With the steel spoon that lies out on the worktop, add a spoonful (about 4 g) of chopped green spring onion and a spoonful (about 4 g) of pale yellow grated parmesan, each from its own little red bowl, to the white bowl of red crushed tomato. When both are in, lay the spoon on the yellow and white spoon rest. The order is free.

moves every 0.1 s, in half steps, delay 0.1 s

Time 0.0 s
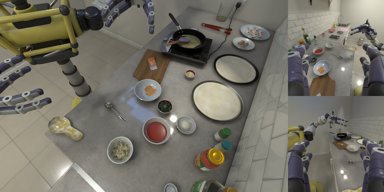C556 R379607340574507567567502426202t529383735i529616735m471616735r471384735e247683331 L478589416474529408404499527202t529617735i529383734m471383734r471617734e479602603

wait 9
Lt500499500i500501500m500501500r500499500
R496500495 Lt500488500i500512500m500512500r500488500
R491500488500502500500 Li500512500m500512500r500488500
R484500480500504500500 Lt500490500i500511500m500511500r500489500
R478500474500506500500 Lt500494500i500511500m500511500r500489500
R471500466500508500500 Lt500495500i500511500m500511500r500489500
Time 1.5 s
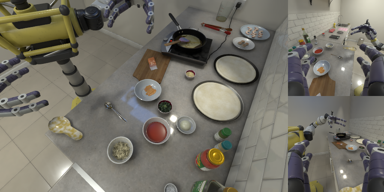C556 R376607337575507566566502425202t529383735i529616735m471616735r471384735e245683331 L478589416474529408404499527181t529604735i529397735m471397735r471603735e479602603

R464500460500510500500 Lt500494500i500511500m500511500r500489500
R460500455500510500500 Lt500493500i500511500m500511500r500489500
R457500452500510500500 Lt500492500i500511500m500511500r500489500
R455500452500510500500 Lt500492500i500511500m500511500r500489500
R451500452500510500500 Lt500492500i500511500m500511500r500489500
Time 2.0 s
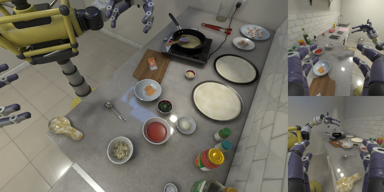C556 R366607324581507558558503419202t529383735i529616735m471616735r471384735e235683331 L478589416474529408404499527151t529592735i529415735m471415735r471585735e479603603

R451500454500510500500 Lt500491500i500512500m500512500r500489500
R451500454500512500500 Lt500491500i500512500m500512500r500488500
R456500461500510500500 Lt500491500i500512500m500512500r500488500
R458498466500508500500 Lt500491500i500512500m500512500r500488500
R464500471500508500500 Lt500490500i500512500m500512500r500488500
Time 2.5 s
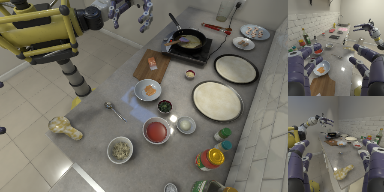C556 R353607312586506550550502413202t529383735i529616735m471616735r471384735e224684332 L478589416474529408404499527119t529578735i529433735m471433735r471567735e479603603

R470500475500506500500 Lt500490500i500512500m500512500r500488500
R479500482500504500500 Lt500489500i500512500m500512500r500488500
R488500490 Lt500489500i500512493m500512493r500488494
R494500496 Lt500488500i500512486m500512486r500488486
Lt500488499i500513477m500513477r500488478
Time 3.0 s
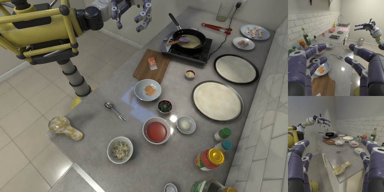C556 R347607307588506546546502411202t529383735i529616735m471616735r471384735e218683332 L478589416474529408404499527082t529561735i529453731m471453731r471547731e479602603

Lt500488494i500511483m500511483r500489482
Lt500488487i500510491m500510491r500489490
Lt500489484i500510498m500510498r500490497
Lt500488482i500506499m500506499r500494499
Lt500490489i500504500m500504500r500496500
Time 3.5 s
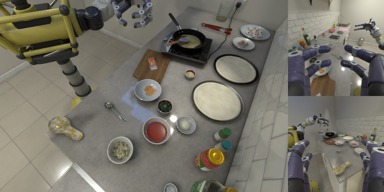C556 R347607307588506546546502411202t529383735i529616735m471616735r471384735e218683332 L478589416474529408404499527040t529537717i529472711m471472711r471528710e479602603

L502500499t500492494
L501502497501500502500t500493498i500501500m500501500
L503504497501500504500t500498498i500506498m500506498r500494498
L505504496502502506500t500497500i500501500m500501500r500499500e516512492
L506506494502502506500t500497499i500505498m500505498r500495498e522518490
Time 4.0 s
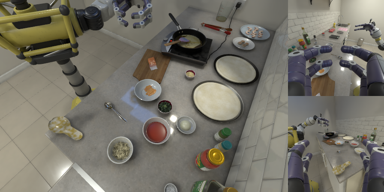C556 R347607307588506546546502411202t529383735i529616735m471616735r471384735e218683332 L479589416473529408404496527027t529529710i529476710m471476710r471524710e480602603

L507508491503502508500t500498501i500497501m500497501r500503501e521512488
L505508490503502509500e521512488
L507508489503502509500i500497501m500497501e524514485
L510510488503502509500e527516482
L510512486504502511500e529516479
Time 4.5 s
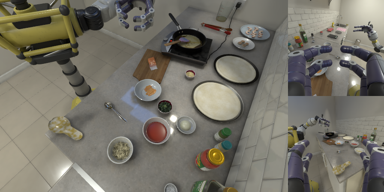C556 R347607307588506546546502411202t529383735i529616735m471616735r471384735e218683332 L481592413468529410405487529027t529527711i529474710m471474710r471526710e487607598

L507514485505502513500e531516474
L510516481507502512500e535520473
L510516480507504512500e537516467
L508520476507504514500e538518465
R500500500500502500500 L508520474510504516500e541520462
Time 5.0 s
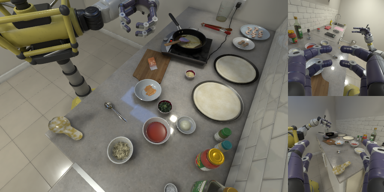C556 R347607307588507546546502411202t529383735i529616735m471616735r471384735e218683332 L483596408462530412409474531027t529527711i529474710m471474710r471526710e495612592

L507522472510504516500e541520460
L506524470512504515500e542520457
L505528466512504515500e541516453
L503528463514504516500e542520453
L501530461514504516500e542518446
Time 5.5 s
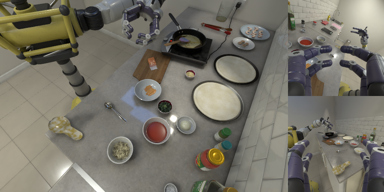C556 R347607307589507546546502411202t529383735i529616735m471616735r471384735e217683332 L484602400453532417415457532027t529527711i529474710m471474710r471526710e506617580

L498532458516504515500e542516444
L495534457518504515500e542518440
L494534455518504515500e541516436
L494536453517504513500e539510431
L489538453519504512500e537506427
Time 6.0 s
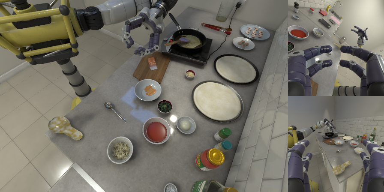C556 R347607307589507546546502411202t529383735i529616735m471616735r471384735e217683332 L482611389444537425425440527027t529527711i529474710m471474710r471526710e518622564

L487540452521504511500e535508428
R498500501500500500500 L484538450523504511500e535506426
L482540451524504508500e531502421
R499500498 L480540450524504506500
L478542451525502506500
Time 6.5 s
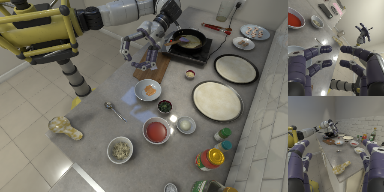C556 R347607307589507546546503411202t529383735i529616735m471616735r471384735e217683332 L478623376436545437433428516027t529527711i529474710m471474710r471526710e527624543

L477542449525502506500
Re496500501 L474540452527502503500e519490417
L474540452526500501500e515484418
L471542451530500500500e512478410
L471546451529500498500e509478414
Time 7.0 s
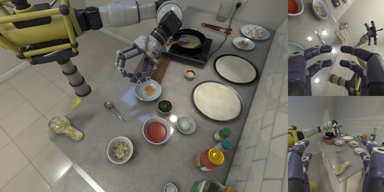C556 R347606307588507546546502411202t529383735i529616735m471616735r471384735e217683332 L471634364432555451437422499027t529527711i529474710m471474710r471527710e533622520

L475540454526498497500e505480415
L472536459528498494500e502478418
R500500500 L475538460527496492500e499476420
L476536462526496490500e495474423
L479532465526496489500e492468426
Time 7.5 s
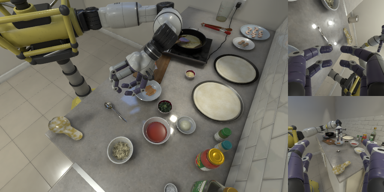C556 R347607307589507546546503411202t529383735i529616735m471616735r471384735e217683332 L463647352435570469435428476027t529527711i529474710m471474710r471527710e533615492

L480532467523496487500e489462428
L481530466522494485500
L483526470522492485500
L486524473522492485500e482468432
L489522474520494484500e479462437
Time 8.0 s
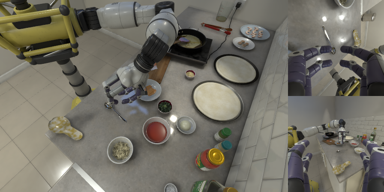C556 R347607307589507546546503411202t529383735i529616735m471616735r471384735e217683332 L459655344445582483429443457027t529527711i529474710m471474710r471527710e529606472

L491520476519492482500e477458442
L492518477519492482500e475462443
R500500500 L494514479517492481500e474462446
L496512478515490482500e474462452
L498510482515490482500
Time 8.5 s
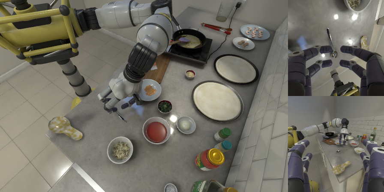C556 R347607307589507546546503411202t529383735i529616735m471616735r471384735e217683332 L458661338458591495426463443027t529527711i529474710m471474710r471527710e522596456

L500508483513492483500
L500504483511492483500
L499504485511492483500e472464463
L502502487508492482500
L503500486507492483500
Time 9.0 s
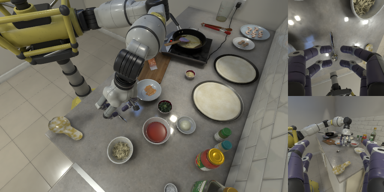C556 R347607307589507546546503411202t529383735i529616735m471616735r471384735e217683332 L458662335471596502427479435027t529527711i529474710m471474710r471527710e516590447

L505500490507492485500
L503500490508494487500
L503496490506494487500e477474478
L504496492504494488500e479474482
L502496495503494490500
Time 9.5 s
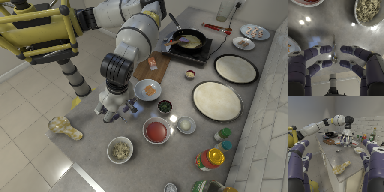C556 R347607307589507546546503411202t529383735i529616735m471616735r471384735e217683332 L460662332483598507430493429027t529527711i529474710m471474710r471527710e510584439

L502498495503496490500
L502498495502496493500
L501496496502498495500
L503498497502498495500
hold
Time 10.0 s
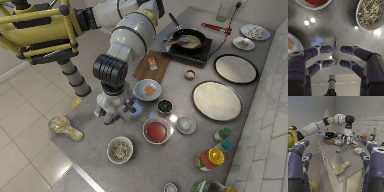C556 R347607307589507546546503411202t529383735i529616735m471616735r471384735e217683332 L461661331488599509433499426027t529527711i529474710m471474710r471527710e506580436

L500500500
hold
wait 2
L500512500
L502528499
L503550501e507514502
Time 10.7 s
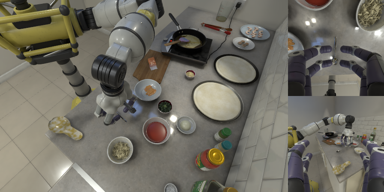C556 R347607307589507546546503411202t529383735i529616735m471616735r471384735e217683332 L461662331490599509433500426027t529527711i529474710m471474710r471527710e506580435

L503560503e509516501
L501552504
L501536502
L502516499497500499500
L500502500
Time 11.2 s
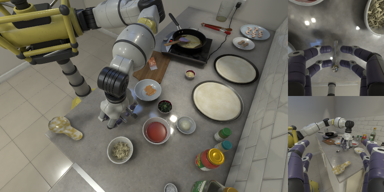C556 R347607307589507546546503411202t529383735i529616735m471616735r471384735e217683332 L462676331490599510433500426027t529527711i529474710m471474710r471527710e508585435

hold
L500500500
hold
L500502500
L500504500
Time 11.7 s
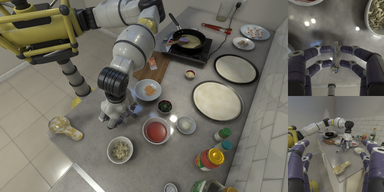C556 R347607307589507546546503411202t529383735i529616735m471616735r471384735e217683332 L462676331490599509433500426027t529527711i529474710m471474710r471527710e508585435

L500506500
L498506501
L499508503
L501510502
L500512500501502502500
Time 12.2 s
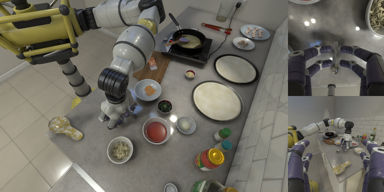C556 R347607307589507546546503411202t529383735i529616735m471616735r471384735e217683332 L462677332490599509433500426027t529527711i529474710m471474710r471527710e508585435

L500510500
L500510500
L501510502
L501510502
L500510500
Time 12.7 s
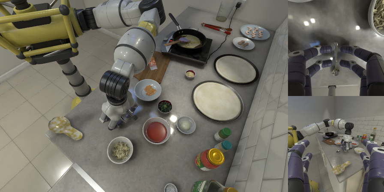C556 R347607307589507546546503411202t529383735i529616735m471616735r471384735e217683332 L462680332489599509433500426027t529527711i529474710m471474710r471527710e509587435

L500510500
L500510500
L500510500
L500512500
L500500500
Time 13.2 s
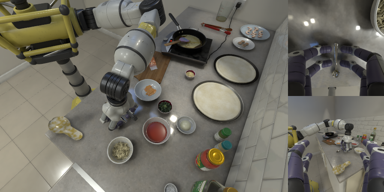C556 R347607307589507546546503411202t529383735i529616735m471616735r471384735e217683332 L461682332490599509433500426027t529526710i529474710m471474710r471527710e509588435

Lt500500501
hold
hold
hold
hold
Lt500495500i500504500m500505500r500495500
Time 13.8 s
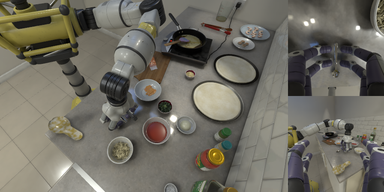C556 R347607307589507546546503411202t529383735i529616735m471616735r471384735e217683332 L461682332490599509433500426027t529526711i529474710m471474710r471527710e509588435

L500504500
L500506500i500505500m500505500r500495500
L500506500t500497500i500504500m500505500r500495500
L500506500i500504501m500505500r500495500
Lt500498501i500504501m500505500r500495500
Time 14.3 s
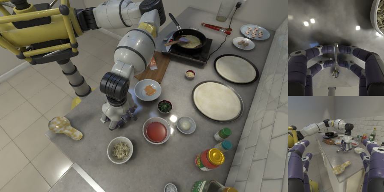C556 R347607307589507546546503411202t529383735i529616735m471616735r471384735e217683332 L461682332490599509433500426014t529520710i529480709m471482711r471519710e509588435

L501506502t500497501i500504501m500505500r500495500
Lt500497501i500504501m500505500r500495500
Lt500497501i500504501m500505500r500495500
L500508500t500497501i500504501m500505500r500495500
Lt500496501i500504501m500501500r500500501
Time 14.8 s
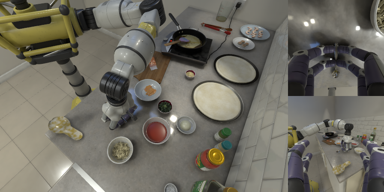C556 R347607307589507546546503411202t529383735i529616735m471616735r471384735e217683332 L461682332490599509433500426005t529516710i529485710m471488711r471513711e509588435

L500508500t500500499i500502499m500502498r500498498
L501508502t500499498i500505497m500505497r500495497
Lt500498498
L500506500t500498499i500504498m500504498r500496498
hold
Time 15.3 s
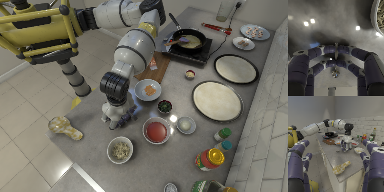C556 R347607307589507546546503411202t529383735i529616735m471616735r471384735e217683332 L461682332490599509433500426005t529516710i529486710m471488710r471513710e509588435

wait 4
L502488499499500498500
L504470499497500497500
L503436497492502496500
L508410497489504493500
L521398494485504488500e500452534
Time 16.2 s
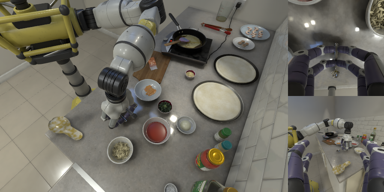C556 R347607307589507546546503411202t529383735i529616735m471616735r471384735e217683332 L462676331492599506432499426005t529516710i529486710m471488711r471513710e509585437

L535400491480504486500e502452542
L556412490477504483500e510462552
L575428490474506480500e518474562
L588444489473506478500
L590456491470506477500
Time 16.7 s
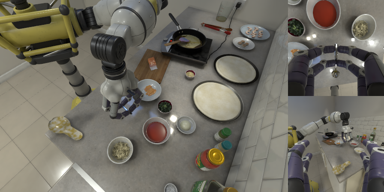C556 R347607307589507546546503411202t529383735i529616735m471616735r471384735e217683333 L475651328506599485428494430005t529516710i529486710m471488711r471513710e512575450

L593462492470506475500
L590464497470506475500
L589464500470506475500e530516576
L588466502470504475500
L586468503470504475500
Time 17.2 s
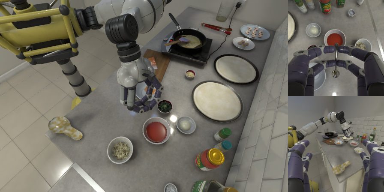C556 R347607307589507546546503411202t529383735i529616735m471616735r471384735e217683333 L503638325527586456422492437005t529516710i529486710m471488710r471513710e522579474

L585472505471504472500
L583474506471504472500
L579478507471504472500e525548574
L574494511471504472500e523554575
L565512515471504474500
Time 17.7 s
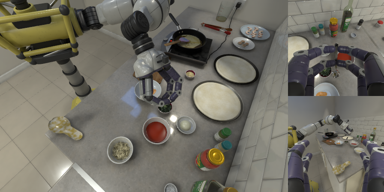C556 R347607307589507546546503411202t529383735i529616735m471616735r471384735e217683333 L524629325541566437419495442005t529516710i529486710m471488710r471513710e528588489

L546536515472502476500t500497499i500505498m500505497r500495497
L526552514475502479500
L510552511484502485500t500496498i500506497m500506496r500493496
L503544509490502491500m500507496
L500526506494500496500i500507496m500508496r500492496
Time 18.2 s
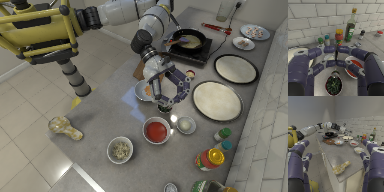C556 R347607307589507546546503411202t529383735i529616735m471616735r471384735e217683332 L536637327550541424417499445005t529516710i529486710m471489710r471512710e532604503

Lt500495497
hold
Lt500499499i500503499m500504498r500496498
hold
hold
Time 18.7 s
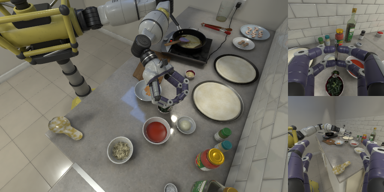C556 R347607307589507546546503411202t529383735i529616735m471616735r471384735e217683332 L536640328551538423417499445003t529516710i529487710m471489710r471512710e533607504

L500506500503500503500
L502514499504500505500
L504518499505500507500
L504520499507500508500
L505518496512500509500e498482488
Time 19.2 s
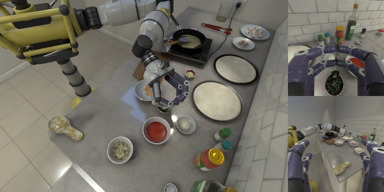C556 R347607307589507546546503411202t529383735i529616735m471616735r471384735e217683332 L536643328549542424417498444003t529516710i529487710m471489710r471512710e533607504

L505518492513500508500e496474484
L505518490514500510500e496478476
L507520491517500511500
L509522488522500513500
L508524487524500515500
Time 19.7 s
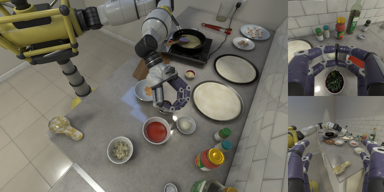C556 R347607307589507546546503411202t529383735i529616735m471616735r471384735e217683332 L538649326545557431417498445003t529516710i529487710m471489710r471512710e532602499

L509524484525498516500
L512526485526498518500
L512526485528498519500
L511526483528500519500e482464432
L510526481528500518500
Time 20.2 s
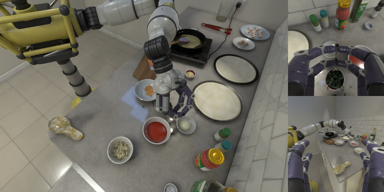C556 R347607307589507546546503411202t529383735i529616735m471616735r471384735e217683332 L540657323533579448417498444003t529516710i529487710m471489710r471512710e529594485

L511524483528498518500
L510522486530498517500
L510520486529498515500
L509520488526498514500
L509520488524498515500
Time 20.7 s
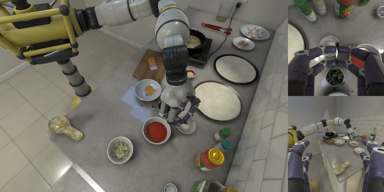C556 R347607307589507546546503411202t529383735i529616735m471616735r471384735e217683332 L542665320518594472418498443002t529515709i529488709m471489710r471512710e523588464

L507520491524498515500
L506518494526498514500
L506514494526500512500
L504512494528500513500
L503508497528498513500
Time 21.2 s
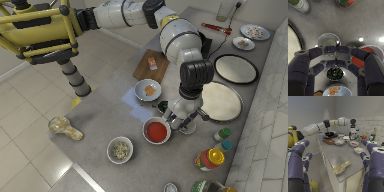C556 R347607307589507546546503411202t529383735i529616735m471616735r471384735e217683332 L542669319501600495417498444001t529515709i529488709m471490710r471512710e513590440

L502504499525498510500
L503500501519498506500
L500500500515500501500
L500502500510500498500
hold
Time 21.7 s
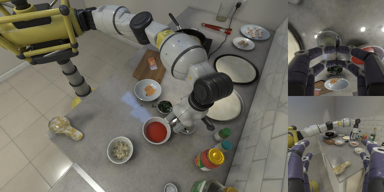C556 R347607307589507546546503411202t529383735i529616735m471616735r471384735e217683332 L542670319490599511418498443001t529515709i529488709m471490710r471511710e496598414

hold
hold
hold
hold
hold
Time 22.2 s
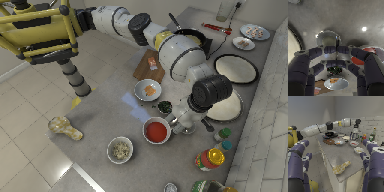C556 R347607307589507546546503411202t529383735i529616735m471616735r471384735e217683332 L542670319492599512418500443001t529515709i529488709m471490710r471511710e495598414

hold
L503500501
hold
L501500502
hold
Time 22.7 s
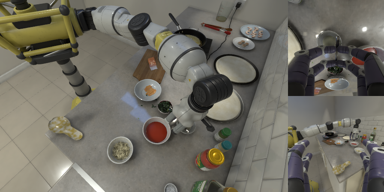C556 R347607307589507546546503411202t529383735i529616735m471616735r471384735e217683332 L542670320492599512418500443001t529515709i529488709m471490710r471511710e495598414

L500496500
L500490500
L499480498499496498500
L499468492497492497500
L496460484494488496500
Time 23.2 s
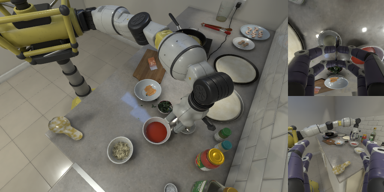C556 R347607307589507546546503411202t529383735i529616735m471616735r471384735e217683332 L542667319492599512419501441001t529515709i529488709m471490710r471511710e495597414

L492460471490482495500
L486468461488478496500
L483480453486474497500
L479490448487472498500
L479494448489472498500
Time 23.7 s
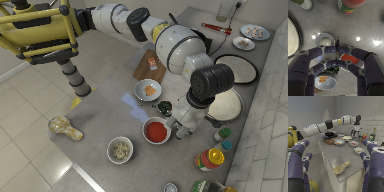C556 R347607307589507546546503411202t529383735i529616735m471616735r471384735e217683332 L538659308495600500435496424001t529515709i529488709m471490710r471511710e493592414

L476498447490472497500
L474502452492474496500
L478504457494478496500
L481502464496482495500e480490486
L483502472498486494500e484490491
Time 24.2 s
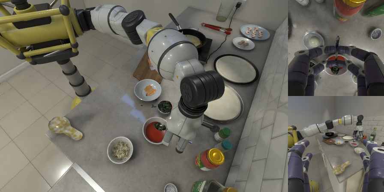C556 R347607307589507546546503411202t529383735i529616735m471616735r471384735e217683332 L533659296498600494453494412001t529515709i529488709m471490710r471511710e489593409

L489500483498492494500
L497500491499496496500
hold
L499500498
hold
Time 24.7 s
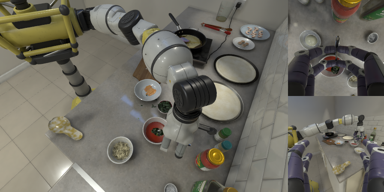C556 R347607307589507546546503411202t529383735i529616735m471616735r471384735e217683332 L531659293502600493458495409001t529515709i529488709m471490710r471511710e485592407

L500500500
hold
hold
L500496500499500496500
L498492501497498492500
L495486504492498484500
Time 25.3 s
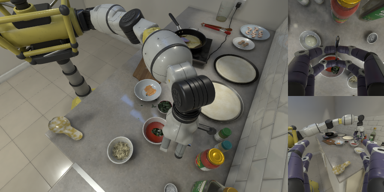C556 R347607307589507546546503411202t529383735i529616735m471616735r471384735e217683332 L531659293504600493458495409001t529515709i529488709m471490710r471511710e486591408

L493480505489500476500
L489476506485500471500
L485476505485498471500
L484478508485498469500i500501499m500502498
L484478508485500471500t500498500i500502499m500504498r500496498e525472551
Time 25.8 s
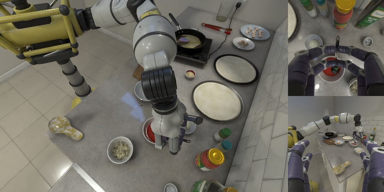C556 R347607307589507546546503411202t529383735i529616735m471616735r471384735e217683333 L530653293530594483459496409001t529515709i529488709m471490710r471511710e496577424

L480480509487500471500e526492542
L483482511487500471500e522498532
L479482508487500471500e511490526
L476482511487500469500e509492518
L474482511487500469500e509500512
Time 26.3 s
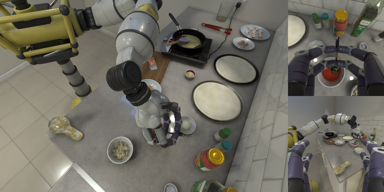C556 R347607307589507546546503411202t529383735i529616735m471616735r471384735e217683332 L526647295556577470458495409000t529514710i529488709m471490710r471511710e501572435

L476484511487500469500e504502505
L477486513487498469500
L475488513487498469500e495500491
L471490513487500469500e501516485
L473494514488498468500e497516480
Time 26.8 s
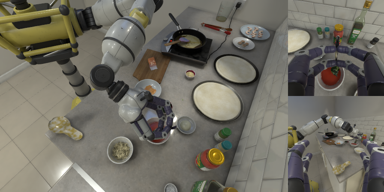C556 R347607307589507546546503411202t529383735i529616735m471616735r471384735e217683332 L519641298576551460457494410000t529514710i529488709m471491710r471511710e503571437

L477496513489498470500
L474498511489498470500
L480500509490496478500
L488502507495498485500
L497500503499498492500
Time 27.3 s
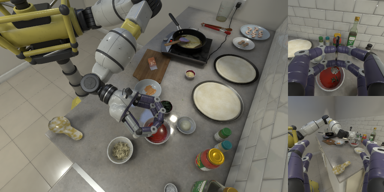C556 R347607307589507546546503411202t529383735i529616735m471616735r471384735e217683333 L513639302586525455455494411000t529514710i529488709m471491710r471511710e500574432

hold
hold
hold
hold
hold
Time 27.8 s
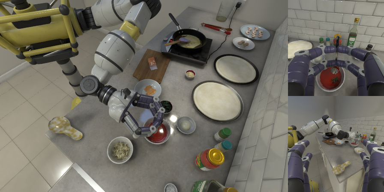C556 R347607307589507546546503411202t529383735i529616735m471616735r471384735e217683333 L513639302586525456455494411000t529514710i529488709m471491710r471511710e500574431

hold
hold
L503490501500494500500
L505480502501488502500
L508468505502480506500
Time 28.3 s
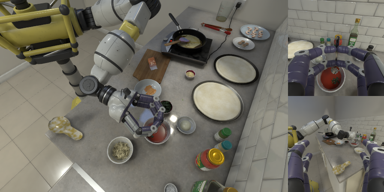C556 R347607307589507546546503411202t529383735i529616735m471616735r471384735e217683333 L513637302587525458458494409000t529514710i529488709m471491710r471511710e499574430

L514458514503472508500
L519460523503466508500
L522466530503464508500
L528478541501464508500
L531486550501462508500e484498485
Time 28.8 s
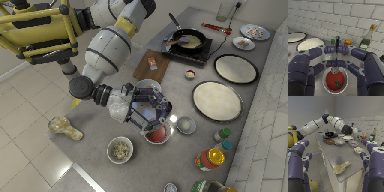C556 R347607307589507546546503411202t529383735i529616735m471616735r471384735e217683333 L519628310593533487488494401000t529514710i529488709m471491710r471511710e492571424

L534496560501462508500
L536500564501462508500
L537504567499462509500
L535504568498462507500e496496499
L533504567498462507500e481472500
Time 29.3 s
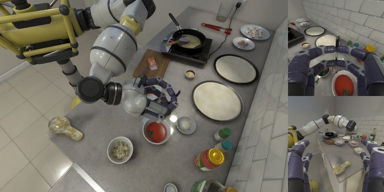C556 R347607307589507546546503411202t529383735i529616735m471616735r471384735e217683333 L528628327590541515519494402000t529514710i529488709m471491710r471511710e493572423

L532504569499462509500e477462502
L531508568497462510500e480466503
L528516566497462510500e484476502
L524528561497464510500e489488498
L523538558495462508500e492496496
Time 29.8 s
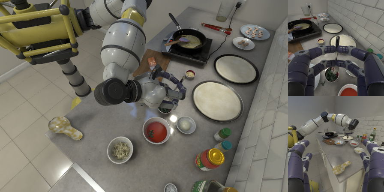C556 R347607307589507546546503411202t529383735i529616735m471616735r471384735e217683332 L536633348575549545554494416000t529514710i529488709m471491710r471511710e488564424

L518550549494464506500e497508491
L512556540494468506500e504518488
L508548527496478506500e507520491
L504534516498486505500e504516494
L499516509499492503500
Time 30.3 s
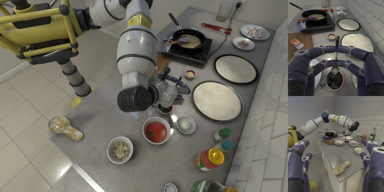C556 R347607307589507546546503411202t529383735i529616735m471616735r471384735e217683332 L538645359559555560574495433000t529514710i529488709m471491710r471511710e488568422

L499504503500498500500
hold
L500500500
hold
hold
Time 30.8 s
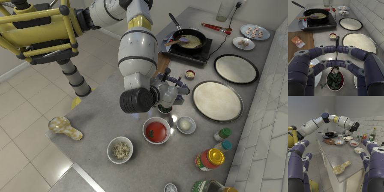C556 R347607307589507546546503411202t529383735i529616735m471616735r471384735e217683332 L538646359558555560574494433000t529514710i529488709m471491710r471511710e488569422

hold
L499500498
hold
hold
hold
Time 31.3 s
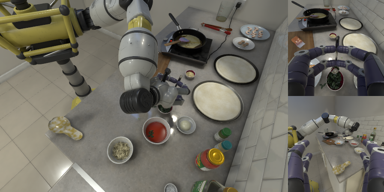C556 R347607307589507546546503411202t529383735i529616735m471616735r471384735e217683332 L538646359558555560574495433000t529514710i529488709m471491710r471511710e488569422

L500500500
L500502500
L500506500
L500508500
L502508499
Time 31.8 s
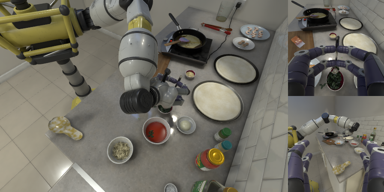C556 R347607307589507546546503411202t529383735i529616735m471616735r471384735e217683332 L538647359558555560574494433000t529514710i529488709m471491710r471511710e488569422

L501508497498500501500
L499510498
L500510500499500503500
L500510500499500503500
L500508500497498503500
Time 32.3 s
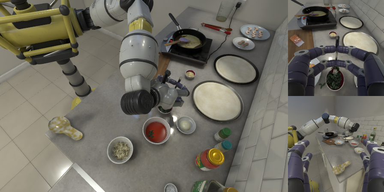C556 R347607307589507546546503411202t529383735i529616735m471616735r471384735e217683332 L538649358557556560575495434000t529514710i529488709m471491710r471511710e489570421

L498508501
L498510501499498503500
L498510501497496503500
L500508500
L500508500496496501500
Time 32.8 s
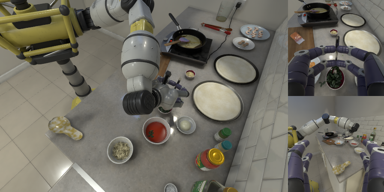C556 R347607307589507546546503411202t529383735i529616735m471616735r471384735e217683332 L538652358555559560576495436000t529514710i529488709m471491710r471511710e490571422

L498508501496496501500
L498508501495494504500
L499508503495494504500
L499508503493492505500
L499508503493492505500
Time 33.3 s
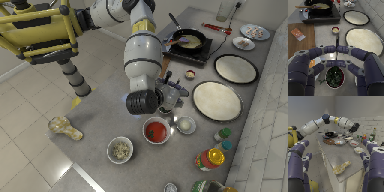C556 R347607307589507546546503411202t529383735i529616735m471616735r471384735e217683332 L537655359549563560580494441000t529514710i529488709m471491710r471511710e492573423

L498508505494490506500
L498510505494490506500
L499510503493492505500
L499508503495492504500
L499504503497494503500
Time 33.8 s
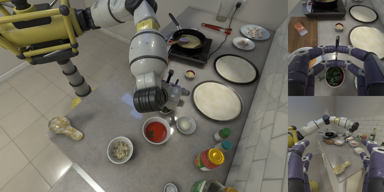C556 R347607307589507546546503411202t529383735i529616735m471616735r471384735e217683332 L536657360541569560585495448000t529514710i529488709m471491710r471511710e494575424

hold
hold
hold
hold
hold
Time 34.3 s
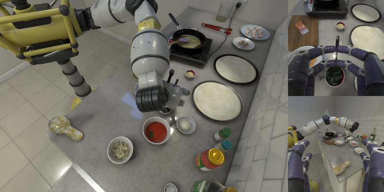C556 R347607307589507546546503411202t529383735i529616735m471616735r471384735e217683332 L536658360540569560586495449000t529514710i529488709m471491710r471511710e495575424

hold
L499502503498496501500
L499506504494494502500
L498508507489488506500
L497510510486484507500
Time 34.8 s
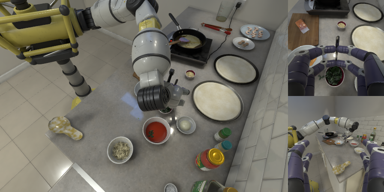C556 R347607307589507546546503411202t529383735i529616735m471616735r471384735e217683332 L536659360537571559587495452000t529514710i529488709m471491710r471511710e496575425

L498512511484480508500
L496514512481478511500
L498516511478480510500
L498516513477484508500
L497516514476486511500
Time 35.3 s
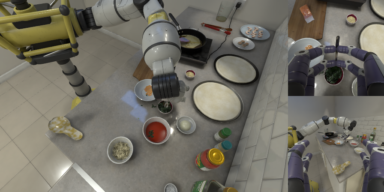C556 R347607307589507546546503411202t529383735i529616735m471616735r471384735e217683332 L534663363521583551595495469000t529514710i529488709m471490710r471511710e503576435

L497516514474486511500
L498516513472488510500
L498514513472492510500
L500512513472496510500e552534592
L502512512472498510500
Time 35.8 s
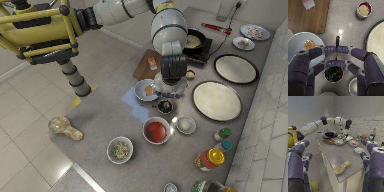C556 R347607307589507546546503411202t529383735i529616735m471616735r471384735e217683333 L532668366510595528598496479000t529514710i529488709m471490710r471511710e518579459

L505512509472500510500
L504508505472502510500
L506506504472506510500e534544581
L506508506472508510500e534560583
L510508503472510512500
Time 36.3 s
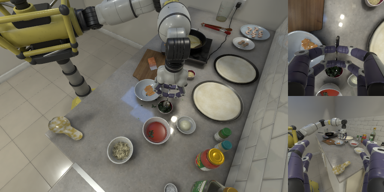C556 R347607307589507546546503411202t529383735i529616735m471616735r471384735e217683333 L533670366504600506597498477000t529514710i529488709m471490710r471511710e526587477

L511506500474514511500
L510504498478516510500
L511502496479516508500
L509500497485514505500
L506500500491508505500
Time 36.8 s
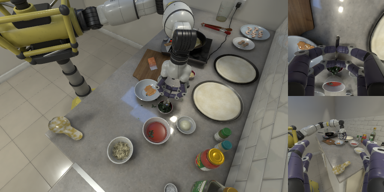C556 R347607307589507546546503411202t529383735i529616735m471616735r471384735e217683333 L536671365495599486593500464000t529514710i529488709m471490710r471511710e531598493

hold
hold
L500500500499500498500
hold
hold
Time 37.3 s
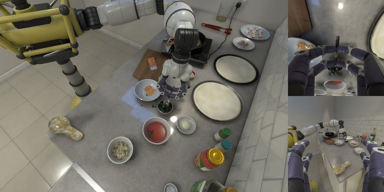C556 R347607307589507546546503411202t529383735i529616735m471616735r471384735e217683332 L536671364493598483592500462000t529514710i529488709m471490710r471511710e531600496

hold
hold
hold
L499494498498502501500
L501488496497502503500
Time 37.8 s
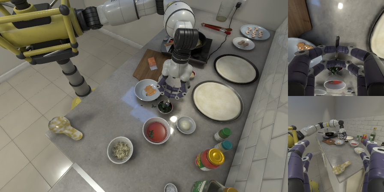C556 R347607307589507546546503411202t529383735i529616735m471616735r471384735e217683332 L536671364493598483592500462000t529514710i529488709m471490710r471511710e531600496

L500478489493502505500
L500472477491504505500
L498472458491508505500
L495478438493512505500
L494490424496514501500
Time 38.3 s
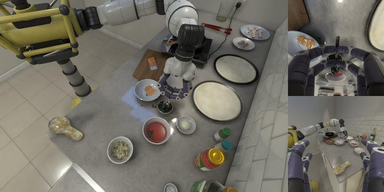C556 R347607307589507546546503411202t529383735i529616735m471616735r471384735e217683332 L535665357487597477590501457000t529514710i529488709m471490710r471511710e531599494

L493498415499514496500e483470417
L493498411501514491500e476466404
L492494414502514489500e472472406
L490494421502512487500e471476408
L491496429503510484500e469478422
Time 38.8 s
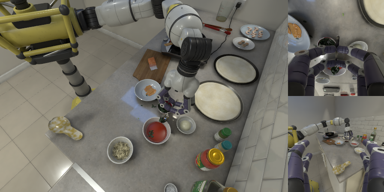C556 R347607307588507546546503411202t529383735i529616735m471616735r471384735e217683332 L533664334487597481583500444000t529514710i529488709m471490710r471511710e525592468

L493494439502508482500e471480438
L495494451501506485500e475482454
L498496471500504489500
L500498483497502492500
hold
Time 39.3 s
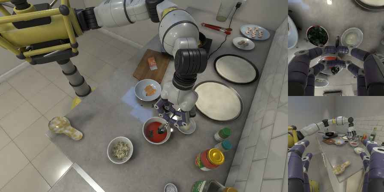C556 R347607307589507546546503411202t529383735i529616735m471616735r471384735e217683332 L532663321496599485578494438000t529514710i529488709m471490710r471511710e517587450

hold
hold
hold
L502498499498502494500
L501498497496506489500
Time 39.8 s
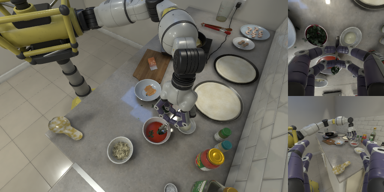C556 R347607307589507546546503411202t529383735i529616735m471616735r471384735e217683332 L532663320499599483578490438000t529514710i529488709m471490710r471511710e517587451

L503496497492510484500
L504496494487514477500
L504494494485516471500
L502492495487516469500
L501490496487516469500
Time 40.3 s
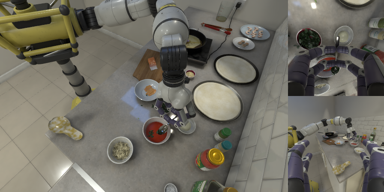C556 R347607307589507546546503411202t529383735i529616735m471616735r471384735e217683332 L534661319516595473566469431000t529514710i529488709m471490710r471511710e519585458

L501488496487516469500
L499488496488514468500
L496488495491514469500
L496488495493514469500
L495486498492514467500
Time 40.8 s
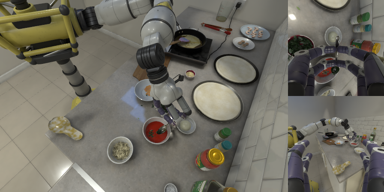C556 R347607307589507546546503411202t529383735i529616735m471616735r471384735e217683332 L535658316539583460542445428000t529514710i529488709m471490710r471511710e522583466

L492482496492512467500e508514510
L490482497494512466500
L492486496496512465500r500496498
L489482498496510465500
L485482499496510465500e504516492
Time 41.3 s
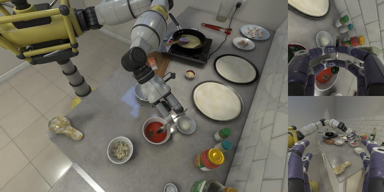C556 R347607307589507546546503411202t529383735i529616735m471616735r471384735e217683332 L534652315558563449513431429000t529514709i529489709m471490710r471511710e523585469

L484484497497510463500e504522488
L485486499497508463500e498510482
L480486499498506465500e494502477
L477486502499504462500e489494470
L477490502499502462500
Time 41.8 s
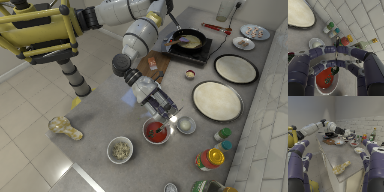C556 R347607307589507546546503411202t529383735i529616735m471616735r471384735e217683332 L529646315571539442483430431000t529513709i529489709m471490710r471511710e523587466

L477490502500502464500
L477492502498500467500
L482496502499500475500
L487500500500498483500
hold
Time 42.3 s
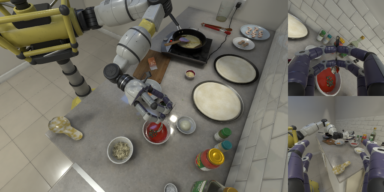C556 R347607307589507546546503411202t529383735i529616735m471616735r471384735e217683332 L524643315578517440461437432000t529513709i529489709m471490710r471511710e520586458

hold
hold
hold
hold
L503494497504502501500
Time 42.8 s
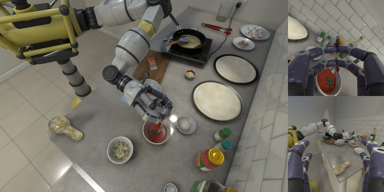C556 R347607307589507546546503411202t529383735i529616735m471616735r471384735e217683332 L523642315579515441461438432000t529513709i529489709m471490710r471511710e519586456

L505488492511504502500
L512478485521508505500
L513472478527512509500e506482534
L514468474530516512500e509492537
L513468472532518512500e505488532
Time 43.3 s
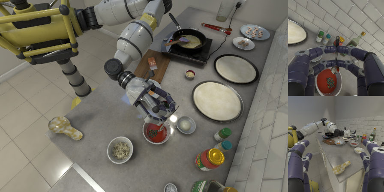C556 R347607307589507546546503411202t529383735i529616735m471616735r471384735e217683333 L526638311574528440458449425000t529513709i529489709m471490710r471511710e519583460

L513472472531520510500
L511474472529522509500
L511482477527526509500
L511486477527526509500e507502519
L510490480524528508500e511518513
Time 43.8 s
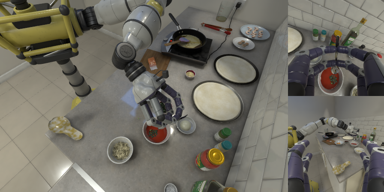C556 R347607307589507546546503411202t529383735i529616735m471616735r471384735e217683332 L528633304560552439447469421000t529513709i529489709m471490710r471511710e519578465

L507496483522530509500
L506502487520530508500
L504502488520532508500
L501506491518532508500
L501510496515532507500
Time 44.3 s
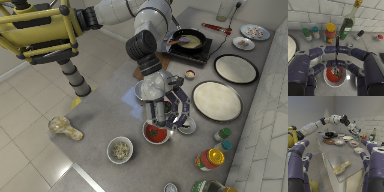C556 R347607307589507546546503411202t529383735i529616735m471616735r471384735e217683332 L528634299536571439426482435000t529513709i529490709m471490710r471511710e520580466

L498510501513532506500
L496510501513534506500
L492508501510536505500
L491508503508536505500
L490506508506536506500
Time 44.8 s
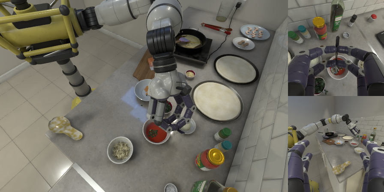C556 R347607307589507546546503411202t529383735i529616735m471616735r471384735e217683332 L525637299512579440409485461000t529513709i529490709m471490710r471511710e522585467

L489508510505536507500e508516504
L486506514505536507500e508520504
L485504516502536506500e510526503
L486502520498536505500e512526509
L485502523496536506500
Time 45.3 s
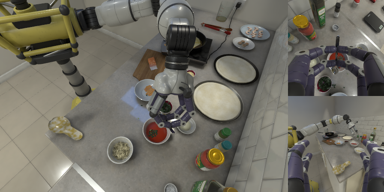C556 R347607307589507546546503411202t529383735i529616735m471616735r471384735e217683332 L521638303490581442402482491000t529513709i529490709m471490710r471511710e524590467

L486498526496536508500
L485500529495536508500
L486502531492536507500
L487504535489534506500
L487504535488534507500
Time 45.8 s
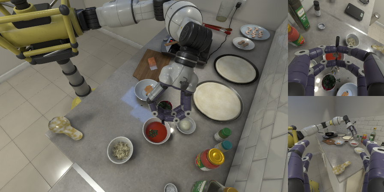C556 R347607307589507546546503411202t529383735i529616735m471616735r471384735e217683333 L516637311467576444406478526000t529513709i529490709m471490710r471511710e527598471

L490506536486534509500
L491508535484532510500
L495510538482532509500
L495512540480532509500e508532523
L495516540478530510500
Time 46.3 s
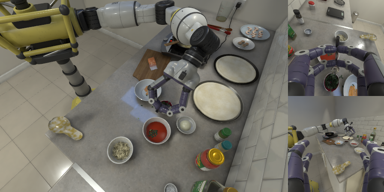C556 R347607307589507546546503411202t529383735i529616735m471616735r471384735e217683333 L513638320446564445420481557000t529513709i529490709m471490710r471511710e531608478

L498520541478528510500
L502524542476526511500
L505526538476524511500
L505528537478522510500
L504522528482516509500
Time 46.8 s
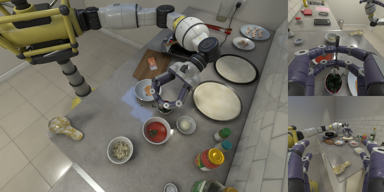C556 R347607307589507546546503411202t529383735i529616735m471616735r471384735e217683332 L512642331429547447437491577000t529513709i529490709m471490710r471511710e533618485

L502514518489510506500
L501506508497504503500
hold
hold
hold
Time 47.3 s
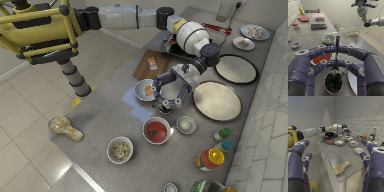C556 R347607307589507546546503411202t529383735i529616735m471616735r471384735e217683332 L513644335424540449442495581000t529513709i529490709m471490710r471511710e533622487

L500502500
L500504500500502500500
L498504501
L498506501
L500506500
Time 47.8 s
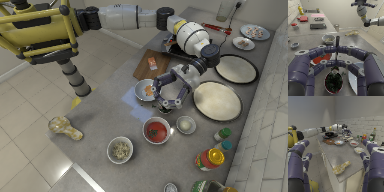C556 R347607307589507546546503411202t529383735i529616735m471616735r471384735e217683332 L512645335424540449443495582000t529513709i529490709m471490710r471511710e533622487

L502508499
L500510500
L498510501
L499508498501500497500
L499510498503500497500
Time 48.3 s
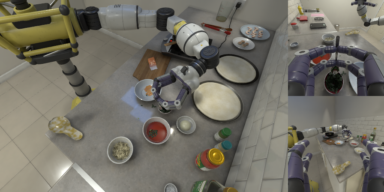C556 R347607307589507546546503411202t529383735i529616735m471616735r471384735e217683332 L513647335424540449443495582000t529513709i529490709m471490710r471511710e533623486

L497510499503500497500
L497508499502500495500
L499506498502500495500
L499508498504500494500
L497510499504500494500
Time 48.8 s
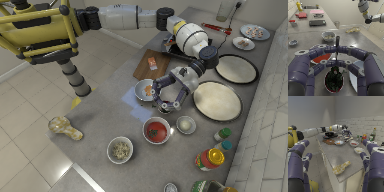C556 R347607307589507546546503411202t529383735i529616735m471616735r471384735e217683332 L512650334425544450443495582000t529513709i529490709m471490710r471511710e533622486

L497508499504500492500
L497508499505500492500
L497508497505500492500
L497510497505502492500e497484492
L496510499507502491500
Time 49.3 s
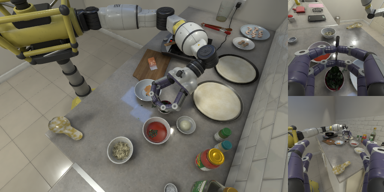C556 R347607307589507546546503411202t529383735i529616735m471616735r471384735e217683332 L512653334428551453443495582000t529513709i529490709m471490710r471511710e533621485

L495508498507500491500
L495510498507500491500
L497510499505502490500
L497510497505502490500
L497508497505500492500
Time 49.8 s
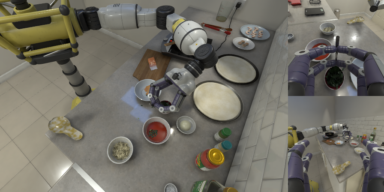C556 R347607307589507546546503411202t529383735i529616735m471616735r471384735e217683332 L511656334433560457443496582000t529513709i529490709m471490710r471511710e533618482

L495506498506500494500
L497506499504502494500
L497504499504502494500
L499504498502500495500
hold
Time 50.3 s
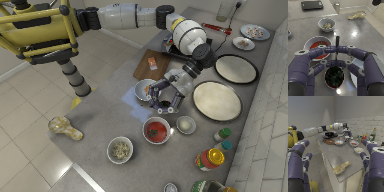C556 R347607307589507546546503411202t529383735i529616735m471616735r471384735e217683332 L510658333436566460444496582000t529513709i529490709m471490710r471511710e532616480

L501500502
hold
hold
hold
hold
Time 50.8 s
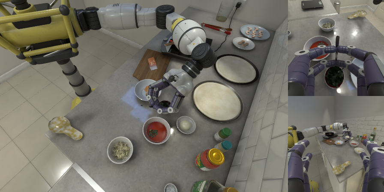C556 R347607307589507546546503411202t529383735i529616735m471616735r471384735e217683332 L510658333437566460443496582000t529513709i529490709m471490710r471511710e532616480

hold
hold
hold
hold
hold
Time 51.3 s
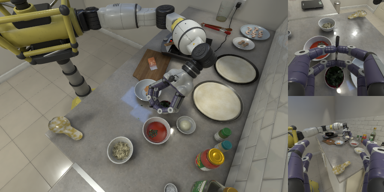C556 R347607307589507546546503411202t529383735i529616735m471616735r471384735e217683332 L510658333437566460443496582000t529513709i529490709m471490710r471511710e532616480

hold
hold
hold
hold
hold
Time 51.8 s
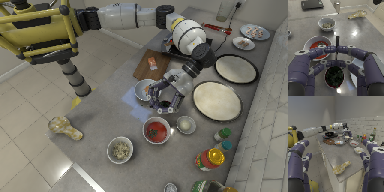C556 R347607307589507546546503411202t529383735i529616735m471616735r471384735e217683332 L510658333437566460443496582000t529513709i529490709m471490710r471511710e532616480

hold
hold
hold
hold
hold
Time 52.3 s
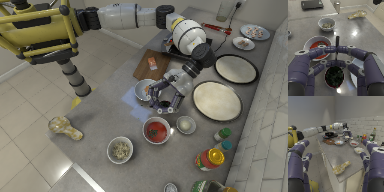C556 R347607307589507546546503411202t529383735i529616735m471616735r471384735e217683332 L510658333437566460443496582000t529513709i529490709m471490710r471511710e532616480

L497504499503500497500
L495506498507500491500
L490510497512500485500
L488514496514502480500
L488518496517502477500
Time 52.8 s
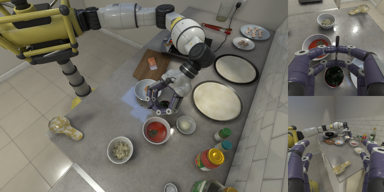C556 R347607307589507546546503411202t529383735i529616735m471616735r471384735e217683332 L509660333442573464443495582000t529513709i529490709m471490710r471511710e531614478

L490520495518502474500
L490520497518504472500
L491522499516506473500e486466462
L494512500511504483500
hold
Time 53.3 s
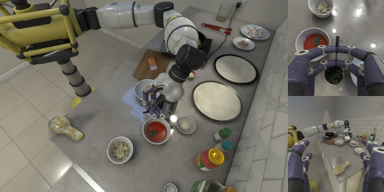C556 R347607307589507546546503411202t529383735i529616735m471616735r471384735e217683332 L507666333461589478445496583000t529513709i529490709m471490710r471511710e528605468

hold
hold
hold
R500500500 L500500500
hold
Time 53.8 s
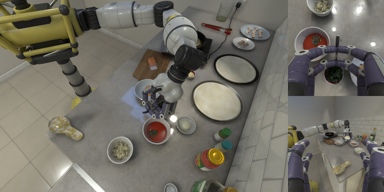C556 R347607307589507546546503411202t529383735i529616735m471616735r471384735e217683332 L507666333461590479445496583000t529513709i529490709m471490710r471511710e528605468

R500500500
hold
hold
hold
hold
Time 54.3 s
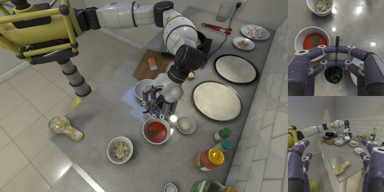C556 R347607307589507546546503411202t529383735i529616735m471616735r471384735e217683332 L507666333461590479445496583000t529513709i529490709m471490710r471511710e528605468

hold
hold
hold
hold
hold
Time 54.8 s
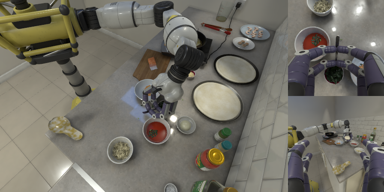C556 R347607307589507546546503411202t529383735i529616735m471616735r471384735e217683332 L507666333461590479445496583000t529513709i529490709m471490710r471511710e528605468

hold
hold
hold
hold
hold
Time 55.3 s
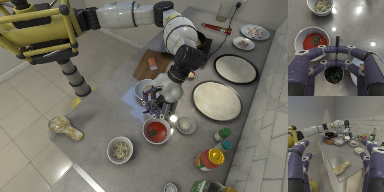C556 R347607307589507546546503411202t529383735i529616735m471616735r471384735e217683332 L507666333461590479445496583000t529513709i529490709m471490710r471511710e528605468

hold
hold
hold
hold
hold
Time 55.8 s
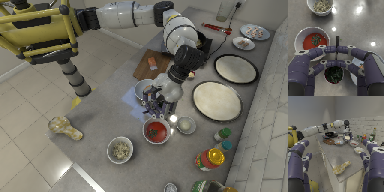C556 R347607307589507546546503411202t529383735i529616735m471616735r471384735e217683332 L507666333461590479445496583000t529513709i529490709m471490710r471511710e528605468

hold
hold
hold
hold
hold
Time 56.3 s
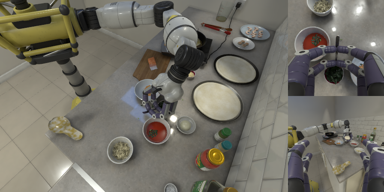C556 R347607307589507546546503411202t529383735i529616735m471616735r471384735e217683332 L507666333461590479445496583000t529513709i529490709m471490710r471511710e528605468

hold
hold
hold
hold
hold
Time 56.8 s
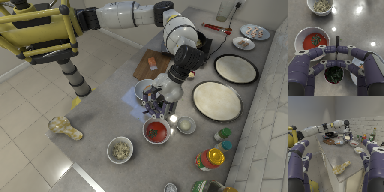C556 R347607307589507546546503411202t529383735i529616735m471616735r471384735e217683332 L507666333461590479445496583000t529513709i529490709m471490710r471511710e528605468

hold
hold
hold
hold
hold
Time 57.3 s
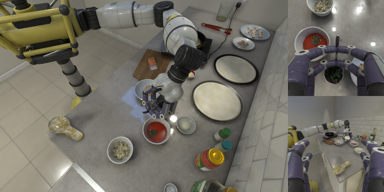C556 R347607307589507546546503411202t529383735i529616735m471616735r471384735e217683332 L507666333461590479445496583000t529513709i529490709m471490710r471511710e528605468

hold
hold
hold
hold
hold
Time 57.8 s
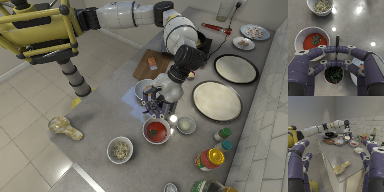C556 R347607307589507546546503411202t529383735i529616735m471616735r471384735e217683332 L507666333461590479445496583000t529513709i529490709m471490710r471511710e528605468

hold
hold
hold
L497502499502500495500
L496504499503502490500
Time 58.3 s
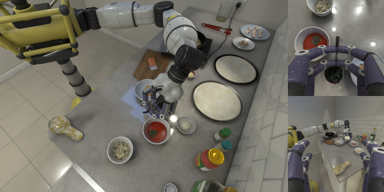C556 R347607307589507546546503411202t529383735i529616735m471616735r471384735e217683332 L507666333462590479445496583000t529513709i529490709m471490710r471511710e528605467

L494504500507506485500
L494506502510508481500
L493506498511508479500
L491506499511508477500
L492504501511506477500
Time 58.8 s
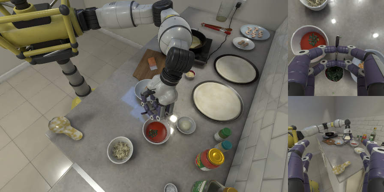C556 R347607307589507546546503411202t529383735i529616735m471616735r471384735e217683332 L507668334475596487450498586000t529513709i529490709m471490710r471511710e526602462

L492502501511506479500
L494500500511506479500
L491500499513506476500
L490498497512504474500e474464458
L492494495514500474500
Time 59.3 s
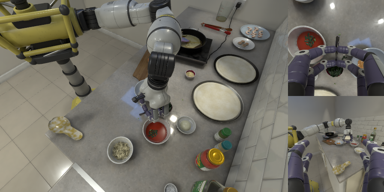C556 R347607307589507546546503411202t529383735i529616735m471616735r471384735e217683332 L505669334495600498454499589000t529513709i529490709m471490710r471511710e521596454

L494488494512496474500
L495488493513496476500
L496490495509496484500
L496494495507498489500
hold
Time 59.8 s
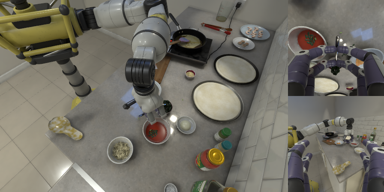C556 R347607307589507546546503411202t529383735i529616735m471616735r471384735e217683332 L505667333514599508451500587000t529513709i529490709m471490710r471511710e514588444

L500498500501500497500
hold
L500500500
hold
hold
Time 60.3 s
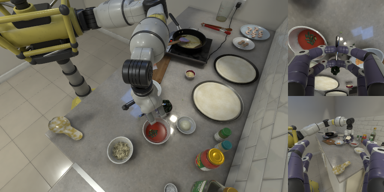C556 R347607307589507546546503411202t529383735i529616735m471616735r471384735e217683332 L505667333516598508451500587000t529513709i529490709m471490710r471511710e513588442

L501496497500498500500
L501492496501498497500
L499488492502496495500
L499484485504494492500
L499480475504490492500
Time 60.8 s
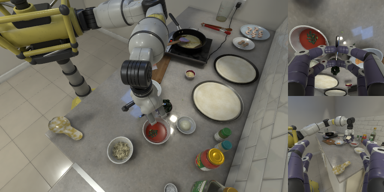C556 R347607307589507546546503411202t529383735i529616735m471616735r471384735e217683332 L505665332518598510449500586000t529513709i529490709m471490710r471511710e512587440

L502482463504484492500
L501488449504480494500
L500492436504478494500
L501496427501476496500
L502498423499474496500
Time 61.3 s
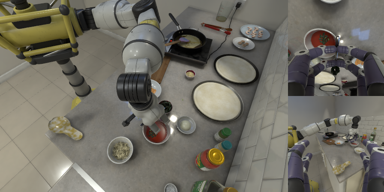C556 R347607307588507546546503411202t529383735i529616735m471616735r471384735e217683332 L506661319518597517435499576000t529513709i529490709m471490710r471511710e501585425

L504502424497474497500
L504506424495474498500
L504506430494476496500
L505504437492478495500
L506502445489482493500
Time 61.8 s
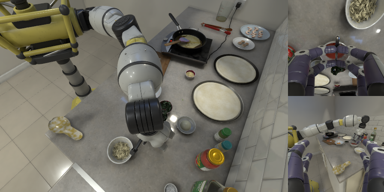C556 R347607307588507546546503411202t529383735i529616735m471616735r471384735e217683332 L506662300510597520418497556000t529513709i529490709m471490710r471511710e478593400

L506500451484486491500
L505498456481488490500
L505496462482488492500
L505496468483490495500
L506496476487494498500
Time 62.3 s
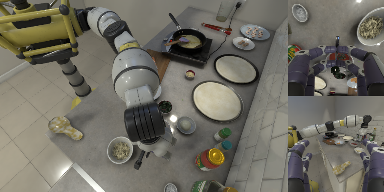C556 R347607307589507546546503411202t529383735i529616735m471616735r471384735e217683332 L507662287512599508410508543000t529513709i529490709m471490710r471511710e469596394

L505496485489496500500
L504496488493496498500
L502498493496498499500
hold
hold
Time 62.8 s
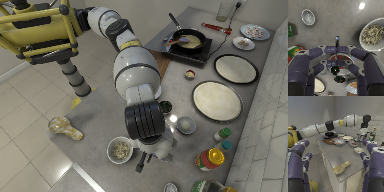C556 R347607307589507546546503411202t529383735i529616735m471616735r471384735e217683332 L507661284512599504409510539000t529513709i529490709m471490710r471511710e471595395

hold
hold
L502500499497498497500
L504500499493494492500
L506498498488490485500e545468541
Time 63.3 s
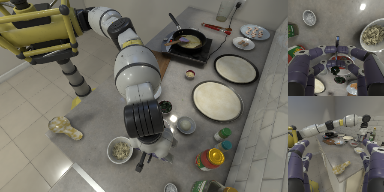C556 R347607307589507546546503411202t529383735i529616735m471616735r471384735e217683333 L508661284514599502408513538000t529513709i529490709m471490710r471511710e473594397

L505498496484486480500
L506496498479484478500
L507494502475486479500
L508492504476486481500
L503490503476486481500
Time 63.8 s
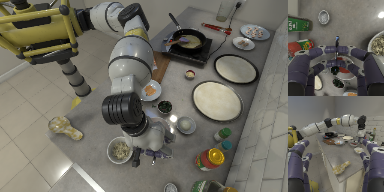C556 R347607307589507546546503411202t529383735i529616735m471616735r471384735e217683333 L511660283536593489410537521000t529513709i529490709m471490710r471511710e485585409

L503490501474486482500
L504490505474486482500
L505486507474486482500
L500486506474488482500
L498484507472488482500
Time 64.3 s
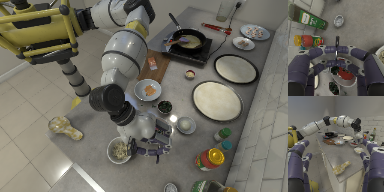C556 R347607307589507546546503411202t529383735i529616735m471616735r471384735e217683333 L513657283555579473418556496000t529513709i529490709m471490710r471511710e492578419

L499484509472488482500
L500482511472488482500
L498484511471490485500
L497484514471492485500e518510515
L497482514470492483500e520522510
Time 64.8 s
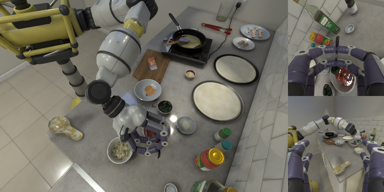C556 R347607307589507546546503411202t529383735i529616735m471616735r471384735e217683333 L513651285570559460429564470000t529513709i529490709m471490710r471511710e496575425

L493484515469492484500
L493486517469492484500
L492488520469492484500
L490490520469494484500
L490492519470496483500
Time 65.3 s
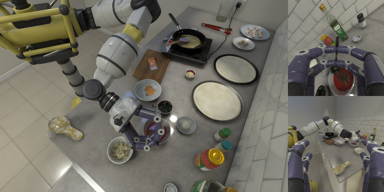C556 R347607307589507546546503411202t529383735i529616735m471616735r471384735e217683333 L511645290580534450441559446000t529513709i529490709m471490710r471511710e500578428

L490494520473496484500
L493496515481496488500
L495498510488498491500
L497500503494498496500
hold
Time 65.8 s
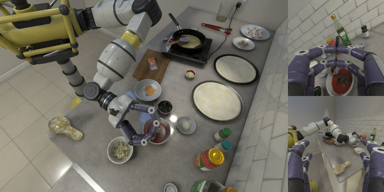C556 R347607307589507546546503411202t529383735i529616735m471616735r471384735e217683332 L509643294583516446447552433000t529513709i529490709m471490710r471510710e501582428

hold
L500500500502498499500
hold
L502498499
L506492500501496502500
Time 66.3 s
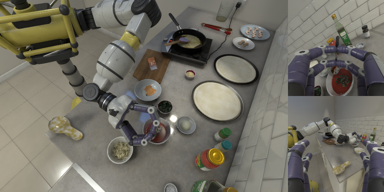C556 R347607307589507546546503411202t529383735i529616735m471616735r471384735e217683332 L509643294584515447448553433000t529513709i529490709m471490710r471511710e501582427

L511484500499490504500
L518470502497480510500
L526460508496472512500
L533458516495468515500
L535462521492466513500
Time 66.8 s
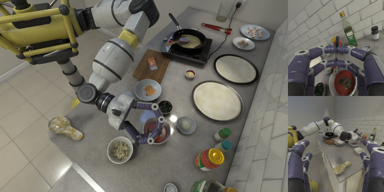C556 R347607307589507546546503411202t529383735i529616735m471616735r471384735e217683333 L516635296591522464458546422000t529513709i529490709m471490710r471511710e497581423

L536470529491466512500
L538476539489466510500
L540482547489466510500e494498496
L541488553488466509500
L538492557488466507500
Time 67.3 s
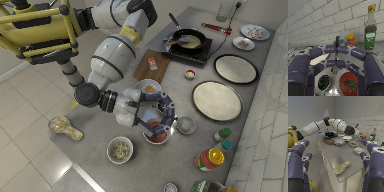C556 R347607307589507546546503411202t529383735i529616735m471616735r471384735e217683332 L527629309595531491480534408000t529513709i529490709m471490710r471511710e496580422

L537496561485466505500e501496502
L537496567485464505500e496482506
L533496569486464503500e498486507
L529500568486464503500e496482506
L528506564485464501500e486470503
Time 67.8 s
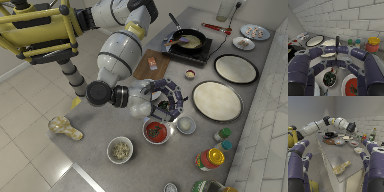C556 R347607307589507546546503411202t529383735i529616735m471616735r471384735e217683332 L535629326593536513505521402000t529513709i529490709m471490710r471511710e496579424

L523510564485462499500e477460500
L516516560485464499500e473462497
L512524557485464499500e474470492
L509532554486466497500e476480487
L505542549486466497500e476490481
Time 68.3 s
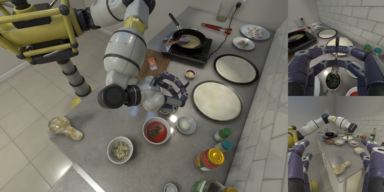C556 R347607307589507546546503411202t529383735i529616735m471616735r471384735e217683333 L540634344585538536537506407000t529513709i529490709m471490710r471511710e492570424

L500546540488468496500e479500478
L497538527490476497500e484506478
L497524514495484498500e488506485
L498514507e495506491
hold
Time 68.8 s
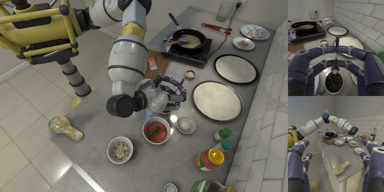C556 R347607307589507546546503411202t529383735i529616735m471616735r471384735e217683332 L539643352578538550556496417000t529513709i529490709m471490710r471511710e487570420

hold
hold
hold
L501502502498500501500
L501504502
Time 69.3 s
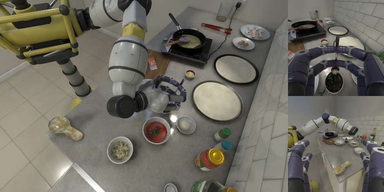C556 R347607307589507546546503411202t529383735i529616735m471616735r471384735e217683332 L540644352577539550556496417000t529513709i529490709m471490710r471511710e487570420

L499506503
L498506501
L499508503
L501508502
L501510502499500503500
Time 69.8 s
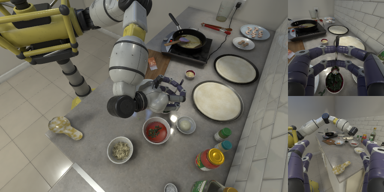C556 R347607307589507546546503411202t529383735i529616735m471616735r471384735e217683332 L539646353577539550556496417000t529513709i529490709m471490710r471511710e488570420

L501510502497500503500
L499508503497500503500
L501508502497500503500
L500508500498500505500
L501510502496500506500
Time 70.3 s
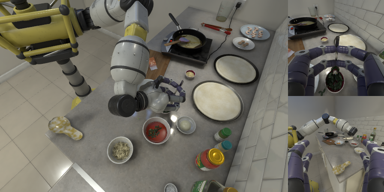C556 R347607307589507546546503411202t529383735i529616735m471616735r471384735e217683332 L539648353576542549556495417000t529513709i529490709m471490710r471511710e489571421

L503510501496500506500
L503508503496500508500
L503508503495500508500
L503510503495500508500
L503510501495500508500
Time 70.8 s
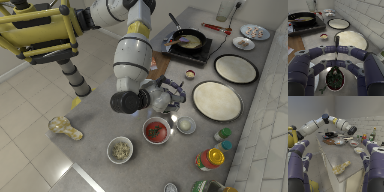C556 R347607307589507546546503411202t529383735i529616735m471616735r471384735e217683332 L540651354573549547556496418000t529513709i529490709m471490710r471511710e493571424

L503510501495500508500
L503508503495500508500
L503508503493500509500
L505510502493500509500
L505510502495500508500
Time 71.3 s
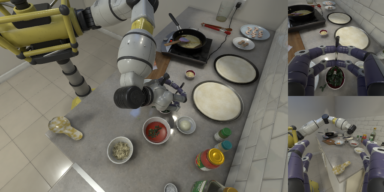C556 R347607307589507546546503411202t529383735i529616735m471616735r471384735e217683332 L540654354569557545557496418000t529513709i529490709m471490710r471511710e496571428

L503508503495500508500
L503508501495500508500
L503508503495500508500
L505508502496500506500
L503506501496500506500
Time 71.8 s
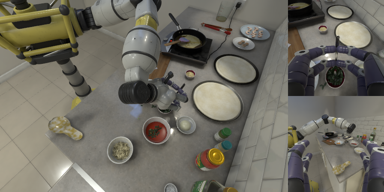C556 R347607307589507546546503411202t529383735i529616735m471616735r471384735e217683333 L541657355564564542557496418000t529513709i529490709m471490710r471511710e500572432

hold
hold
hold
hold
hold
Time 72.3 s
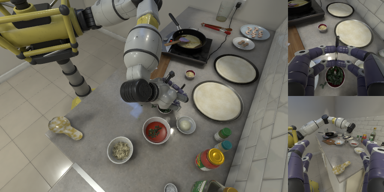C556 R347607307589507546546503411202t529383735i529616735m471616735r471384735e217683332 L541658355563566541557496418000t529513709i529490709m471490710r471511710e501572434

hold
hold
hold
hold
hold
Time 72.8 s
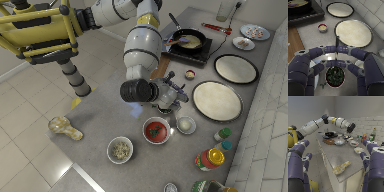C556 R347607307589507546546503411202t529383735i529616735m471616735r471384735e217683332 L541658355563566541557496418000t529513709i529490709m471490710r471511710e501572434

hold
hold
L503504501497500503500
L505508502495500508500
L508512505489500517500
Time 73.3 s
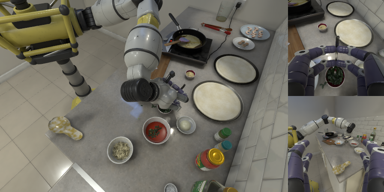C556 R347607307589507546546503411202t529383735i529616735m471616735r471384735e217683332 L542658355562568540557496418000t529513709i529490709m471490710r471511710e501573434

L508518505485500523500
L509524507482500526500
L511526507482502526500e538512558
L508526505481502528500
L505524502481500528500
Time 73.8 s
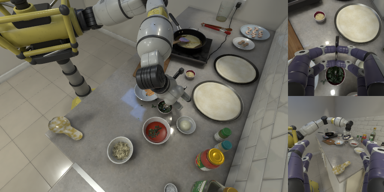C556 R347607307589507546546503411202t529383735i529616735m471616735r471384735e217683332 L543664356546584529557497418000t529513709i529490709m471490710r471510710e510575446

L507522502482500528500
L506518500482500526500
L507514502482500526500
L507512502482500526500
L508512504482500526500
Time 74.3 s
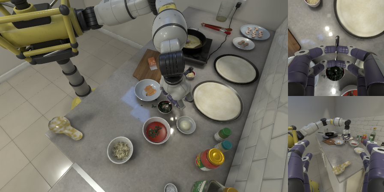C556 R347607307589507546546503411202t529383735i529616735m471616735r471384735e217683333 L544670355523596514558498418000t529513709i529490709m471490710r471510710e519582460

L508512505482498526500
L509510507482498526500
L509508507482500528500
L511504507482500526500
L513500508481500524500
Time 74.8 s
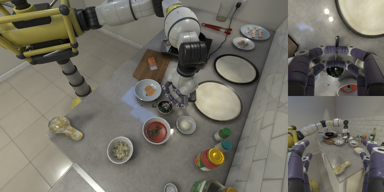C556 R347607307589507546546503411202t529383735i529616735m471616735r471384735e217683333 L545673356496600497558500419000t529513709i529490709m471490710r471510710e527593474

L508496505485500518500e510514535
L506494504491500512500e505506519
L500494500496500506500
hold
L501502502
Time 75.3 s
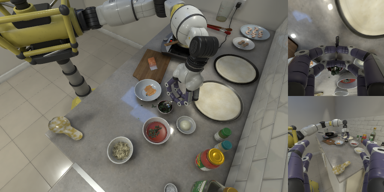C556 R347607307589507546546503411202t529383735i529616735m471616735r471384735e217683333 L545672356486598489558500419000t529513709i529490709m471490710r471510710e528595479

hold
hold
hold
L499496498501500502500
L499490498499500503500
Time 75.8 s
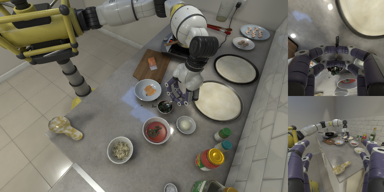C556 R347607307589507546546503411202t529383735i529616735m471616735r471384735e217683332 L545672356486598490558500419000t529513709i529490709m471490710r471510710e529595479

L501482496498500505500
L500476494498502505500
L499474485496504506500
L496476478496504506500
L494480466498504505500
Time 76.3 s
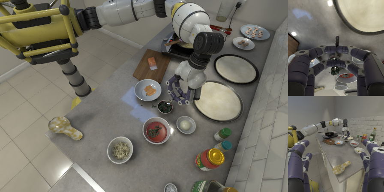C556 R347607307589507546546503411202t529383735i529616735m471616735r471384735e217683332 L545666354481597487557500418000t529513709i529490709m471490710r471510710e528595478

L491484452499508504500
L488492443499510503500
L488496436500510500500
L488502438499508498500
L487502435499508496500e473490431
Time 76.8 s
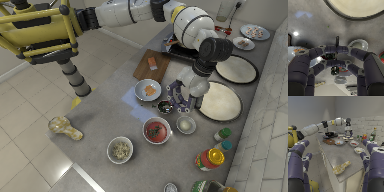C556 R347607307589507546546503411202t529383735i529616735m471616735r471384735e217683332 L542663340476596489550502413000t529513709i529490709m471490710r471510710e524593462

L487502435501508496500
L488500436502508493500
L488502436501508491500
L488502436501508491500
L486504439501508491500
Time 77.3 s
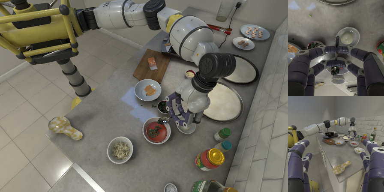C556 R347607307588507546546503411202t529383735i529616735m471616735r471384735e217683332 L538664323478597492542502409000t529513709i529490709m471490710r471510710e514593440

L488504445501508491500
L493504458499506492500
L495502468500504494500
L496502478501502496500
L496500484501502496500
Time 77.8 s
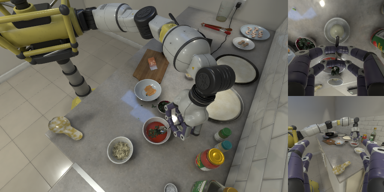C556 R347607307589507546546503411202t529383735i529616735m471616735r471384735e217683332 L536665310482598494536501407000t529513709i529490709m471490710r471510710e502595423

hold
hold
hold
L502500499
hold
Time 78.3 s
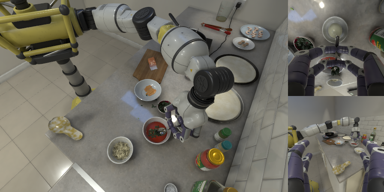C556 R347607307589507546546503411202t529383735i529616735m471616735r471384735e217683332 L536665309484599495536501407000t529513709i529490709m471490710r471510710e500595420

hold
L500498500499500496500
L500494500496500489500
L498486501493500481500
L496478501492500473500
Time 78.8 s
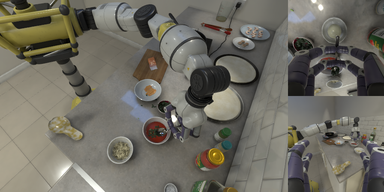C556 R347607307589507546546503411202t529383735i529616735m471616735r471384735e217683333 L536664309492599493536496407000t529513709i529490709m471490710r471510710e504591426

L494476502490500467500e524444566
L492476503488500468500
L489476506488500468500
L489478506490500467500
L485480505490500467500e509474535
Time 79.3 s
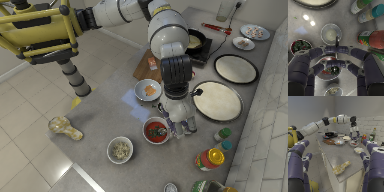C556 R347607307589507546546503411202t529383735i529616735m471616735r471384735e217683332 L536657309525595483532476408000t529513709i529490709m471490710r471510710e508577441

L484480504491500469500e510488528
L484482504491500469500e506488521
L482482504492500467500e503492514
L481484505492500467500e505500507
L481486505492500467500e501498502
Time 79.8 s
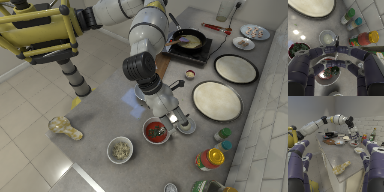C556 R347607307589507546546503411202t529383735i529616735m471616735r471384735e217683332 L533652310551583475523460411000t529513709i529490709m471490710r471510710e510574447

L479486508492500467500e498500494
L477486506494500466500e498508490
L476488504494500466500e492502484
L477492506494498466500e487500477
L477490506491498465500e488506472
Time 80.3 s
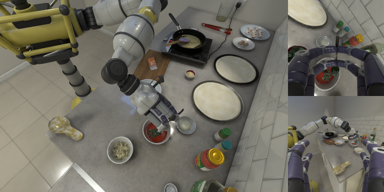C556 R347607307589507546546503411202t529383735i529616735m471616735r471384735e217683332 L528647312574560468507447416000t529513709i529490709m471490710r471510710e510575446

L475492507491498465500e493520469
L475496507491498465500
L477498506491498465500
L474498505494498466500
L477500506495498468500m500503498r500497499
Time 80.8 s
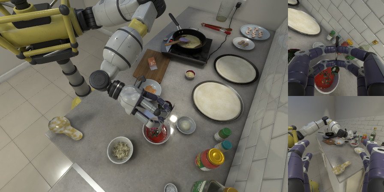C556 R347607307589507546546503411202t529383735i529616735m471616735r471384735e217683332 L522643314588530463488439422000t529513709i529490709m471490710r471510710e507578439

L484502504496496476500
L491504503496496484500m500502498r500498499
hold
Lm500502498r500499499
L500498500m500502498
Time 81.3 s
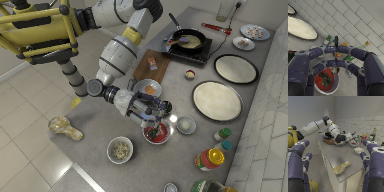C556 R347607307589507546546503411202t529383735i529616735m471616735r471384735e217683332 L518643314592514463479438424000t529513709i529490709m471489710r471510710e503579431

Lm500501498r500500499
hold
Lr500500499
L503500501t500499500i500502500
Lr500498499
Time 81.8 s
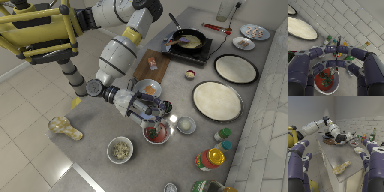C556 R347607307589507546546503411202t529383735i529616735m471616735r471384735e217683332 L518643314592515464480439424000t529513709i529490709m471489709r471512709e502579431

Lm500503500
Li500501499m500503499r500497499
Lm500504499r500496499
hold
hold
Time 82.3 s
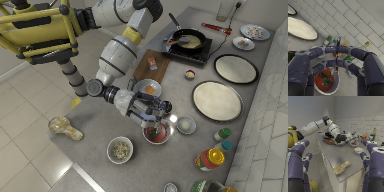C556 R347607307589507546546503411202t529383735i529616735m471616735r471384735e217683332 L519642314592515464480439424000t529513710i529490709m471490710r471511710e502579431

Li500502499m500504498r500496498
hold
Lm500505498r500495498
hold
hold
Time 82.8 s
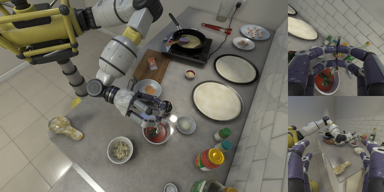C556 R347607307589507546546503411202t529383735i529616735m471616735r471384735e217683332 L519642314592515464480439424000t529513710i529490709m471490710r471511710e502579431

Lm500505498
hold
hold
hold
hold
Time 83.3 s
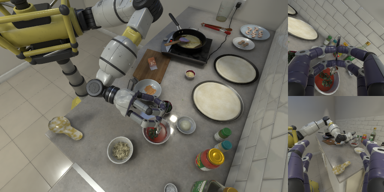C556 R347607307589507546546503411202t529383735i529616735m471616735r471384735e217683332 L519643314592515464480439424000t529513710i529490709m471490710r471511711e502579431

hold
L502498499503500501500
L502498499504500505500
L503496497505498507500
L505494496507498508500
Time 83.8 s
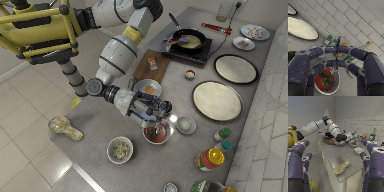C556 R347607307589507546546503411202t529383735i529616735m471616735r471384735e217683332 L519642314592517465481440422000t529513710i529490709m471490710r471511711e503578432

L506494494511498513500
L511494494512498517500
L514494493516496520500
L514494491519496523500
L513494489519496523500e496486506
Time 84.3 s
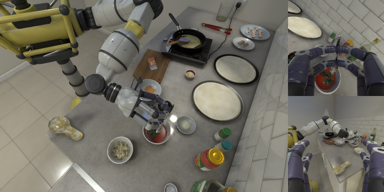C556 R347607307589507546546503411202t529383735i529616735m471616735r471384735e217683332 L522642313589534471492449415000t529513710i529490709m471490710r471511711e503576434

L514494491519498523500
L514496491517498524500
L516496490517498524500
L516500492518498521500
L516500490516498522500
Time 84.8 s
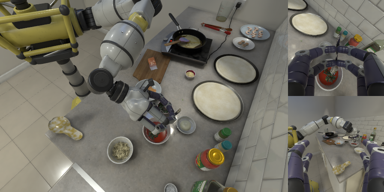C556 R347607307589507546546503411202t529383735i529616735m471616735r471384735e217683332 L526642311579559484506468406000t529513710i529490709m471490710r471511711e501574432

L516504490516498522500
L516504492516498522500
L516506492516500522500
L514506493515502522500
L515508495513502525500
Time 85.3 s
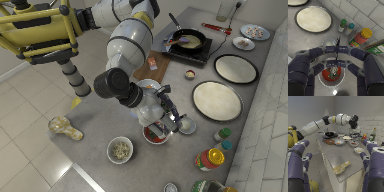C556 R347607307589507546546503411202t529383735i529616735m471616735r471384735e217683332 L529644309566575496512485402000t529513710i529490709m471490710r471511711e498576428

L515510495511502526500
L515510495509504524500
L513512495506504523500
L512512498504506524500
L511512496501508525500
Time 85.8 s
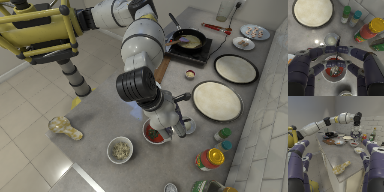C556 R347607307589507546546503411202t529383735i529616735m471616735r471384735e217683332 L531648308545589504511499401000t529513710i529490709m471490710r471511711e497581422

L510514498501508525500
L508514499499508526500
L505516496499508528500
L505516496499508528500
L503516497497508527500
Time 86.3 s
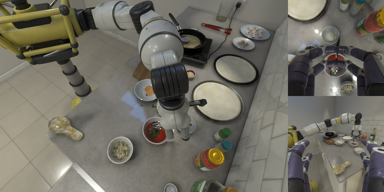C556 R347607307589507546546503411202t529383735i529616735m471616735r471384735e217683332 L532652307519598503503502400000t529513710i529490709m471490710r471511711e498587420

L501518497496508525500
L501514497497508522500
L499514496499506522500
L497512499499504515500
L497510499498504511500
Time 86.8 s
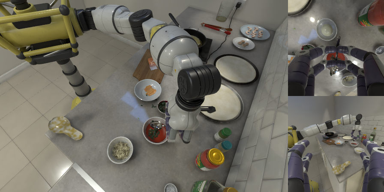C556 R347607307589507546546503411202t529383735i529616735m471616735r471384735e217683332 L531656306496600501495500400000t529513710i529490709m471490710r471511711e496594416

L499504498498504507500
L499502498500502506500
L497502499
L500502500
hold
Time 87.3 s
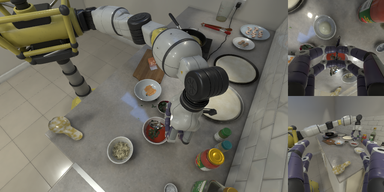C556 R347607307589507546546503411202t529383735i529616735m471616735r471384735e217683332 L530658306490599500493499400000t529513710i529490709m471490710r471511711e494596413

hold
hold
L492500503501500502500
L484500508
L471500513500502500500
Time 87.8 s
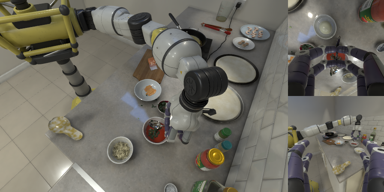C556 R347607307589507546546503411202t529383735i529616735m471616735r471384735e217683332 L529658306490599500493500400000t529513710i529490709m471490710r471511711e494596413

L456500518501504502500
L439500524e541490553
L426502531499504504500e544490556
L417500536499506504500e539492554
L419502536500506506500
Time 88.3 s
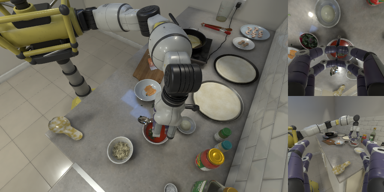C556 R347607307589507546546502411202t529383735i529616735m471616735r471384735e217683333 L514658313491600501490500401000t529513710i529490709m471490710r471511711e505594426

L419502534503506508500
L421504533503506508500
L419508534503506508500
L419510534
L422514532503504508500
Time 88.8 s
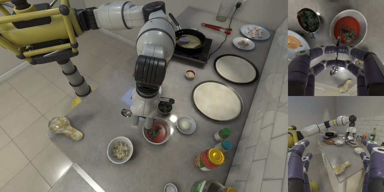C556 R347607307589507546546503411202t529383735i529616735m471616735r471384735e217683333 L492660322491600501485500401000t529513710i529490709m471490710r471511711e512593437

L422518532503506508500
L424524532503506508500e509506512
L427526528503504508500
L431534527503506508500
L441540524
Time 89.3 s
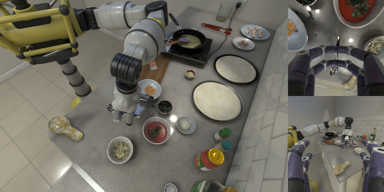C556 R347607307589507546546503411202t529383735i529616735m471616735r471384735e217683332 L471666331489599502481499402000t529513710i529490709m471490710r471511711e515594442

L457548516504504505500
L473546508502504506500
L488536502
L496522501
L498510501
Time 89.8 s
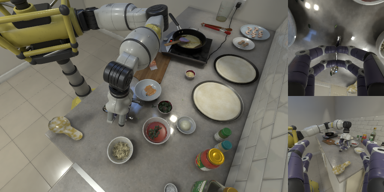C556 R347607307589507546546503411202t529383735i529616735m471616735r471384735e217683332 L463677334487599503477500403000t529513710i529490709m471490710r471511711e516599441

hold
hold
hold
hold
hold
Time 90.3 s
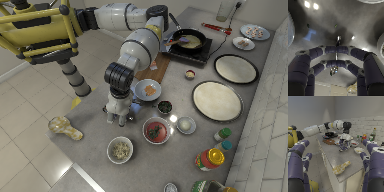C556 R347607307589507546546503411202t529383735i529616735m471616735r471384735e217683332 L462678334486599503478500403000t529513710i529490709m471490710r471511711e516600442

L497500499
hold
hold
hold
hold
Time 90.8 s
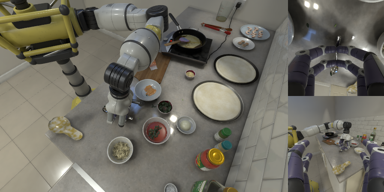C556 R347607307589507546546503411202t529383735i529616735m471616735r471384735e217683332 L462678334486599503478500403000t529513710i529490709m471490710r471511711e516600441

hold
L502504499
L502506499
L500506500
L500506500
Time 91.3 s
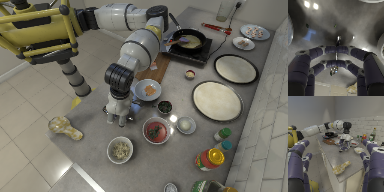C556 R347607307589507546546503411202t529383735i529616735m471616735r471384735e217683332 L462679334486599503478500403000t529513710i529490709m471490710r471511711e516600441

L501508502
L501510502
L500510500500502500500
L502508499
L502506499
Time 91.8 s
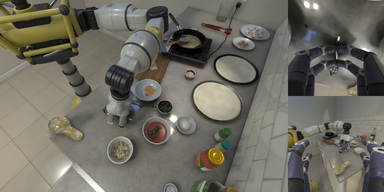C556 R347607307589507546546503411202t529383735i529616735m471616735r471384735e217683332 L462681334486599503477500403000t529513709i529490709m471490710r471510711e517601441

L500506500t500499500e497492497
L500506500e497492497
L500500500e503508501
hold
hold
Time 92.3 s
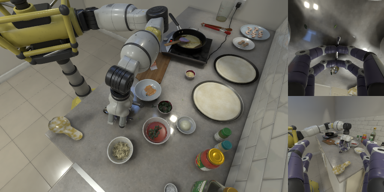C556 R347607307589507546546503411202t529383735i529616735m471616735r471384735e217683332 L463681334486599503477500403000t529513709i529490709m471490711r471510710e517601441

hold
hold
hold
Lt500501500i500500499m500503498r500498498
Lt500506501i500493501m500495499r500505499
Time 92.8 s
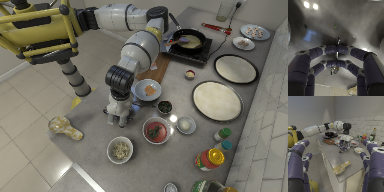C556 R347607307589507546546503411202t529383735i529616735m471616735r471384735e217683332 L463681334486599503477500403000t529513709i529490709m471490711r471510710e517602441

Lt500512503i500486502m500487500r500513500
Lt500513503i500485502m500484500r500515501
Lt500511503r500513500
Lt500508502r500508500
Lt500506501r500505499
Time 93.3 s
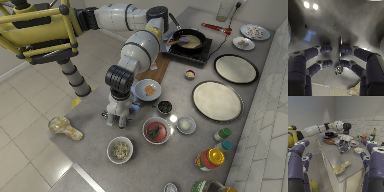C556 R347607307589507546546503411202t529383735i529616735m471616735r471384735e217683332 L463681334486599503477500403025t529525710i529475711m471475710r471527711e517602441

hold
Lr500500499
Lt500501501
Lt500498500i500502499m500502499
Lt500494499i500505498m500505498r500495498
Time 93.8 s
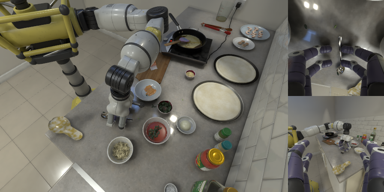C556 R347607307589507546546503411202t529383735i529616735m471616735r471384735e217683333 L463681334486599503477500403029t529529710i529474711m471474710r471530710e517602441

Lt500492497i500509496m500509496r500491496
Lt500493497i500509496m500509496r500490496
Lt500497499i500504498m500504498r500494498
Lt500505503i500492504m500492504r500504504
Li500491504r500506504
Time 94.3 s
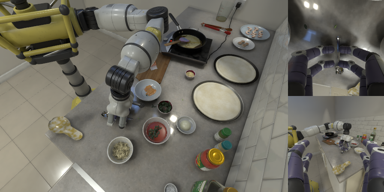C556 R347607307589507546546503411202t529383735i529616735m471616735r471384735e217683332 L463681334486599503477500403013t529521708i529483707m471483706r471521707e517602441

L502494499
L506488498500502500500
L513486495500504500500r500502501
L523490492501508497500i500499500
L527498492501510497500
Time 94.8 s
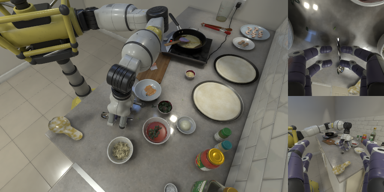C556 R347607307589507546546503411202t529383735i529616735m471616735r471384735e217683332 L465679333486599504475500403027t529527711i529474710m471474711r471526710e517601441

L524500491500510500500
L516500496500506500500
L508498497
hold
hold
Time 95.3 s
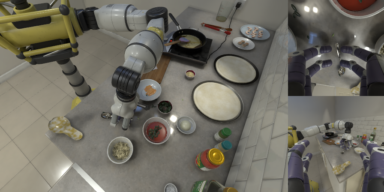C556 R347607307589507546546503411202t529383735i529616735m471616735r471384735e217683332 L469678332486599505469500405027t529527711i529474710m471474711r471527711e516602440

hold
L500500500499498498500
L499502498500494500500
L496502495500488500500
L497502492500484500500
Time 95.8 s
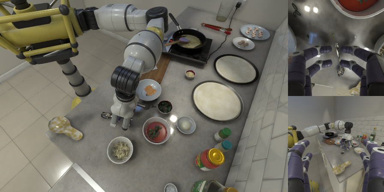C556 R347607307589507546546503411202t529383735i529616735m471616735r471384735e217683332 L469679332487599504472500404027t529527711i529474710m471474711r471527711e516602440

L497502492499482498500
L497502492497484499500
L496504495498488501500
L497506497500492500500
L499510498500496500500
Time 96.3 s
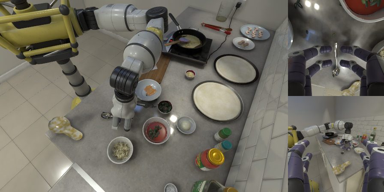C556 R347607307589507546546503411202t529383735i529616735m471616735r471384735e217683332 L468680330487599502487500401027t529527711i529474710m471474711r471527711e516602440

L500510500
L501510502
L500510500
L499510498
L500510500
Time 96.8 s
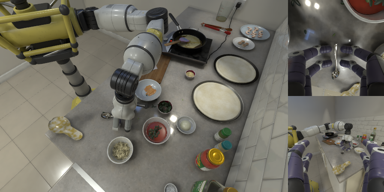C556 R347607307589507546546503411202t529383735i529616735m471616735r471384735e217683332 L468682330487599502487500401027t529526710i529474710m471474711r471527711e516603440

L500512500
L500500500i500500501
hold
hold
hold
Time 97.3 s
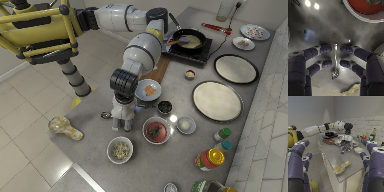C556 R347607307589507546546503411202t529383735i529616735m471616735r471384735e217683333 L468682330487599502487500401027t529526710i529474710m471474711r471527711e516603440

hold
hold
Lt500495500i500505500m500505500r500495500
L500504500
L500506500m500505500r500495500
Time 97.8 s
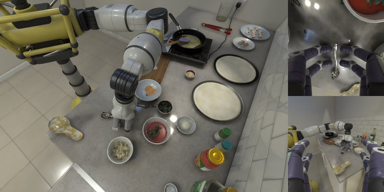C556 R347607307589507546546503411202t529383735i529616735m471616735r471384735e217683333 L468682330487599502487500401022t529524710i529476710m471476711r471525711e516603440

L500506500t500497501i500504501m500505500r500495500
L500506500i500504501m500505500r500495500
Lt500497501i500504501m500505500r500495500
L500508500501498502500t500497500i500504500m500505500r500495500
Lt500497500i500504500m500505500r500495500
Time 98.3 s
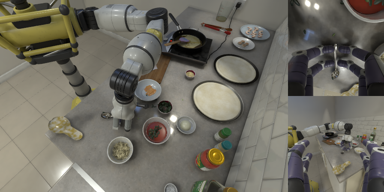C556 R347607307589507546546503411202t529383735i529616735m471616735r471384735e217683333 L468682329487599501488500401010t529518710i529483710m471484711r471516711e516603440

Lt500497501i500504501m500505500r500495500
Lt500497501i500504501m500505500r500495500
L501506502t500502501i500499501m500501500r500499500
Lt500500499i500502499m500503498r500497498
Lt500499499i500503498m500505497r500496497
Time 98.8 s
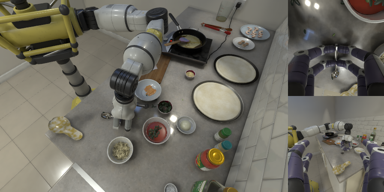C556 R347607307589507546546503411202t529383735i529616735m471616735r471384735e217683333 L468682329487599501488500401005t529516710i529486710m471488711r471513711e516603440

Lm500504497
hold
hold
hold
hold
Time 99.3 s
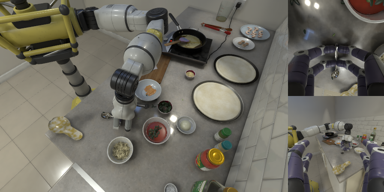C556 R347607307589507546546503411202t529383735i529616735m471616735r471384735e217683333 L468682329487599501488500401004t529516709i529487709m471489710r471513711e516603440

L500500500500500500500i500502500m500502500r500497499
Lt500499500i500501500m500501500r500499500
Lt500501500i500499500m500499500r500502500
Lt500502500i500498500m500498500
Lr500502500
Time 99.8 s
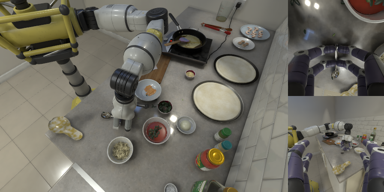C556 R347607307589507546546503411202t529383735i529616735m471616735r471384735e217683332 L468682330487599501488500401005t529517710i529486710m471488710r471513711e516603440

Lt500502500i500498500m500498500
hold
L500502500
L500504500503500501500
L500502500508502499500
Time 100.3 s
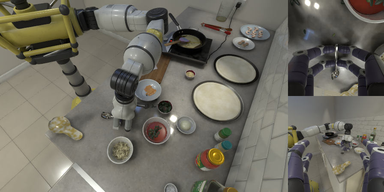C556 R347607307589507546546503411202t529383735i529616735m471616735r471384735e217683332 L468682330487599502488500401009t529519709i529485709m471486710r471515711e516603440

L501500497516502498500
L499500496518502498500
L499500496518502498500t500501501
L499500498518502498500
L499500498516504496500
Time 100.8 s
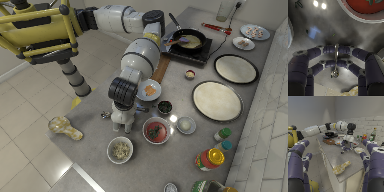C556 R347607307589507546546503411202t529383735i529616735m471616735r471384735e217683332 L468682330488598517486515402009t529519709i529484709m471486710r471515711e509602429

L500502500509502497500
hold
hold
Lt500501501
hold
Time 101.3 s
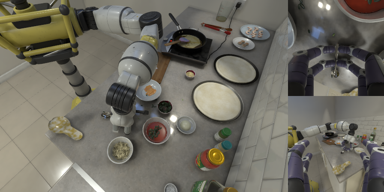C556 R347607307589507546546503411202t529383735i529616735m471616735r471384735e217683332 L468682330490597521485519403009t529519709i529484709m471486710r471515711e507602426

hold
hold
hold
hold
hold
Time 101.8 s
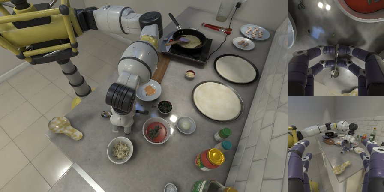C556 R347607307589507546546503411202t529383735i529616735m471616735r471384735e217683333 L468682330490597521485519403009t529519709i529484709m471486710r471515711e507601426

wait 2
L499504503494500502500
L499504503488498502500t500501502
L499504504484498502500
L499506503482498502500
L501508502482498504500
L501506504485498505500
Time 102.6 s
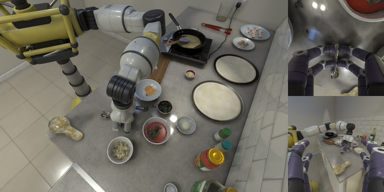C556 R347607307589507546546503411202t529383735i529616735m471616735r471384735e217683333 L468682330490599509487508401009t529519710i529484709m471486710r471515711e513602434

L501504502491498505500t500502501
hold
L500504500
hold
Lt500496502i500504501m500504501r500495500
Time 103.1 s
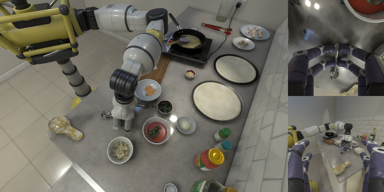C556 R347607307589507546546503411202t529383735i529616735m471616735r471384735e217683333 L468682329488599502488500401009t529519709i529484709m471486710r471515711e516603440

L500506500t500495501
Li500504501m500504501r500495500
Lt500500499i500501499m500502499r500498499
Lt500498498i500504497m500505497r500495497
Lr500495496
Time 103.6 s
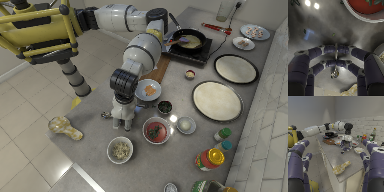C556 R347607307589507546546503411202t529383735i529616735m471616735r471384735e217683333 L468682329487599502487500401005t529517711i529486711m471488711r471512712e516603440

L501506502r500495497
hold
L500506500
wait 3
L501488502501500497500
L503470503501500496500
L506438504500498494500
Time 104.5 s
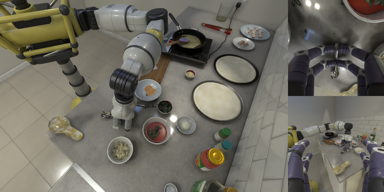C556 R347607307589507546546503411202t529383735i529616735m471616735r471384735e217683332 L468680330488599502487500401005t529517710i529486710m471488711r471512711e516602440

L512412509501498491500
L524400515502498487500
L540406524502498482500e491446512
L560424536503498480500e498452524
L574442546503496478500e504460535
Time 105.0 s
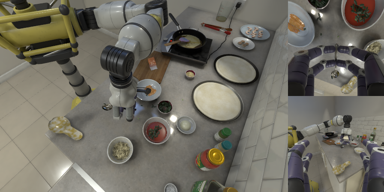C556 R347607307589507546546503411202t529383735i529616735m471616735r471384735e217683333 L476658334499600501489501401005t529517710i529486710m471488711r471512711e515593442

L584462550504496475500
L587470553504496475500
L590472555504496475500
L588472555504496475500
L587472553503496473500e509474548
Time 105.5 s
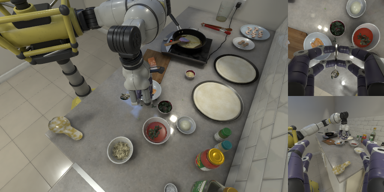C556 R347607307589507546546503411202t529383735i529616735m471616735r471384735e217683333 L500648348520598502494503400005t529517710i529486710m471488711r471512711e519587455

L588474555503496473500e505462554
L584472557503496473500e505468554
L582474555503496473500e502468552
L581476554503498473500e504478552
L579474554501498474500e510494550
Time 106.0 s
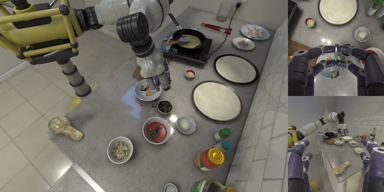C556 R347607307589507546545503411202t529383735i529616735m471616735r471384735e217683333 L524641362542591503498505400005t529517710i529486710m471488711r471512711e521580470

L582478555501496474500e512504551
L579480554501496474500
L577480555501496474500
L577478555501496472500
L577482555501496474500
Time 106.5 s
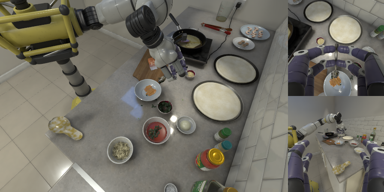C556 R347607307589507546546503411202t529383735i529616735m471616735r471384735e217683333 L547634377561579504501504400005t529517710i529486710m471488711r471512711e525582485

L575482554501496474500e511522549
L575484554501496472500
L574484556501498472500
L574488556501498474500
L570488553499496473500
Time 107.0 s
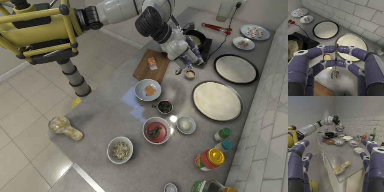C556 R347607307589507546546503411202t529383735i529616735m471616735r471384735e217683333 L568628392577563504504502400005t529517710i529486710m471488711r471512711e529590500

L570488553499496473500
L568494554501498472500
L563510550501498472500
L549530542499498475500
L533550533500498477500
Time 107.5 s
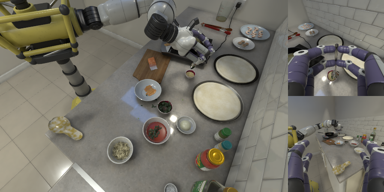C556 R347607307589507546546503411202t529383735i529616735m471616735r471384735e217683333 L587627405590544505506499400005t529517710i529486710m471488711r471512711e532604515

L518562521499500479500
L507558514501500485500
L503544508501500491500e502528510
L499522503
hold
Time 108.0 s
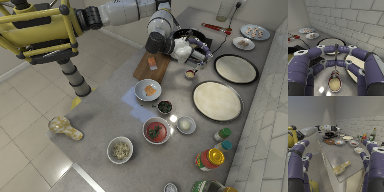C556 R347607307589507546546503411202t529383735i529616735m471616735r471384735e217683332 L590640410595532505506497400005t529517710i529486710m471488711r471512711e532617522

hold
L500500500
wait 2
L500500500
L500502500
L502504499
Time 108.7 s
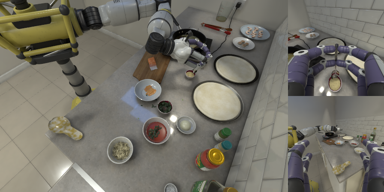C556 R347607307589507546546503411202t529383735i529616735m471616735r471384735e217683332 L590640410595532505506497400005t529517710i529486710m471488711r471512711e532616522

L502508499
L502510499
L502508499
L502508499499500503500
L502508499
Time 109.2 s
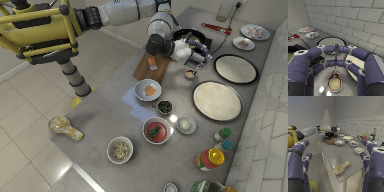C556 R347607307589507546546503411202t529383735i529616735m471616735r471384735e217683332 L591642410595532505506498400005t529517710i529486710m471488711r471512711e532617522

L502510499499500504500
L502510499499500504500
L502508499499500504500
L502508499500500506500
L503508501501500508500
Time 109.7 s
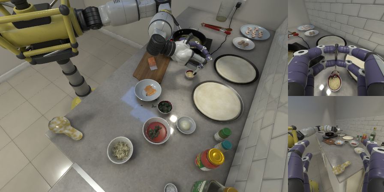C556 R347607307589507546546503411202t529383735i529616735m471616735r471384735e217683332 L591644410593535505507497400005t529517710i529486710m471488711r471512711e532617522

L504508501499500509500
L504508501499500509500
L504508501499500509500
L506508500499500509500
L507508502499500509500
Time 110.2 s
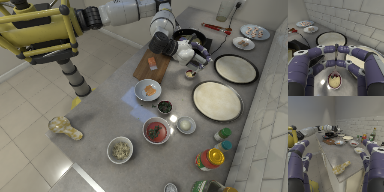C556 R347607307589507546546503411202t529383735i529616735m471616735r471384735e217683332 L592647410590543505507498400005t529517710i529486710m471488711r471512711e532617522

L507506502500500511500
L507508502500500511500
L506506500497500510500
L506508500497500510500
L506508500499502509500
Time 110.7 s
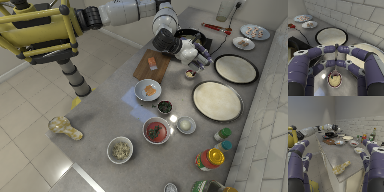C556 R347607307589507546546503411202t529383735i529616735m471616735r471384735e217683332 L594650410586551505508497400005t529517710i529486710m471488711r471512711e532617522

L506506500499502509500
L504506501500500506500
hold
L500500500
hold
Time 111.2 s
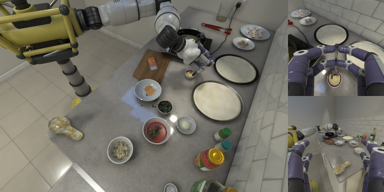C556 R347607307589507546546503411202t529383735i529616735m471616735r471384735e217683332 L595651410582557505508498400005t529517710i529486710m471488710r471512711e532617523

hold
hold
hold
hold
hold
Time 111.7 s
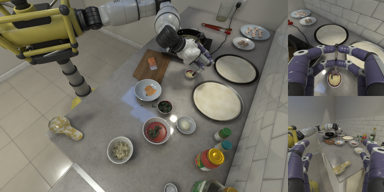C556 R347607307589507546546503411202t529383735i529616735m471616735r471384735e217683332 L595651410582556505507498400005t529517710i529486710m471488710r471512711e532617523

hold
hold
hold
hold
hold
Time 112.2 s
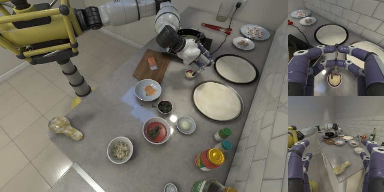C556 R347607307589507546546503411202t529383735i529616735m471616735r471384735e217683332 L595651410582556505507498400005t529517710i529486710m471488711r471512711e532617523

hold
hold
hold
hold
Lm500505497r500496498
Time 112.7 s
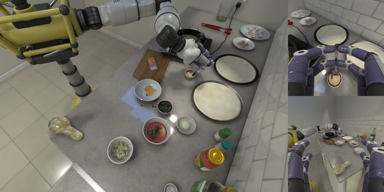C556 R347607307589507546546503411202t529383735i529616735m471616735r471384735e217683332 L595651410582556505507498400005t529517710i529486710m471488710r471512711e532617523

hold
hold
hold
hold
hold
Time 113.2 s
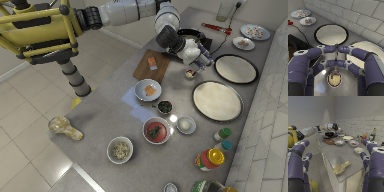C556 R347607307589507546546503411202t529383735i529616735m471616735r471384735e217683332 L595651410582556505507498400005t529517710i529486710m471488710r471512711e532617523

hold
hold
hold
hold
hold
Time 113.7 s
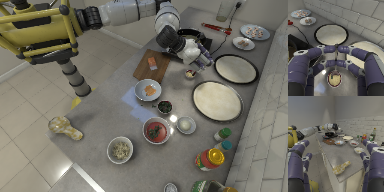C556 R347607307589507546546503411202t529383735i529616735m471616735r471384735e217683332 L595651410582556505507498400005t529517710i529486710m471488710r471512711e532617523

hold
hold
hold
hold
hold
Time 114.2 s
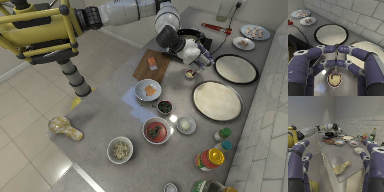C556 R347607307589507546546503411202t529383735i529616735m471616735r471384735e217683332 L595651410582556505507498400005t529517710i529486710m471488710r471512711e532617523

hold
hold
hold
hold
hold
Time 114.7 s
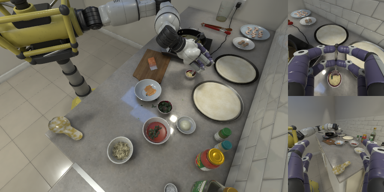C556 R347607307589507546546503411202t529383735i529616735m471616735r471384735e217683332 L595651410582556505507498400005t529517710i529486710m471488710r471512711e532617523

hold
hold
hold
hold
hold
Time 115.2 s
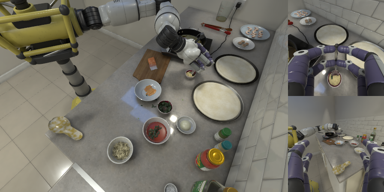C556 R347607307589507546546503411202t529383735i529616735m471616735r471384735e217683332 L595651410582556505507498400005t529517710i529486710m471488710r471512711e532617523

hold
hold
hold
hold
hold
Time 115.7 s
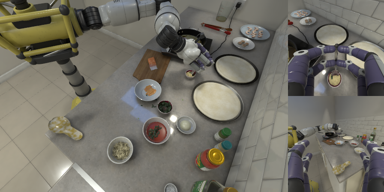C556 R347607307589507546546503411202t529383735i529616735m471616735r471384735e217683332 L595651410582556505507498400005t529517710i529486710m471488710r471512711e532617523

hold
hold
hold
hold
hold
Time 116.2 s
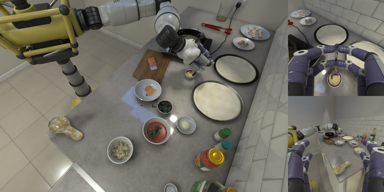C556 R347607307589507546546503411202t529383735i529616735m471616735r471384735e217683332 L595651410582556505507498400005t529517710i529486710m471488710r471512711e532617523

hold
L503504501499500503500
L507506502499500509500
L513512502500500517500
L517518500498500524500
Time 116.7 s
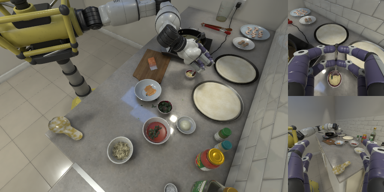C556 R347607307589507546546503411202t529383735i529616735m471616735r471384735e217683332 L596652410580560505508498400005t529517710i529486710m471488710r471512711e532617523

L520522501498500529500
L522522503496502531500
L522524501496502531500
L520524501496500529500
L518524502498500529500
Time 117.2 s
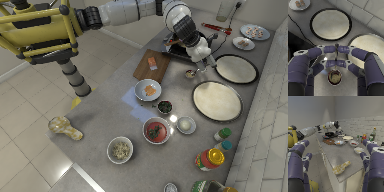C556 R347607307589507546546503411202t529383735i529616735m471616735r471384735e217683332 L600658410561579504508498400005t529517710i529486710m471488710r471513711e532615521

L518524502498500529500
L515522501496500529500
L515520501496500529500
L515520501496500529500
L515520501496500529500e501478472
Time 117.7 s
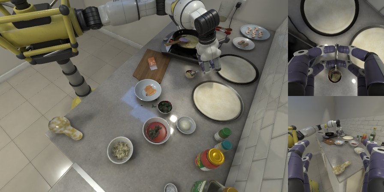C556 R347607307589507546546503411202t529383735i529616735m471616735r471384735e217683332 L604665410535593502509499400005t529517710i529486710m471488710r471513711e532612516

L513520502498500529500
L511516502498500529500
L509518501498500529500
L507518502498500529500
L504514501497500527500
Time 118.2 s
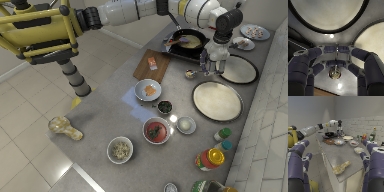C556 R347607307589507546546503411202t529383735i529616735m471616735r471384735e217683332 L605671411506600500509500400005t529517710i529486710m471488710r471513711e532606505

L504512499497498522500
L502510499499498515500
L502508499501500508500
hold
hold
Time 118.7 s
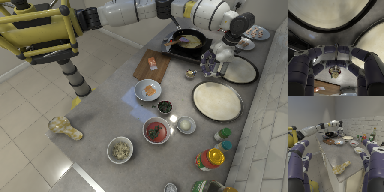C556 R347607307589507546546503411202t529383735i529616735m471616735r471384735e217683332 L605675410485599498509500400005t529517710i529486710m471488710r471513711e532605491

L500500500502500499500
hold
hold
hold
L500498500498500501500
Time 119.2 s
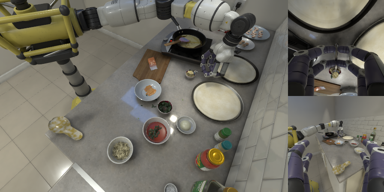C556 R347607307589507546546503411202t529383735i529616735m471616735r471384735e217683332 L605675410485599499509500400005t529517710i529486710m471488710r471513711e532605491

L500500500
L500498500501500502500
L497494499501500504500
L499486498499500504500
L499480498500500506500
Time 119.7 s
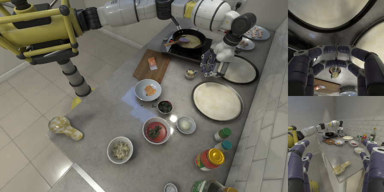C556 R347607307589507546546503411202t529383735i529616735m471616735r471384735e217683332 L605674410483599499509500400005t529517710i529486710m471488710r471513711e532605490

L496474495499500509500
L494472489499500509500
L489472483501500508500
L482476468502500506500
L474484452502500506500
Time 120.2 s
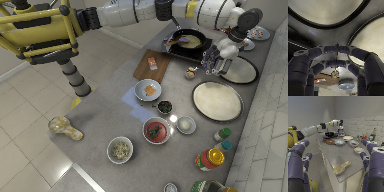C556 R347607307589507546546503411202t529383735i529616735m471616735r471384735e217683332 L603667408476597497509499400005t529517710i529486710m471488710r471513711e530602481

L468492441
L465498432
L463500428
L461498427
L461498427
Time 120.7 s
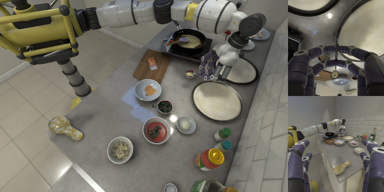C556 R347607307589507546546503411202t529383735i529616735m471616735r471384735e217683332 L595665392474597498509501400005t529517710i529486710m471488710r471513711e528601469

L461500429e486490462
L463500428
L461496429
L461498429
L463500426
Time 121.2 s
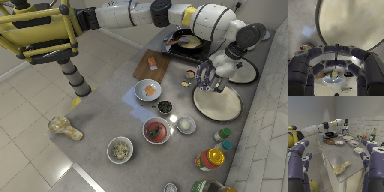C556 R347607307589507546546503411202t529383735i529616735m471616735r471384735e217683332 L584665372474597498509501400005t529517710i529486710m471488710r471513711e523599457

L463500428
L461498427497500499500
L461500429499500496500
L464498430499500496500
L463496426496500495500
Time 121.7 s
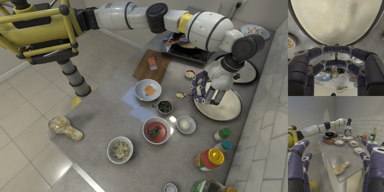C556 R347607307588507546546503411202t529383735i529616735m471616735r471384735e217683332 L572665351475597498509500400005t529517710i529486710m471488710r471513711e515599438

L463496428495500493500
L463494428495500493500
L463496428495500493500
L463496426495500491500
L464496430495500491500
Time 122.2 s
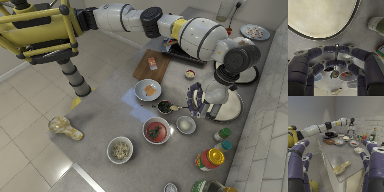C556 R347607307589507546546503411202t529383735i529616735m471616735r471384735e217683332 L563664333480598495509497400005t529517710i529486710m471488710r471513711e509599430

L464494430493500492500
L464496430493500492500
L470496441493500492500
L473494448493500492500
L479496459494500494500t500497498r500496499
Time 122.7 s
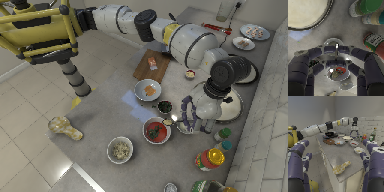C556 R347607307589507546546503411202t529383735i529616735m471616735r471384735e217683332 L552663313488599491508492401005t529517710i529486710m471488710r471513711e501597420

L485496469494500496500
L492498479
L496498489
Lt500496497i500505497m500506496r500495497
hold
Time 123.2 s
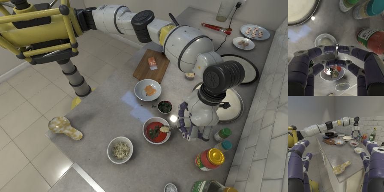C556 R347607307589507546546503411202t529383735i529616735m471616735r471384735e217683332 L549662306491599488508489401005t529517710i529486710m471488711r471512711e499597418

Lt500495497i500507497m500508495r500494497
Li500508496r500493496
hold
Lt500494497i500509496m500510494r500492496
Lt500493496i500510495r500491495
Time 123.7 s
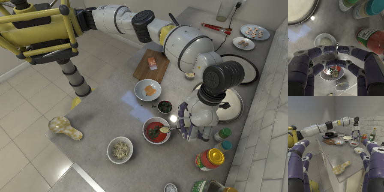C556 R347607307589507546546503411202t529383735i529616735m471616735r471384735e217683332 L549662306491599488508489401005t529516710i529486710m471488711r471512711e499597418

Li500511495m500511493r500490495
L500496500501500496500
L498490501503498490500t500492495i500512494m500512492r500489494
L496480501504498482500e508462527
L496474501505498473500
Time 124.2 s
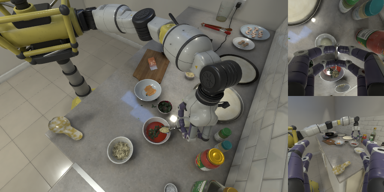C556 R347607307589507546546503411202t529383735i529616735m471616735r471384735e217683332 L549661306496599489509489401005t529516710i529486710m471488711r471512711e500595420

L492470503505498468500
L489468500507498466500
L487468498509498465500
L482468498509500465500
L480470499507500466500
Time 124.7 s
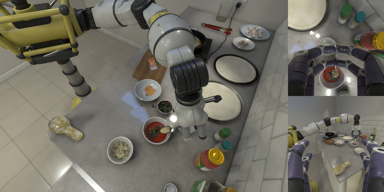C556 R347607307589507546546503411202t529383735i529616735m471616735r471384735e217683333 L548653307528596495508493401005t529516710i529486710m471488711r471512711e500582425

L478472499507498466500
L476474498507498468500e479482484
L471474496509498467500e475490479
L471476496509498465500e474492475
L469476496507498466500e476496475
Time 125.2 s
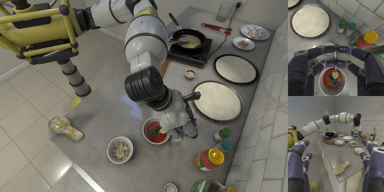C556 R347607307589507546546503411202t529383735i529616735m471616735r471384735e217683333 L543645306558581501507496400005t529516710i529486710m471488711r471512711e495574424

L466478495506498464500e471494474
L467480497506498464500
L464480496506498464500i500513493m500513491r500488493
L461482497504498464500
L461486497504498464500
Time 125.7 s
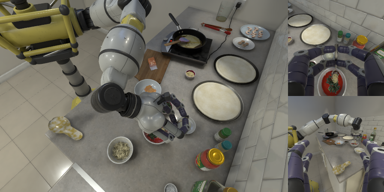C556 R347607307589507546546503411202t529383735i529616735m471616735r471384735e217683332 L535637306582557503507496400005t529516710i529486710m471488710r471512711e487571419

L461488497504498464500
L463490497505498466500
L465494498505498468500
L471500498504498477500
L482502498503498486500
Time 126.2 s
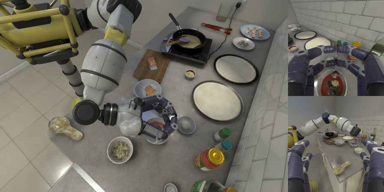C556 R347607307589507546546503411202t529383735i529616735m471616735r471384735e217683332 L526633305596528504505496400005t529516710i529486710m471488710r471512711e476570410

L494500500502498493500
L498498501
hold
hold
L502486499502500506500
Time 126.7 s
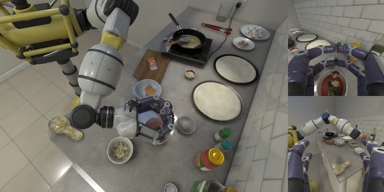C556 R347607307589507546546503411202t529383735i529616735m471616735r471384735e217683332 L524633305597524505506497400005t529516710i529486710m471488710r471512711e473571407

L501468497503500509500
L490446497505500519500
L475444496506502530500
L455464499507504531500
L437494502506504530500
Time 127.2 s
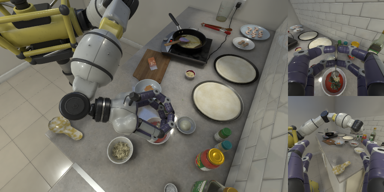C556 R347607307589507546546503411202t529383735i529616735m471616735r471384735e217683332 L520623305592539506505503400005t529516710i529486710m471488710r471512711e473566410

L426510501508504527500
L427514503508502527500
L421516505506504528500
L420518503506504528500e493496498
L422520503506504530500e492498495
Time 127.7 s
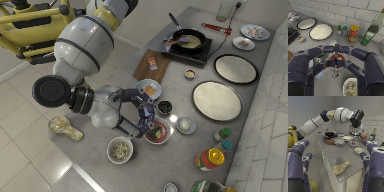C556 R347607307589507546546503411202t529383735i529616735m471616735r471384735e217683332 L499627306579561505499510400005t529516710i529486710m471488710r471512711e472563412

L420522501506504530500
L418524502506504530500
L416524503506506530500
L415526501506506530500
L414528504506506530500e497508492
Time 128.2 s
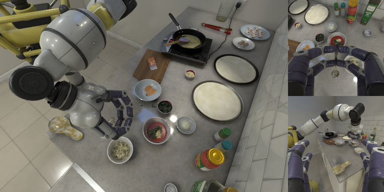C556 R347607307589507546546503411202t529383735i529616735m471616735r471384735e217683332 L475633306561579505489514402005t529516710i529486710m471488710r471512711e471564410

L413530502505506530500e489490498
L410528503505508530500e490492497
L408528504505508530500e500508494
L409532501502508529500
L407534502503508531500
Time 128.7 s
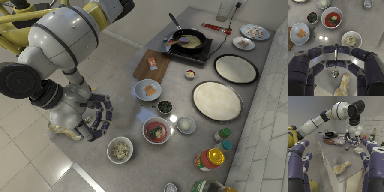C556 R347607307589507546546503411202t529383735i529616735m471616735r471384735e217683333 L450641307540592505478515404005t529516710i529486710m471488710r471512711e469563409

L403532503503508531500
L399534503503508531500
L401534502502508529500
L401534502500508530500e506528487
L403536501500510530500e507530489
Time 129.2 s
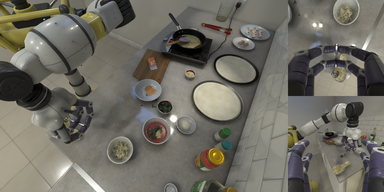C556 R347607307589507546546503411202t529383735i529616735m471616735r471384735e217683333 L422650308516599505467510406005t529516710i529486710m471488710r471512711e470570405

L409550501500510530500
L422566501501508525500
L441580500499506522500e524566483
L458582500500504517500e528568488
L479568501500502513500
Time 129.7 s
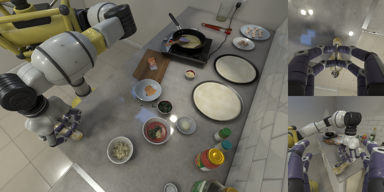C556 R347607307589507546546503411202t529383735i529616735m471616735r471384735e217683332 L400665308496600504458502409005t529516710i529486710m471488710r471512711e471581401

L487546500499500509500
L494522502
L498508501
hold
hold
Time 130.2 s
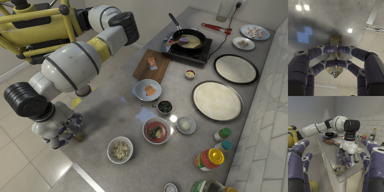C556 R347607307589507546546503411202t529383735i529616735m471616735r471384735e217683333 L397674308492600504458500409005t529516710i529486710m471488710r471512711e474589399

hold
hold
hold
L503502501500502500500
L503504501
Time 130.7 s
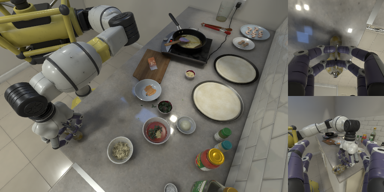C556 R347607307589507546546503411202t529383735i529616735m471616735r471384735e217683333 L397674308492600504458500409005t529516710i529486710m471488710r471512711e475589400

L503506501500502500500
L502506499
L502506499500502500500
L504508501500504500500
L504510501
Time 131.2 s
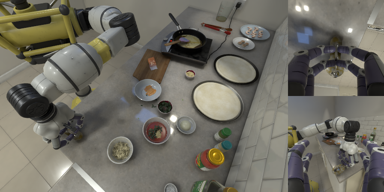C556 R347607307589507546546503411202t529383735i529616735m471616735r471384735e217683333 L398676308492600504455500411005t529516710i529486710m471488710r471512711e475590400

L503510501
L500508500
L500508500500502500500
L500510500
L500508500
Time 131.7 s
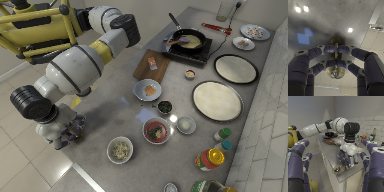C556 R347607307589507546546503411202t529383735i529616735m471616735r471384735e217683333 L398678308492600504454500411005t529516710i529486710m471488710r471512711e476591399

L500500500t500492496i500512494m500512493r500489495
L500498500t500495497i500509496m500509495r500493497
Lt500496498i500507497m500507496r500495498
hold
hold
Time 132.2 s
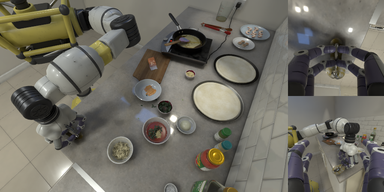C556 R347607307589507546546503411202t529383735i529616735m471616735r471384735e217683333 L398678308492600504454500411005t529516710i529486710m471488710r471512711e476591399

Lt500497498i500504498m500505497r500497499
Lt500498498m500504497
Lt500499499i500502499m500502499r500499499
Lt500501500i500499500m500499500r500501500
Lt500503500i500497500m500497500r500503500
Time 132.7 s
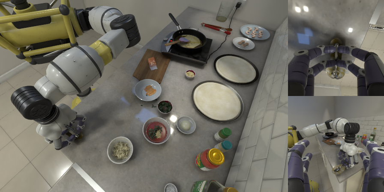C556 R347607307589507546546503411202t529383735i529616735m471616735r471384735e217683333 L398678308492600504454500411005t529517710i529486710m471488710r471512711e476591399

Lt500505500i500495500m500495500r500505500
Lt500509500i500489500m500487500r500515500
Lt500506500r500512499
hold
Lr500502500
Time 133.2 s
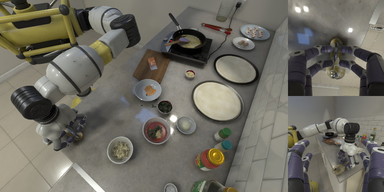C556 R347607307589507546546503411202t529383735i529616735m471616735r471384735e217683333 L398678308492600504454500411024t529525710i529476710m471476710r471525710e476591399

hold
hold
hold
hold
Lt500500501
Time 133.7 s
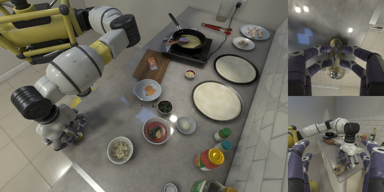C556 R347607307589507546546503411202t529383735i529616735m471616735r471384735e217683333 L398678308492600504454500411026t529526710i529474710m471475711r471526711e476591399

hold
hold
hold
hold
L500488500
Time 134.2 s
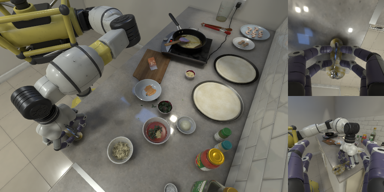C556 R347607307589507546546503411202t529383735i529616735m471616735r471384735e217683333 L398678308492600504454500411026t529526711i529474710m471475711r471526711e476591399

L503476501498500501500
L502458506494500500500
L502446512490500497500
L499440522482500496500
L500438530475500494500
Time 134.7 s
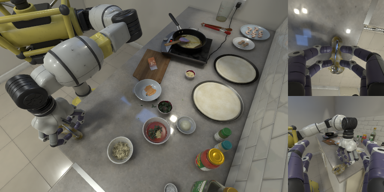C556 R347607307589507546546503411202t529383735i529616735m471616735r471384735e217683333 L399668310493600498454495411026t529526711i529474710m471475711r471526711e478587402

L500440536472500493500
L498440535470500494500
L497446533475502494500e529454556
L498452530476502494500e521460548
L499466520486500497500e515478531
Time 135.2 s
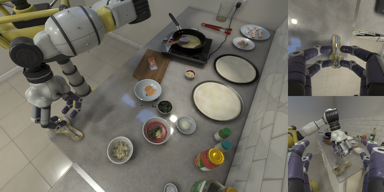C556 R347607307589507546546503411202t529383735i529616735m471616735r471384735e217683333 L399652318500595470453473416026t529526711i529474710m471474711r471526711e488574418

L500480511493500498500
L501492504
hold
hold
L500502500500500500500
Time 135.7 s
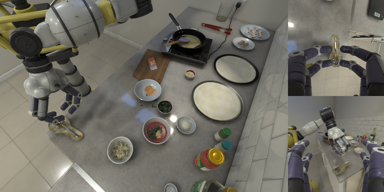C556 R347607307589507546546503411202t529383735i529616735m471616735r471384735e217683332 L399648320501593464453469418026t529526711i529474710m471474711r471526711e491570423

hold
hold
hold
hold
hold
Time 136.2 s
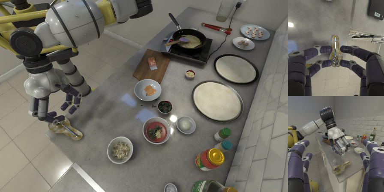C556 R347607307589507546546503411202t529383735i529616735m471616735r471384735e217683332 L399648320501593464453469418026t529526711i529474710m471474711r471526711e491570423

hold
hold
hold
hold
hold
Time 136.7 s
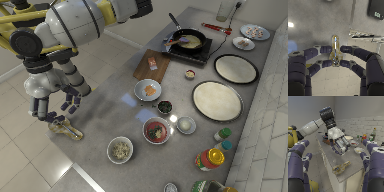C556 R347607307589507546546503411202t529383735i529616735m471616735r471384735e217683332 L399648320501593464453469418026t529526711i529474710m471474711r471526711e491570423

hold
hold
hold
hold
hold
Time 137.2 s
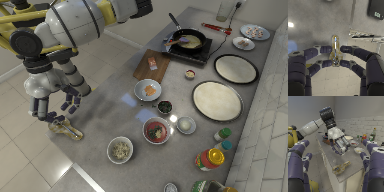C556 R347607307589507546546503411202t529383735i529616735m471616735r471384735e217683332 L399648320501593464453469418026t529526711i529474710m471474711r471526711e491570423

done
